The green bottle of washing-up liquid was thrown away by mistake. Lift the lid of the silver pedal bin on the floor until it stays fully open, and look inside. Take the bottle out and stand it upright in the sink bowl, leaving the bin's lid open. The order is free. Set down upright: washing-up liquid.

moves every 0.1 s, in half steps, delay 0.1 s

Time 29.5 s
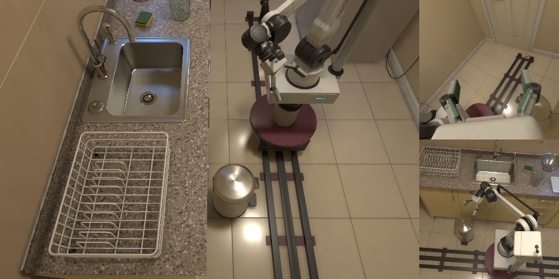C560 R582708425564555446428518432126e642637527

hold
B495500500
B483500500
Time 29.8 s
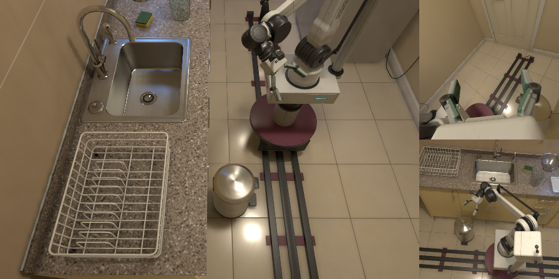C560 R582708425564555446428518432126e642637527

B467500500
B453500501
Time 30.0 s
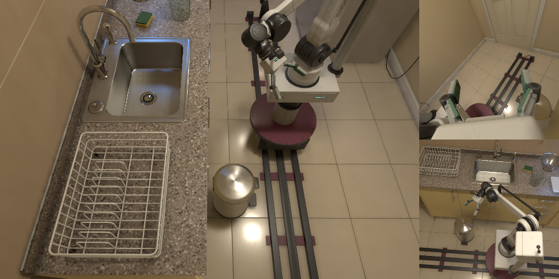C560 R582708429564555446429518432126e642637530

B445500501
B443500501
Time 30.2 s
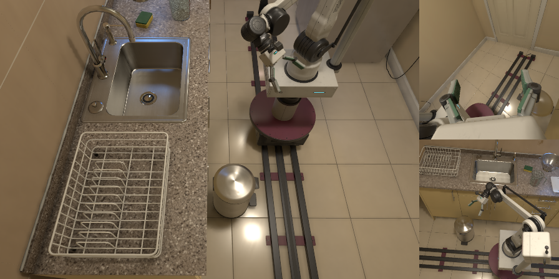C560 R582708439564555446429518432126e642637539

B449500500
B460499500
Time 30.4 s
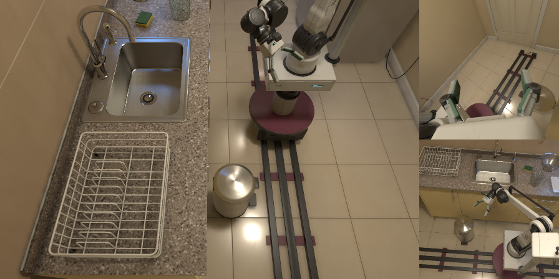C560 R583708451564554446429518432126e642637551

B476499500
hold
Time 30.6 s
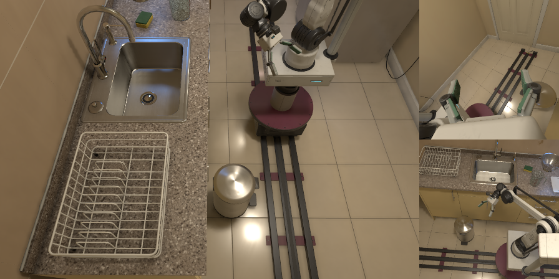C560 R582708459564554446428518432126e642637560

hold
hold
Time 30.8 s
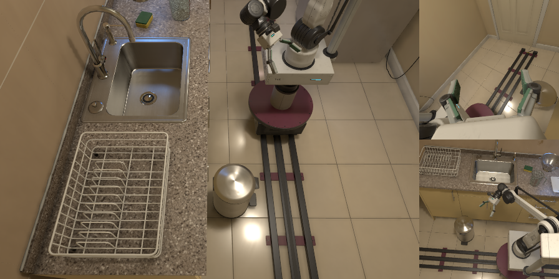C560 R582708460564554446428518432126e642637563

hold
hold
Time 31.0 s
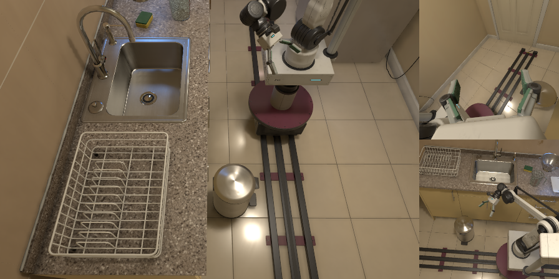C560 R582708459564554446429518432126e642637562

hold
R500506500e500506500
R500520500e500520500
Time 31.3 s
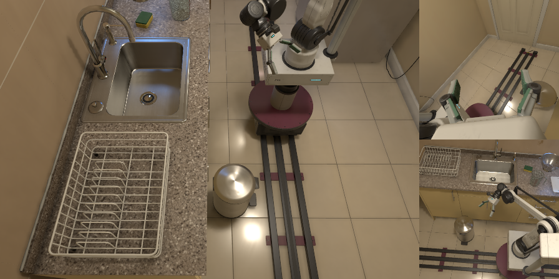C560 R582708459564554446429518432126e642637562

R500538500e500538500
R500556500e499550499
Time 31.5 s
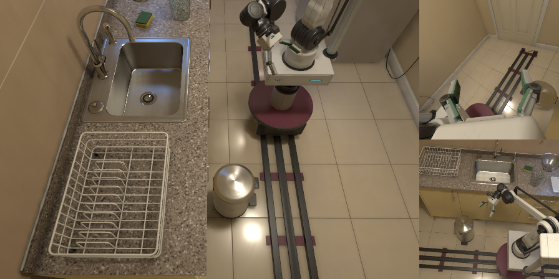C560 R582710459564555446429518432126e642638562

R500568500e497556497
R500568500e497558497
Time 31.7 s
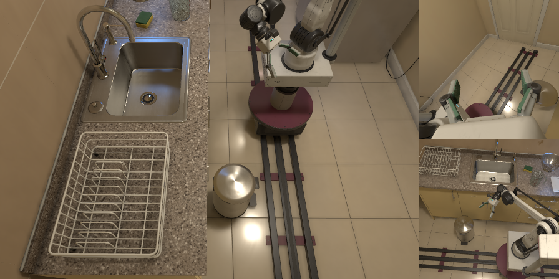C560 R582713459564555446429518432126e641641562

R500564500e499558499
R500560500e500558500
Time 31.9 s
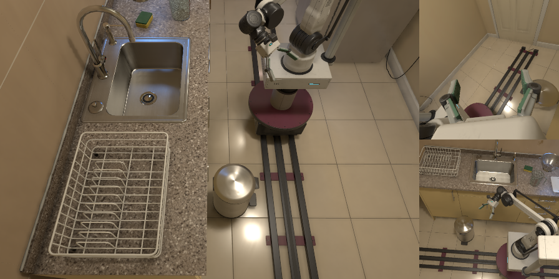C560 R582720459564554446429518432126e641646562

R500556500e500558500
R500556500e500558500
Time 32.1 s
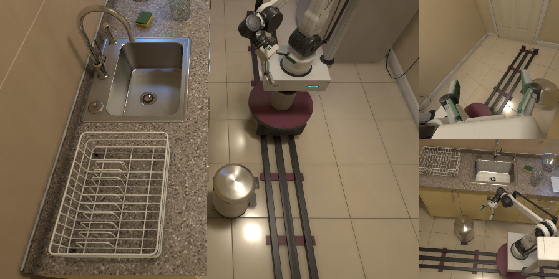C560 R582724459564554446429518432126e641650562

R500554500e501558501
R500546500e506558503
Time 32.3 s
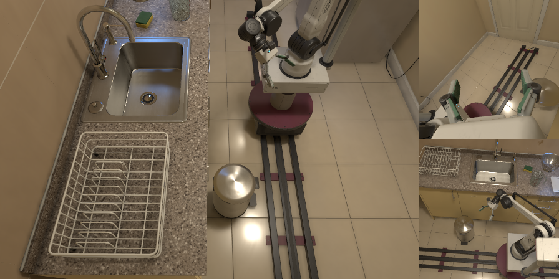C560 R582728459564554446429518432126e641655562

Re506542503
hold
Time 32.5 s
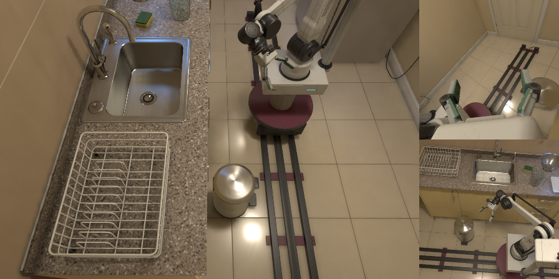C560 R582732459564554446429518432126e641659562

hold
hold
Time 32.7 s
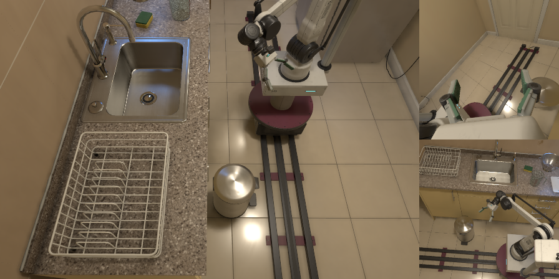C560 R582733459564554446429518432126e642662562

hold
R498520491504498504497
R492540483508494509489
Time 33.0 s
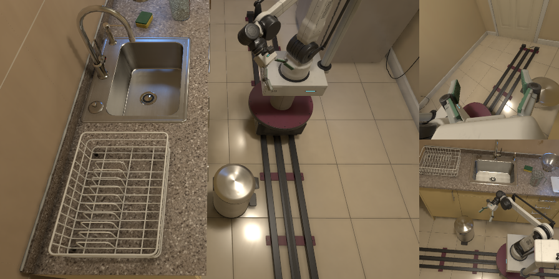C560 R582733459564555446429518432126e642662562

R487572468515490516500
R482598457522486524490
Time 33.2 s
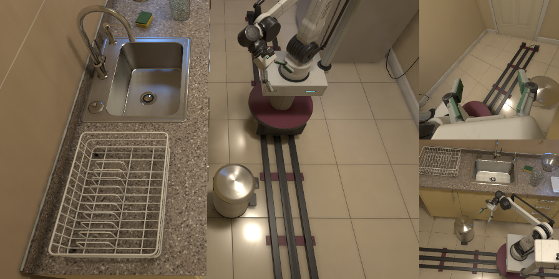C560 R582735458564556448429518432117e640662561

R481618447526482528500
R478630441530480532490
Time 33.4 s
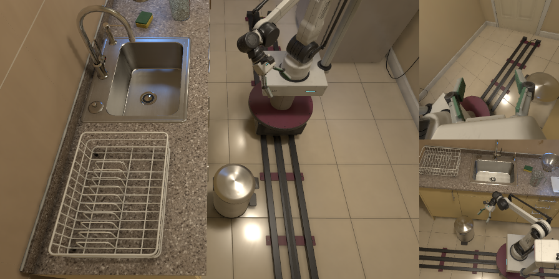C560 R580744455562564454431517430107e636661558

R478634441528480534500
R477636440530480535490
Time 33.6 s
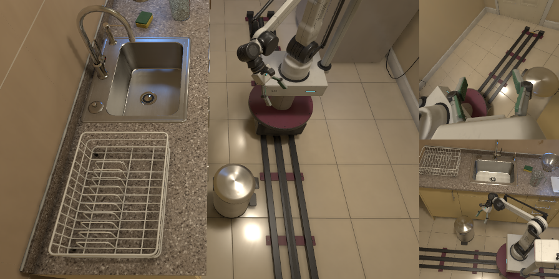C560 R579754450559572463433517427099e629661553

R480636440528480537500
R480636440527480538490
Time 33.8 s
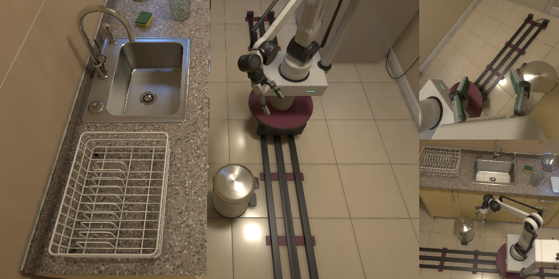C560 R577762447555578470435517426093e623662547

R481636438524480538500
R483636437522480539490
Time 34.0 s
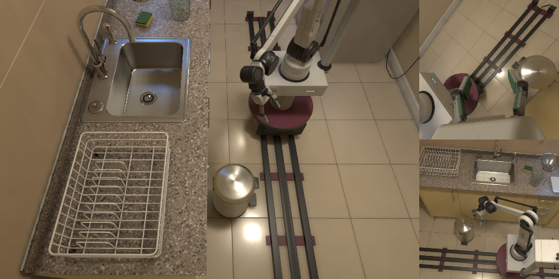C560 R576773442549585479438517423085e618663539

R486636437521478541500
R488636437521478541490
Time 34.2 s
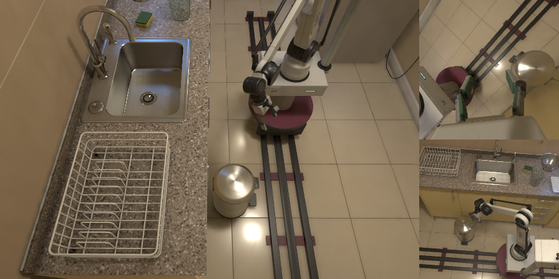C560 R574786436539591489441515421075e613665531

R490634439519476542500
R491634437519476542489
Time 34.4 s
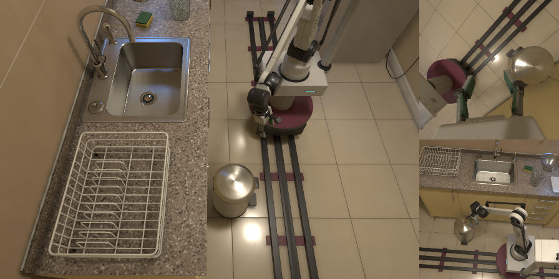C560 R573797431530595496445514418067e610668522

R494632437518476543500
R495630439515476543490
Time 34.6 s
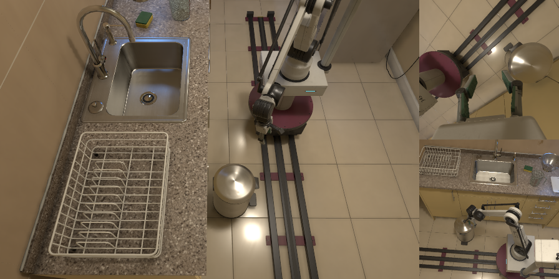C560 R573807426519598503449512415057e608672513

R498628439514476544500
R501626439512476543490
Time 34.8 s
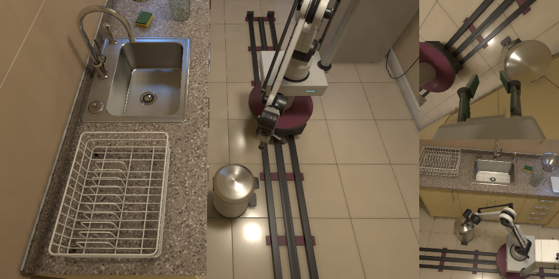C560 R572815422510599507452511413051e607677503

R505624441512476543500
R507622442510476543490
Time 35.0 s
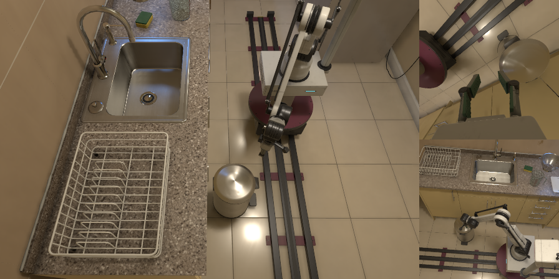C560 R572828417495599512458508410041e607683494

R511620444510476543500
R512618445508474544491
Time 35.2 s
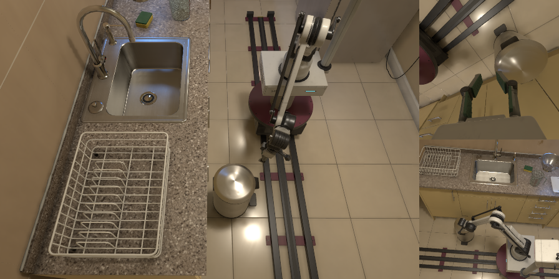C560 R573835413486598513462507408035e608689485

R516616447508474544500
R519612450505474544490
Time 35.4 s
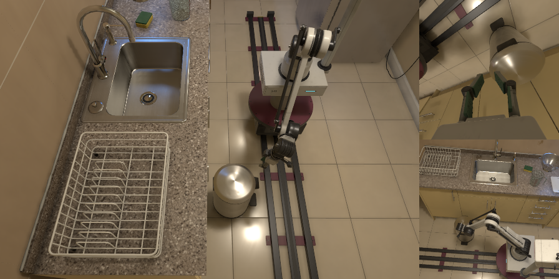C560 R574846408471594515469505405026e610697476

R525610453505474544500
R527606456504474543490
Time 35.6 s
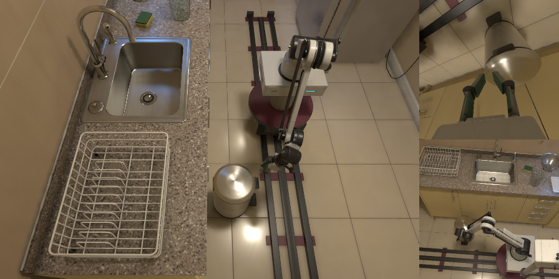C560 R575855404459590514475503403018e613705468

R529604457504474543500
R530602459501474543495
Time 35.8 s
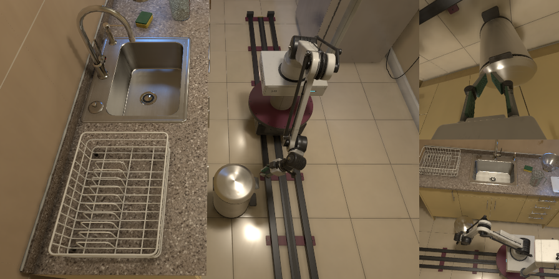C560 R577863400448584511482502402010e617714461

R530598462501474543500
R530590464501476540495
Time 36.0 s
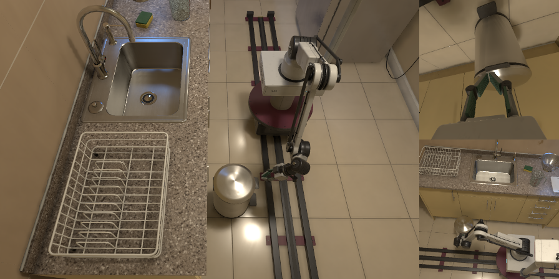C560 R579869398440580509487501401004e622724455

R525574471500480533500
R519556480500486524500
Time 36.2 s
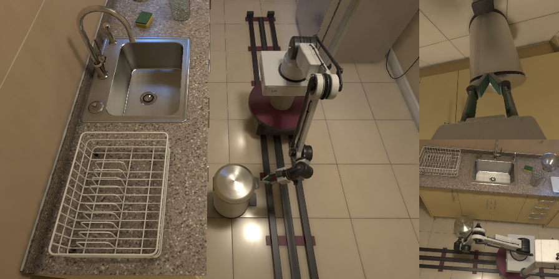C560 R581878394429570504495500400000e627734450

R513534488
R506516495501496507500
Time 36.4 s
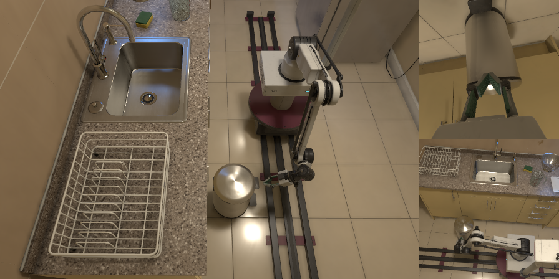C560 R583882393425567501498500400000e630742448

hold
hold
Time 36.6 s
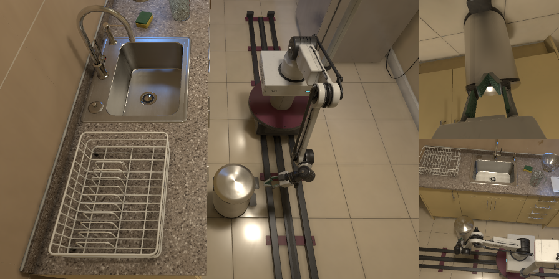C560 R583884392424565500500500400000e631745447

hold
R484510501
R464520503
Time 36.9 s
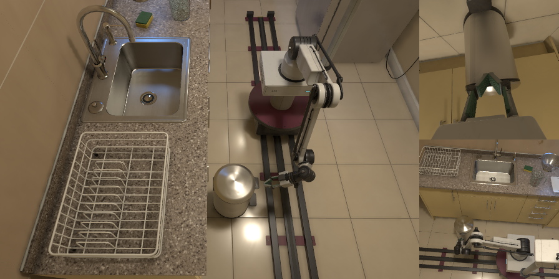C560 R583884392423564500500500400000e631745447

R443528503
R436524504
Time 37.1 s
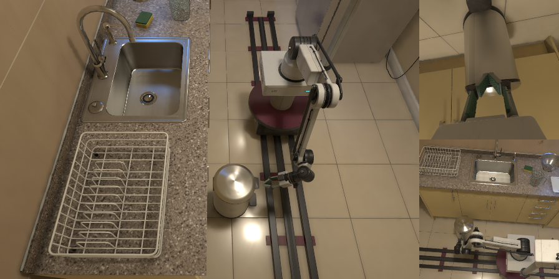C560 R582885393423564500500500400000e630746446

R446494503
R464454503
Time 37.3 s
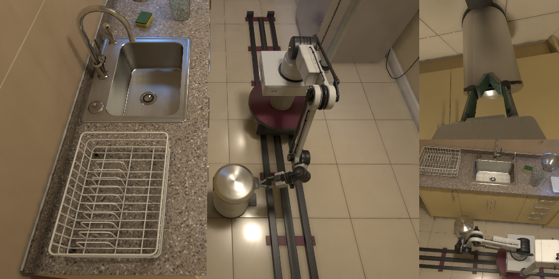C560 R577887393423564500500500400000e627748446

R479412503
R484386501
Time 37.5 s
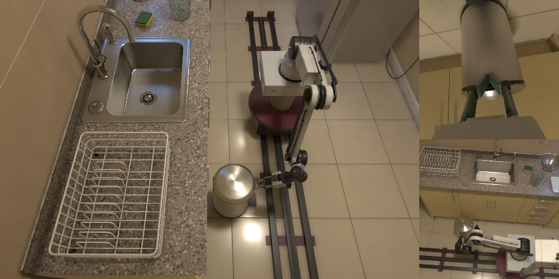C560 R573886393423564500500500400000e624746447

R476368500
R465360500
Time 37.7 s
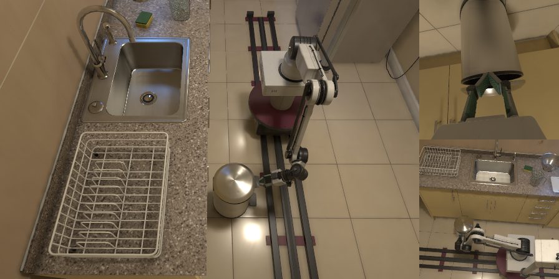C560 R572878393424564500500500400000e624739449

R452358501
R441362500500500503500
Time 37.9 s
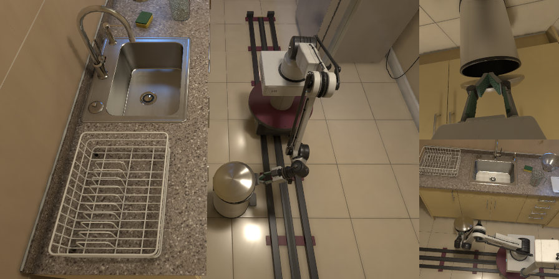C560 R570867393424565500500500400000e623730452

R428368501500500506500
R416374501498498507500
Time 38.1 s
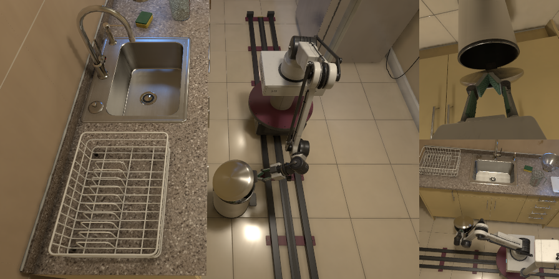C560 R566856393424565500500500400000e620721457

R405382500500498508500
R397392500500498508500
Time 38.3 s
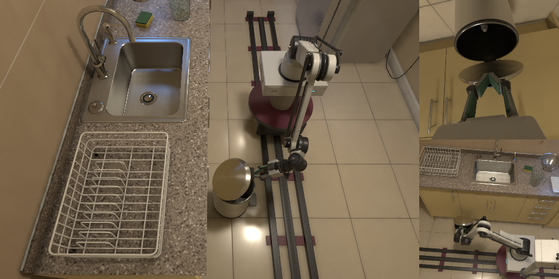C560 R561849393423564500500500400000e618713461

R387402501498500510500
R378414501500500511500
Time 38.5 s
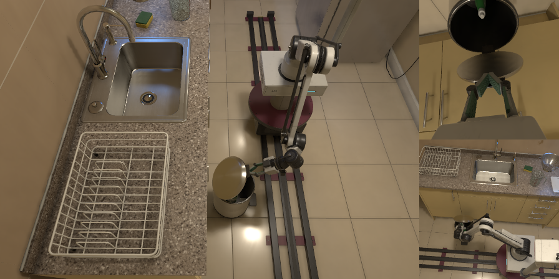C560 R552837393422562500500500400000e615708466

R370426500500500511500
R367438500501500510500
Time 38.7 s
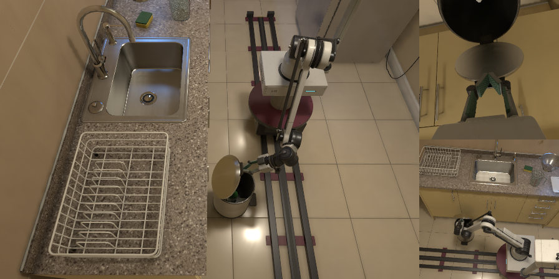C560 R543830393420560500500500400000e611704469

R370452500500500508500
R380466502500500508500
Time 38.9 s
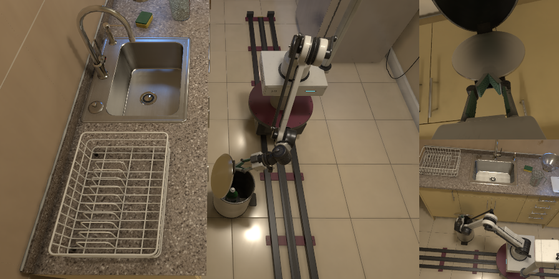C560 R535826393419559500500500400000e607703472

R398478501
R414488501
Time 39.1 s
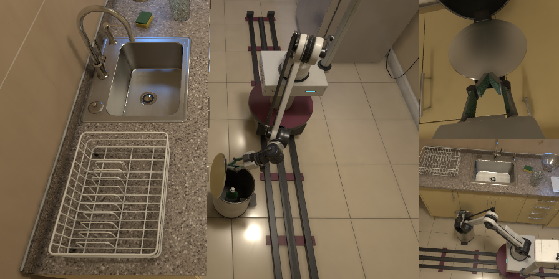C560 R523822393418557500500500400000e603702473

R426492500
R434496499500500503500
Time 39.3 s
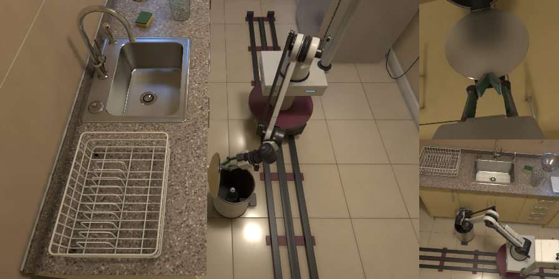C560 R517821393417556500500500400000e599703474

R441496500
R448498499
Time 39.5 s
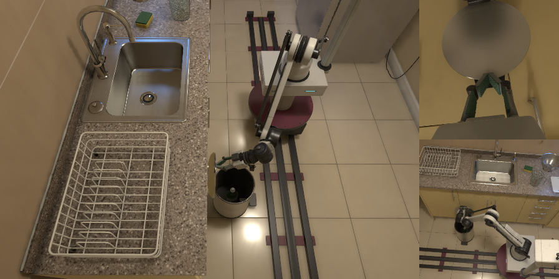C560 R510820393417555500500500400000e597704474

R465498500
hold
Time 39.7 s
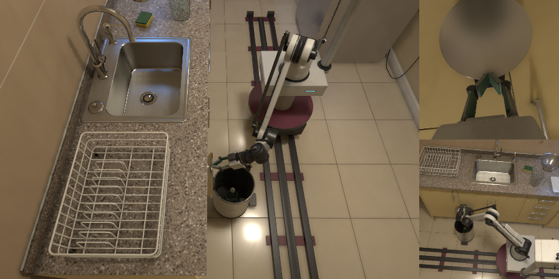C560 R506820393416555500500500400000e595705474

hold
hold
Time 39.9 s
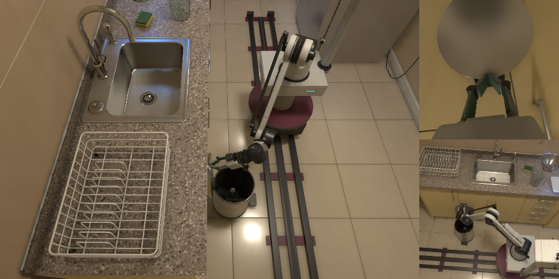C560 R504820393416555500500500400000e594705474

R503502500496504498500
R511506500492510494503
R525514501484522488500
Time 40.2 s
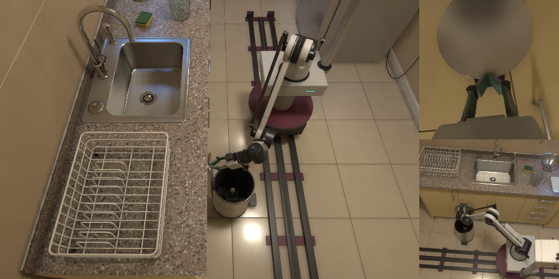C560 R504820393416555500500500400000e594705474

R540520502475530482512
R555526501467542476500
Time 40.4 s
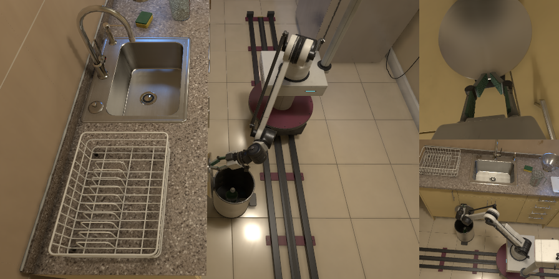C560 R504820393417556501497498400008e594705474

R565530503463548472509
R572534502459554467500
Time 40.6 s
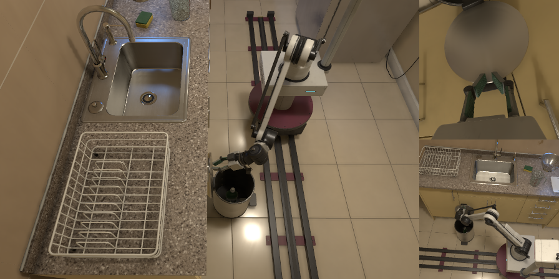C560 R508822393420560504489491401015e595705474

R576536500458556466509
R576538500456558464500
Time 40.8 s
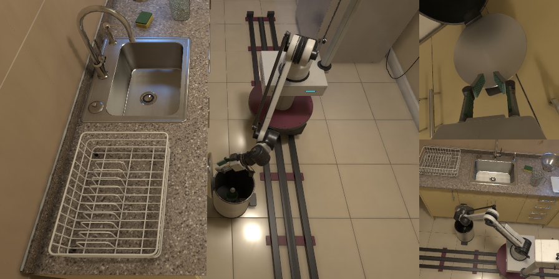C560 R514825394428568508471480406023e596705474

R575540499456558464509
R568548500456560464500
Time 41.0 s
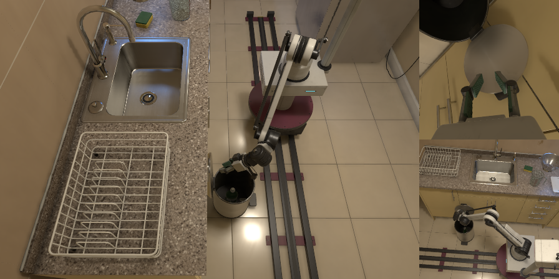C560 R520828393436576510455473415030e597704474

R562560500456558464508
R550576501456558464500
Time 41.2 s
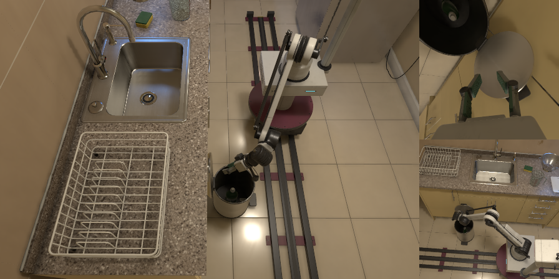C560 R526831393445583510440468427038e597704474

R540590499456558464507
R530604497456558464500
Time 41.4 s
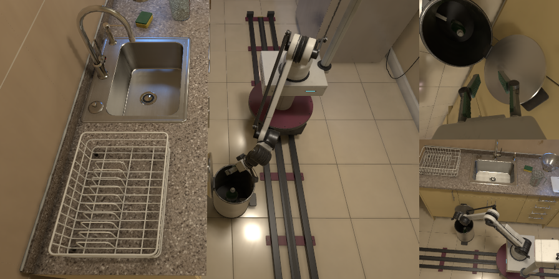C560 R529835394452587509429467437044e596704474

R521616497455558463507
R516624496453558464500
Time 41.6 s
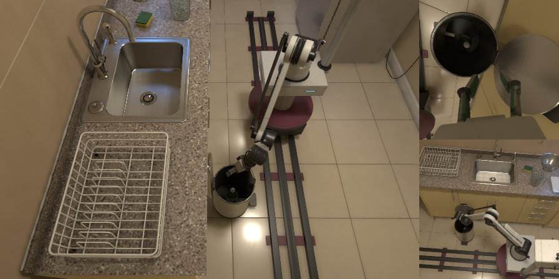C560 R533844393463593504415468458051e594707473

R511628498453558464507
R510628496456558464500
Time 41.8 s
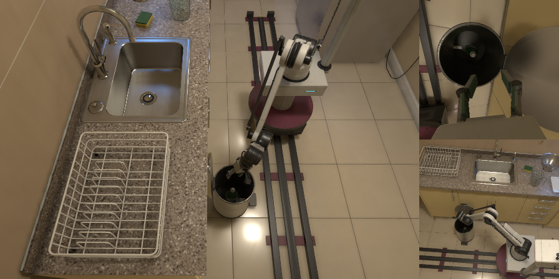C560 R534854393472596497407472475058e590711472

R510624496458556466504
R509612498463550469500
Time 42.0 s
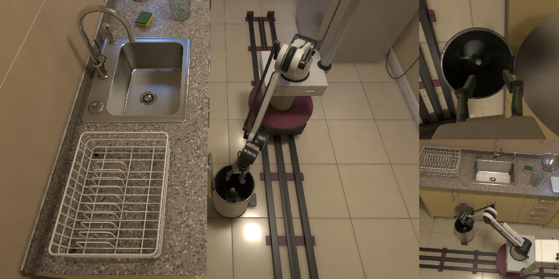C560 R535864393480597489402479493064e586716470

R506596497467542473500
R504574499475532479500
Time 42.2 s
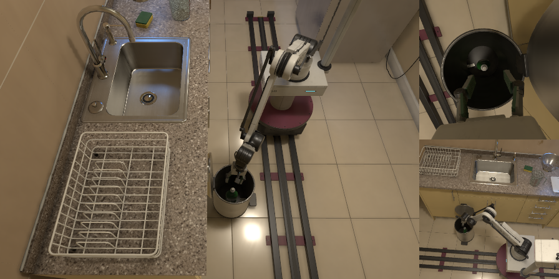C560 R536873392486597481401488510068e582722469

R504552499481524485500
R503530500
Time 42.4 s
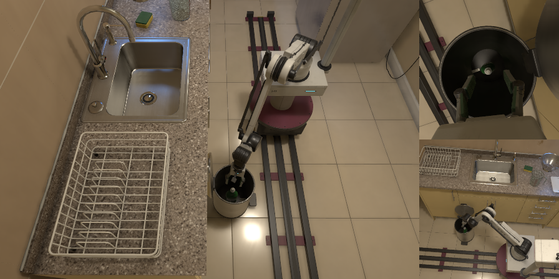C560 R536880392490596474402495520068e578727468

R501514501496508496503
R500504500499502499500
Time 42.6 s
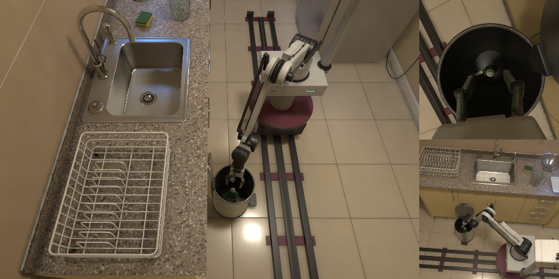C560 R536883392492595471403499525068e577729467

hold
hold
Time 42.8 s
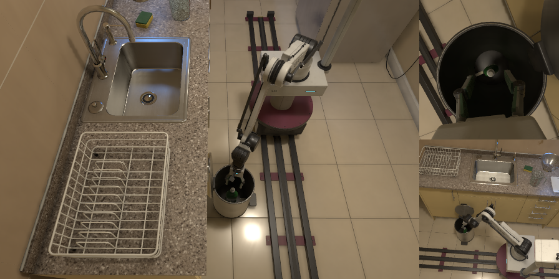C560 R536883392492595470404500526071e577730467

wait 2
R500520500500500500497
R500540503500500500495
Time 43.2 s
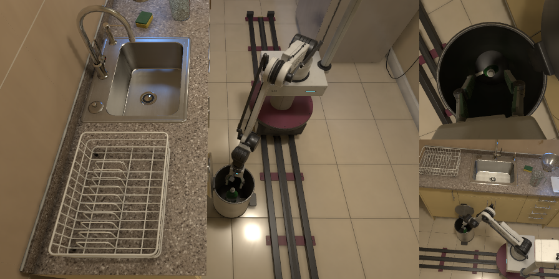C560 R536883392492595470404500526071e577730467

R500574503
R500596506
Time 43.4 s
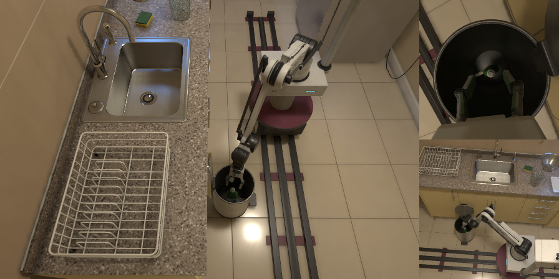C560 R536886392492595470404500526066e576732467

R501610504
R501610504
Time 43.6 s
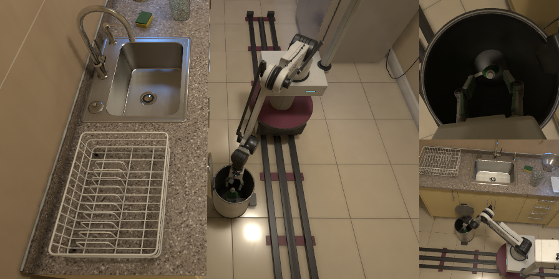C560 R536894393492595470404500526066e575737465

R501596504
R500580503500500500497
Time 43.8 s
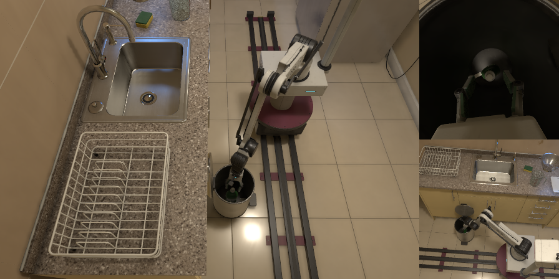C560 R536903393492595470404500526066e574745463

R500564503
R501550501
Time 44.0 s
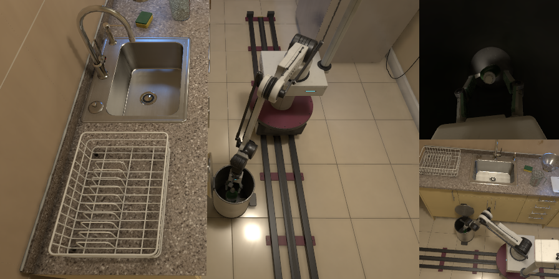C560 R536908393492595470404500526064e573751462

R500532500
R500518500
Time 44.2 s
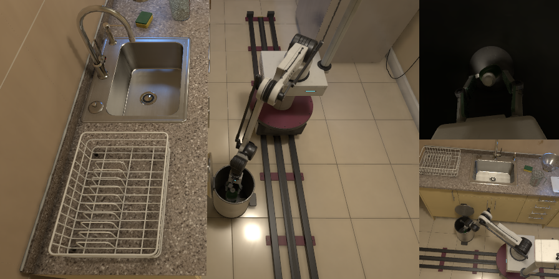C560 R536912393492595470404500526063e573756461

hold
hold
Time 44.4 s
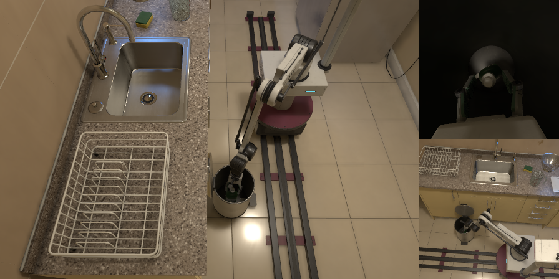C560 R536914393492595470404500526063e572757461

R500500500
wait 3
R500500500500500500460
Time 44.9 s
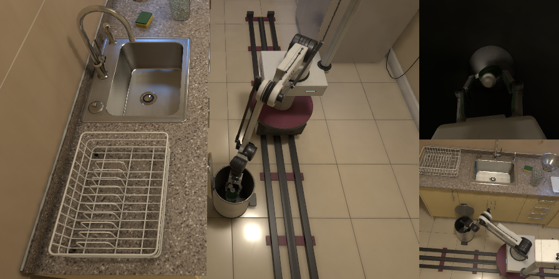C560 R536915393492595470404500526063e572758461

R500500500500500500460
R500500500500500500460
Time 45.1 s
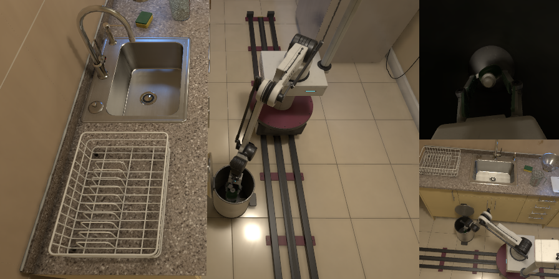C560 R536915393492595470404500526054e572758461

R500500500500500500460
R500500500500500500465
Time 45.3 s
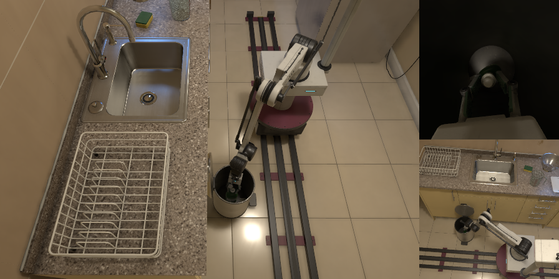C560 R537915393492595470404500526029e572758461

hold
hold
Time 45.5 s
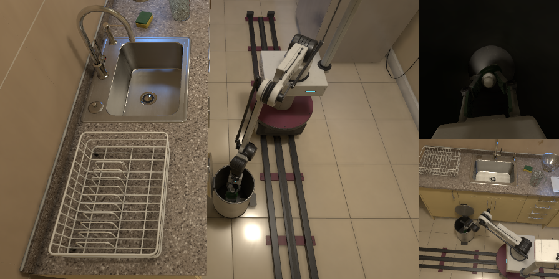C560 R537915393492595470404500526029e572758461

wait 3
R500494500
R500482500e500482500
R500462500e501462499
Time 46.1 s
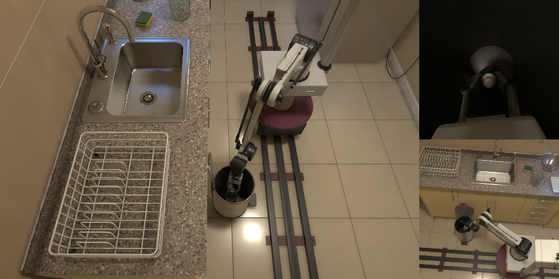C560 R537915393492595470404500526028e572758461

R500446500e500446500
R500442500e500442500
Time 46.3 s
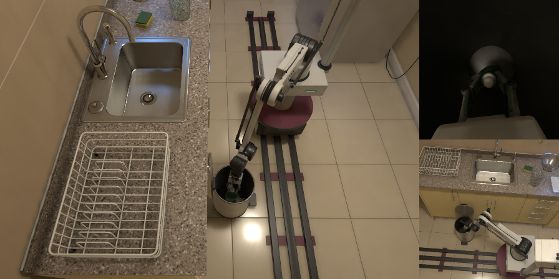C560 R536914393492595470404500526028e572756461

R500450500
hold
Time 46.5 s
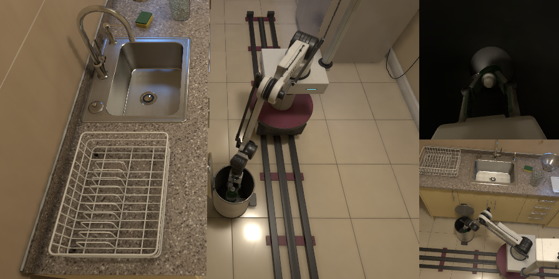C560 R536908393492595470404500526028e572751461

hold
hold
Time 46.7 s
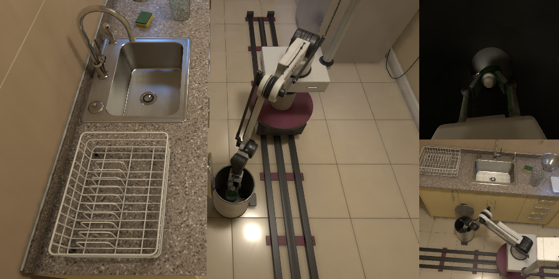C560 R536906393492595470404500526028e572748461

hold
hold
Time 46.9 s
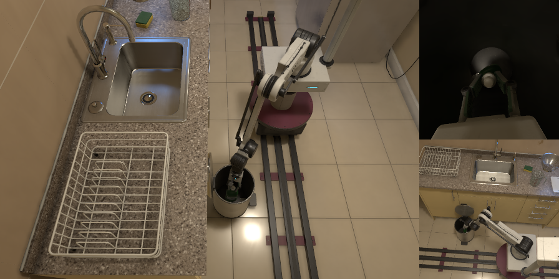C560 R536905393492595470404500526028e573748461

R501476501
R501452501
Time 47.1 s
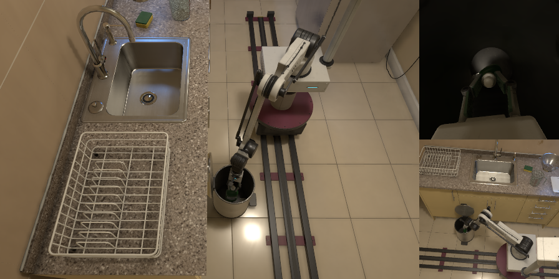C560 R536905393492595470404500526028e573748461

R501414501
R500386500
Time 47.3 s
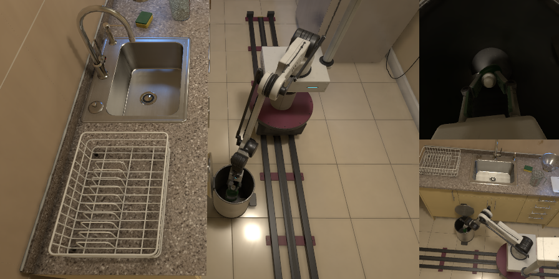C560 R537903393492595470404500526028e573746461

R500364500
R500352500
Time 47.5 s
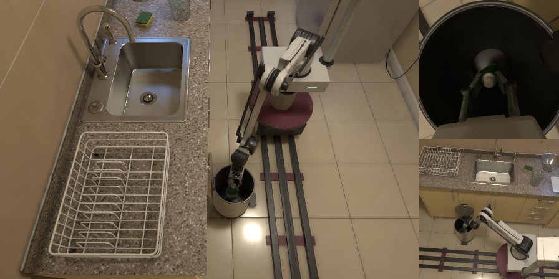C560 R537895393492595470404500526028e573739463

R500346500
R501344501
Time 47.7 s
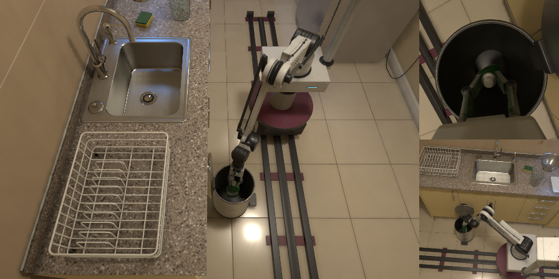C560 R536881393492595470404500526028e575729465

R501342501
R501342501
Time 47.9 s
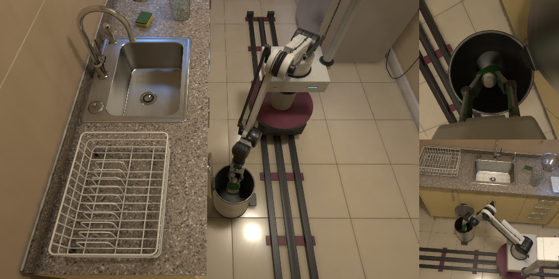C560 R537869393492595470404500526028e577718468

R501342501
R500344500
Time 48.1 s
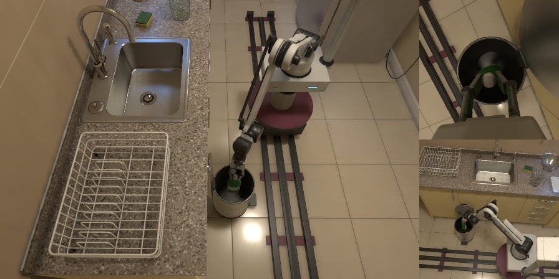C560 R537857393492595470404500526028e580709473

R500344503
R500344503
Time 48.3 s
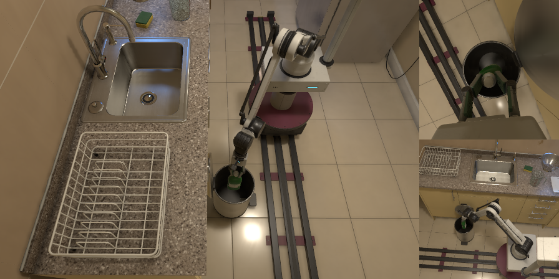C560 R537848393492595470404500526028e583700477

R500344506500502500500
R500344508
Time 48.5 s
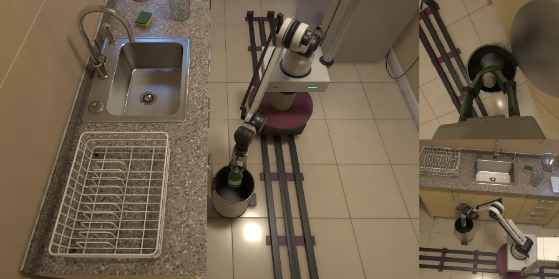C560 R537836393492595470404500526028e586692483

R501344513
R501344518499502501500
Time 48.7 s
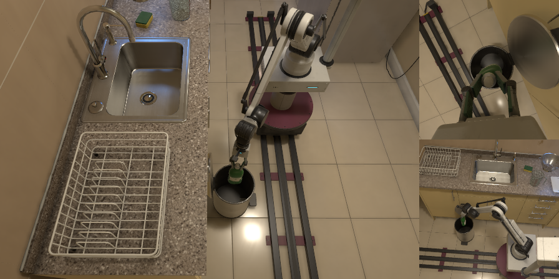C560 R536821394492595471404500527028e589685488

R501346521
R502346526499502501500
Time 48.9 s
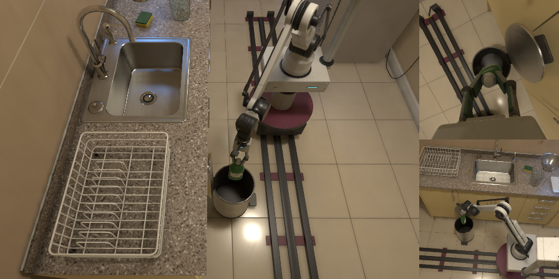C560 R537809395492595471404500527028e593678494

R500348530
R501348534500504500500
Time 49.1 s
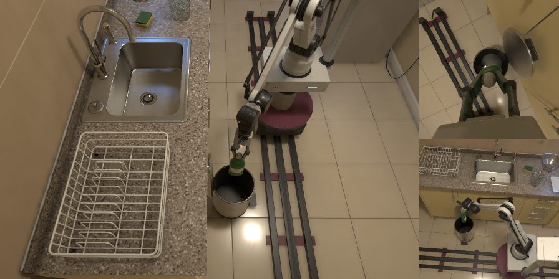C560 R537797397491595471404500528028e597672501

R500350538
R500350541500504500500
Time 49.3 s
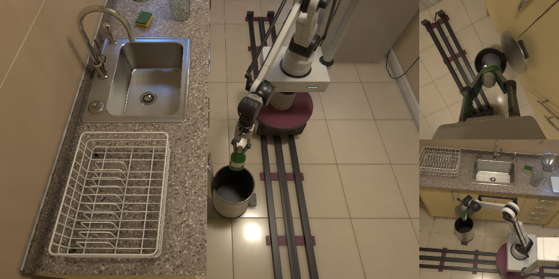C560 R537788399491595471404500528028e601667508

R500350544499504501500
R501350545499504501500
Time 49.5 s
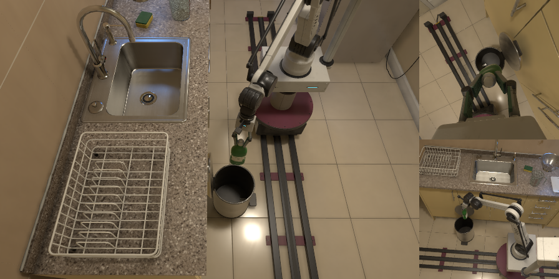C560 R537774403491595471404500530028e604663514

R501350545499504501500
R501350545499504499500
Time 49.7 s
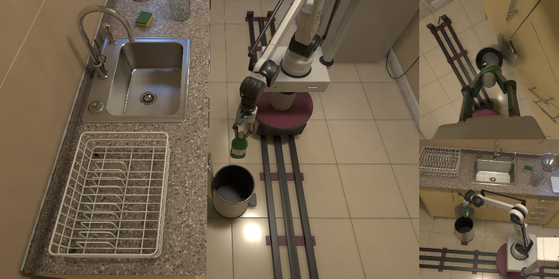C560 R537763406490595471405500531028e608660521

R500350544499504499500
R500350544500504500500
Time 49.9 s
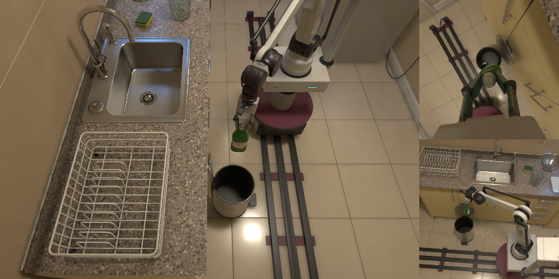C560 R537751410490595471405500532028e612657527

R500352544499506501500
R501352545
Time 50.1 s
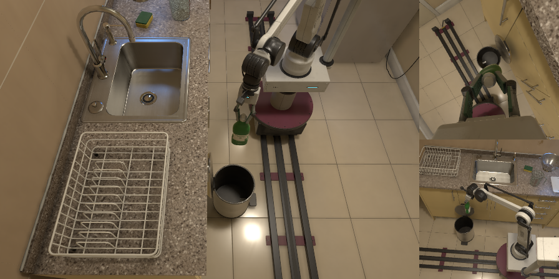C560 R537742412490595471405500532028e615656532

R501352545499504501500
R501350545500504500500
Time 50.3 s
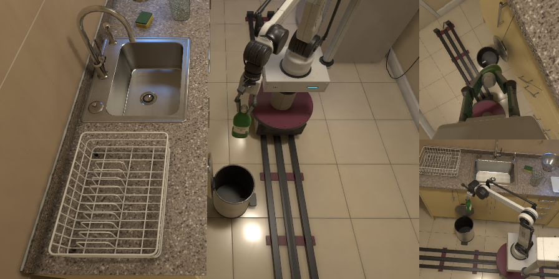C560 R536728417489595471406500534028e618655536

R495352548500506500500
R488354552500508500500
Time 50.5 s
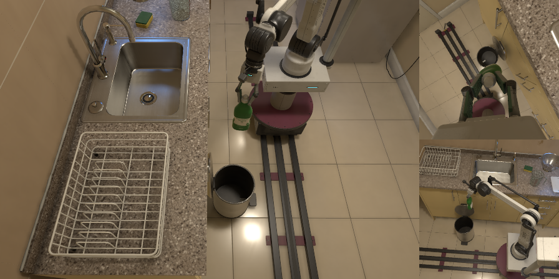C560 R537717420489595471406500535028e620654540

R472362561499510501500
R460370569499512501500
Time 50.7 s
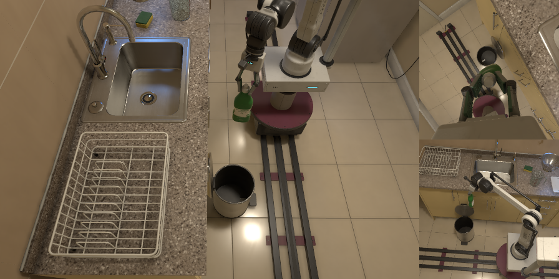C560 R535705424489595472407500537028e621653542

R442386578499514501500
R424402586500516500500
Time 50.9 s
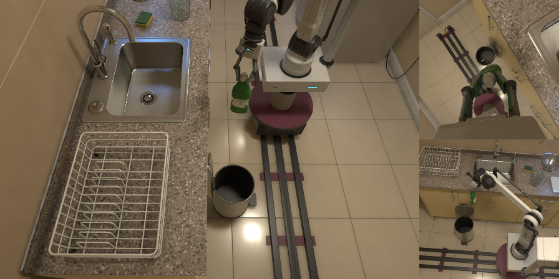C560 R532695429487595472408500540028e622653544

R408424592500520500500
R397444595500522500500
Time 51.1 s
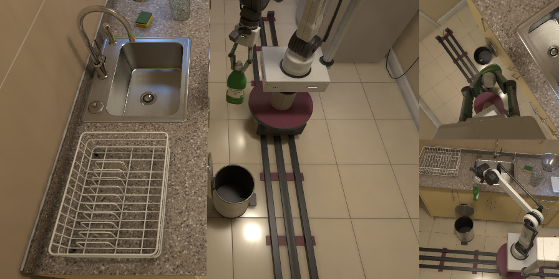C560 R528690434487595472410500543028e622653544

R389464594500524500500
R380480594500524500500
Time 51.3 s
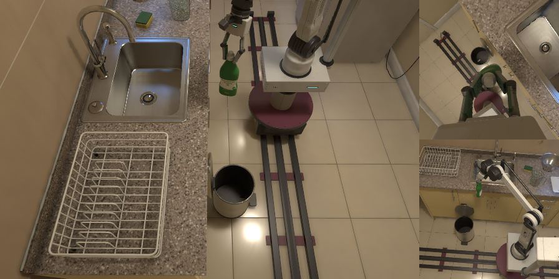C560 R521685442485595473412500548028e620653544

R377490594500524500500
R377496594501524501500
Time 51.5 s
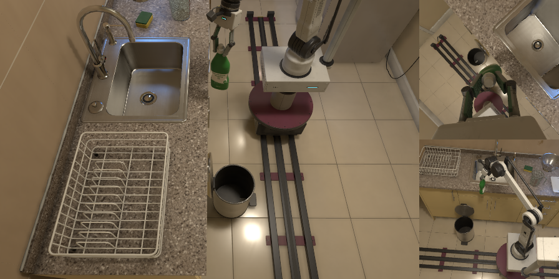C560 R512683449484595474415500553028e617654543

R376500593501524501500
R376502593501524501500
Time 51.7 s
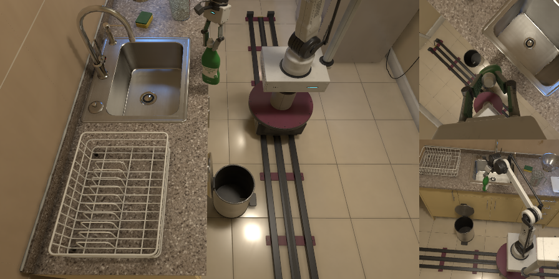C560 R500682458482595475420500560028e614654543

R374502594500524500500
R376500593499526501500
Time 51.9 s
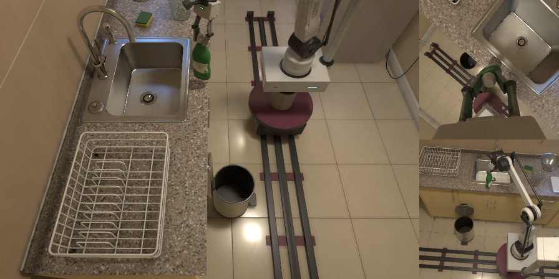C560 R490683465480595477424500565028e610655542

R376500593499526501500
R376500593501526501500
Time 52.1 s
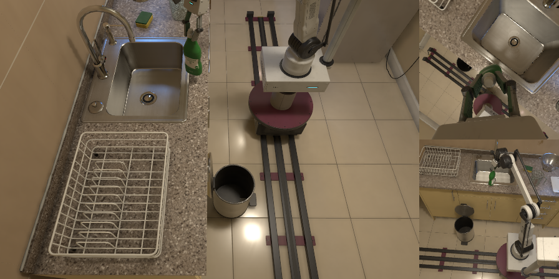C560 R480683472479595478428500570028e605656541

R376500593501524501500
R376502593501524501500
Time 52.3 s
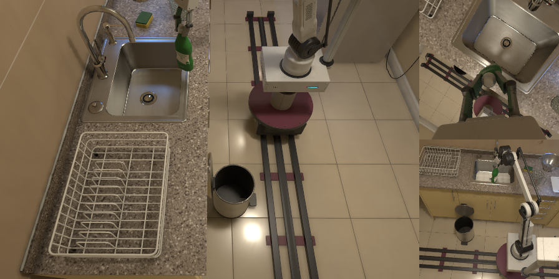C560 R470683479477595479433500575028e599658540

R376504593500524500500
R380510591500524500500
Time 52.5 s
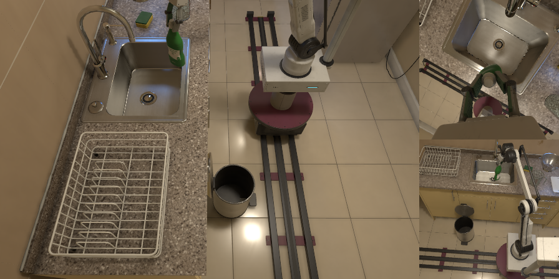C560 R461683486476595481438500579028e592660540

R395538578500520500500
R418568562499516501500
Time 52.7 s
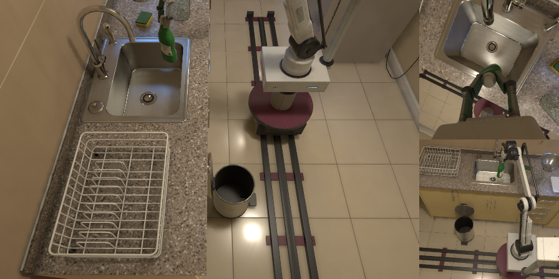C560 R451684494475595483443500582028e584664540

R449600539
R475618520500506500500
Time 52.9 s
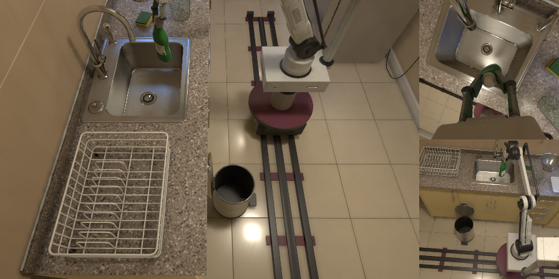C560 R445690498474595483447500585028e579666540

R491628508
R500632503
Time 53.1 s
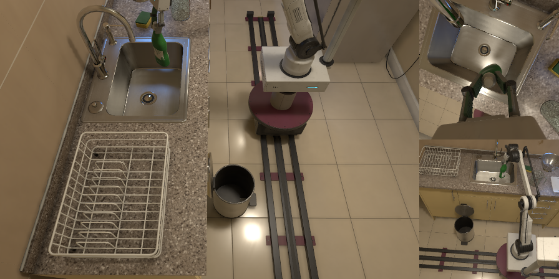C560 R443697500473595483448500585028e580666541

R501632501
R501626501
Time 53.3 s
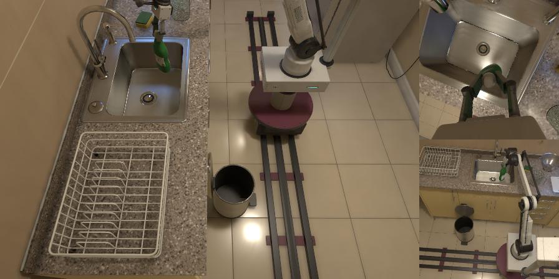C560 R442711500473595484449500586028e582664542

R501604501
R501578501
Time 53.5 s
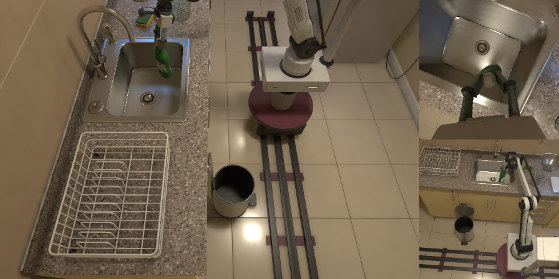C560 R442721500473595484449500586028e583664542

R503544500
R503520500
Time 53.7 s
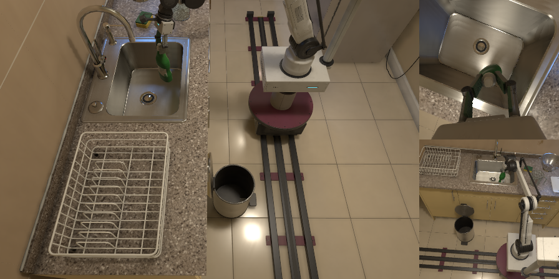C560 R442727500474595484449500586028e583664542

hold
hold
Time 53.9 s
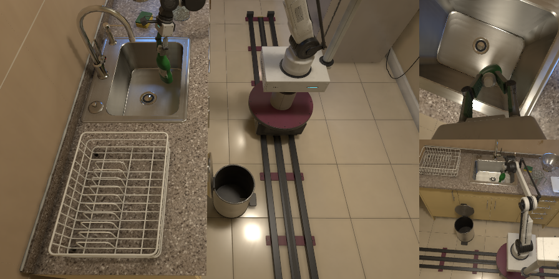C560 R443729500474595484449500586028e583664542

hold
R500510500
R500522500
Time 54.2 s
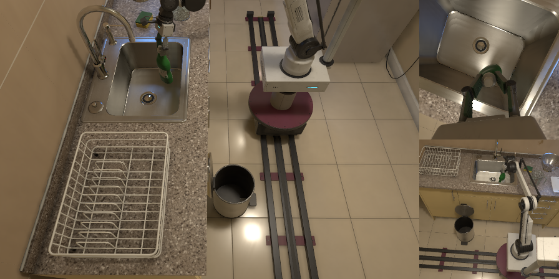C560 R443729500474595484449500586028e583664542

R500534500
R500538500
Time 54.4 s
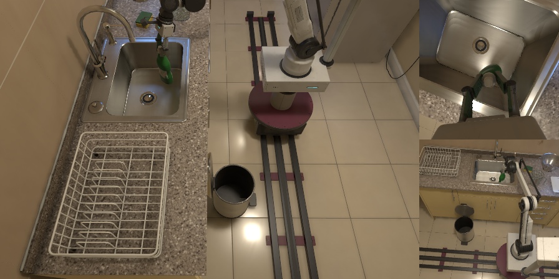C560 R443730500474595484449500586028e583664542

R501538501
R501536501
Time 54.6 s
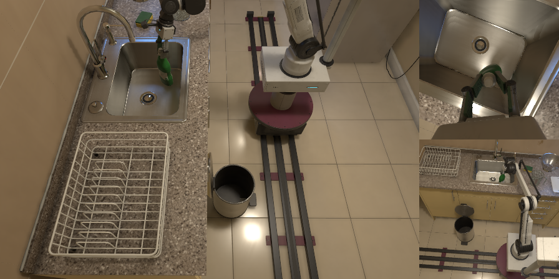C560 R442734500474595484449500586028e582664542

R501524501
hold
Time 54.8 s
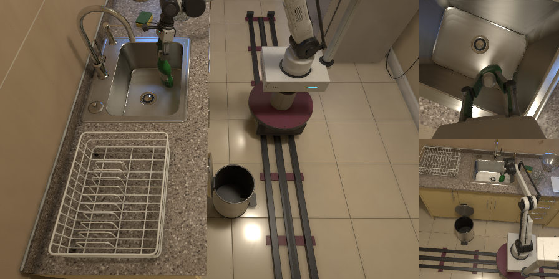C560 R442736500474595484449500586028e582664542

hold
hold
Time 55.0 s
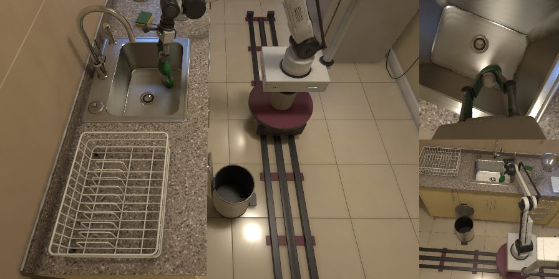C560 R443738500474595484449500586028e582664542

R500504500500500500534
hold
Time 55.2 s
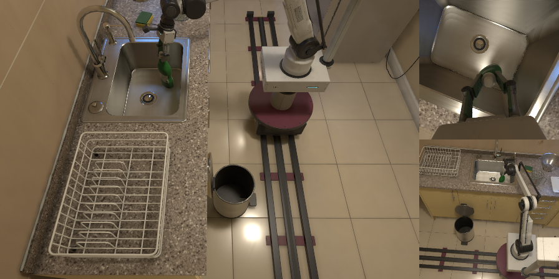C560 R443738500474595484449500586028e582664542

hold
hold
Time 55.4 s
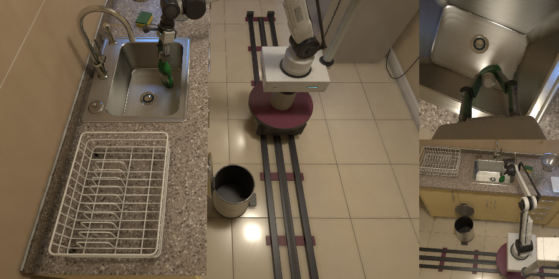C560 R443739500474595484449500586042e582664542

hold
hold
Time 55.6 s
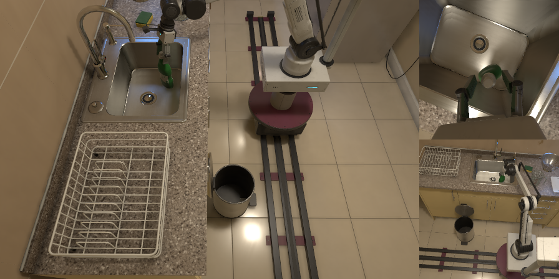C560 R443739500474595484449500586063e582664542

R500498500
R504484502
R510464505500500500505
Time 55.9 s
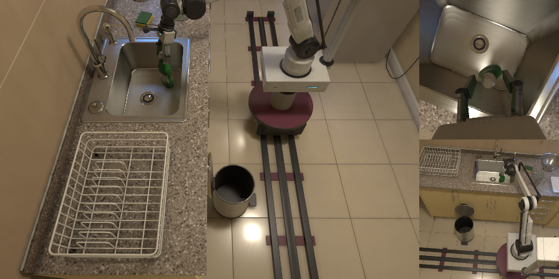C560 R443739500474595484449500586063e582664542

R518434511499500501500
R526410514498500504511
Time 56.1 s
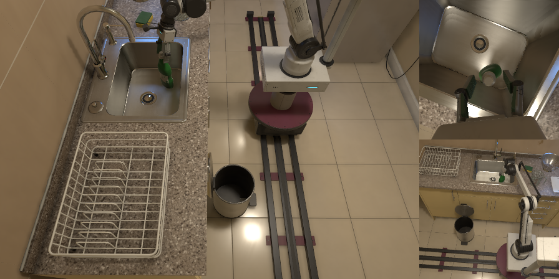C560 R443737500474595484449500586065e583664542

R536392513494498511500
R545388508488498519510
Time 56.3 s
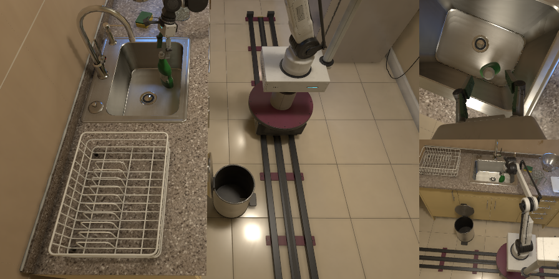C560 R445731501473595484449500586074e585663543

R550398501483498529500
R550414495479498536509
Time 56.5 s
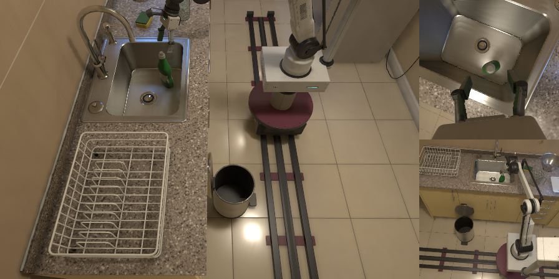C560 R448722502470593481448500585083e591660545

R549428491476498539500
R546436491474496540508
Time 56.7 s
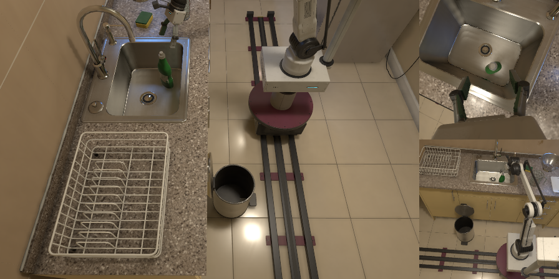C560 R452714502462589477448500585090e600657547

R542440489476496539500
R540446490479496536504
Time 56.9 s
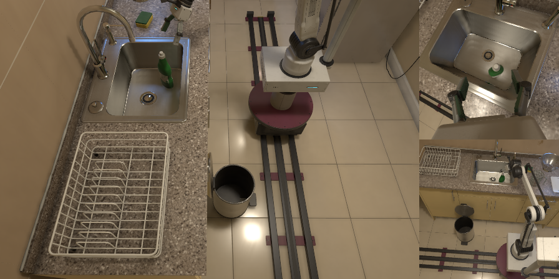C560 R456708501451581469447500585098e609654550

R533456491483498529500
R524466494486498521500
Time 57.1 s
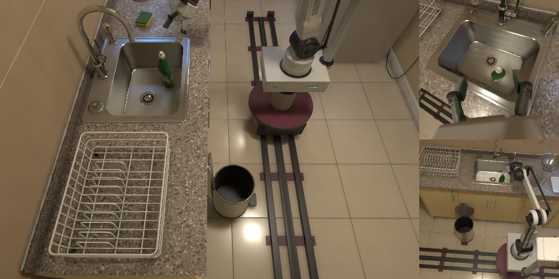C560 R459704500444574464446499584101e617653552

R513480496491500514500
hold
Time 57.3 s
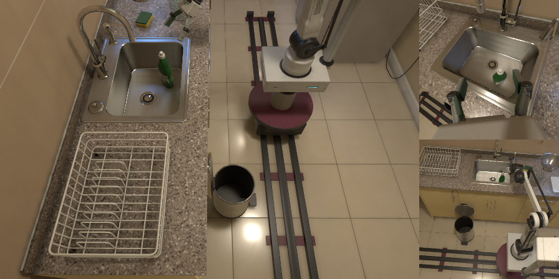C560 R461701499440570461446499584101e623652553

hold
hold
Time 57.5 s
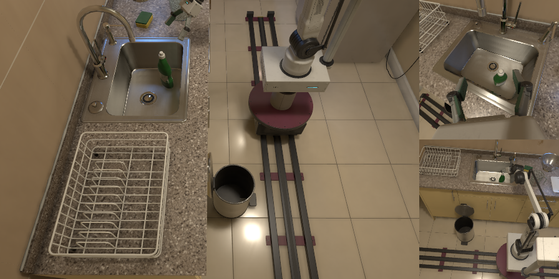C560 R461700499438568461446499584101e624652553

hold
hold
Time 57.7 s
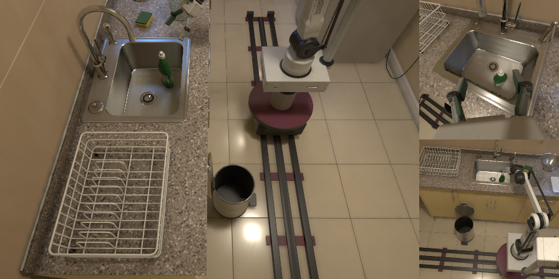C560 R462700499438568460446499584101e625652553

hold
hold
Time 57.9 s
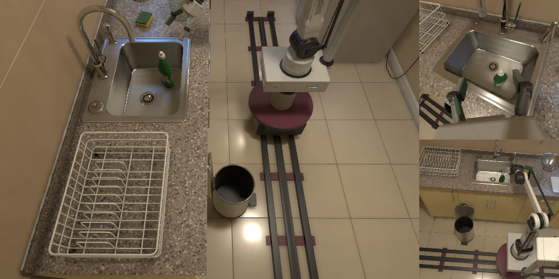C560 R462700499438568460446499584101e625652553

hold
hold
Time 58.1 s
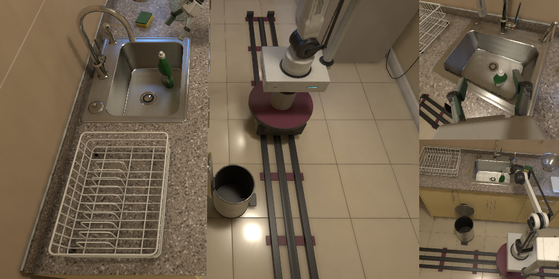C560 R462700499438568460446499584101e625652553

hold
hold
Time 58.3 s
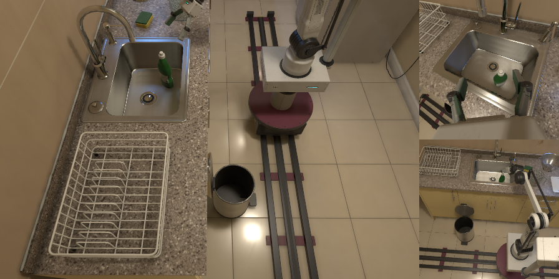C560 R462700499438568460446499584101e625652553

done
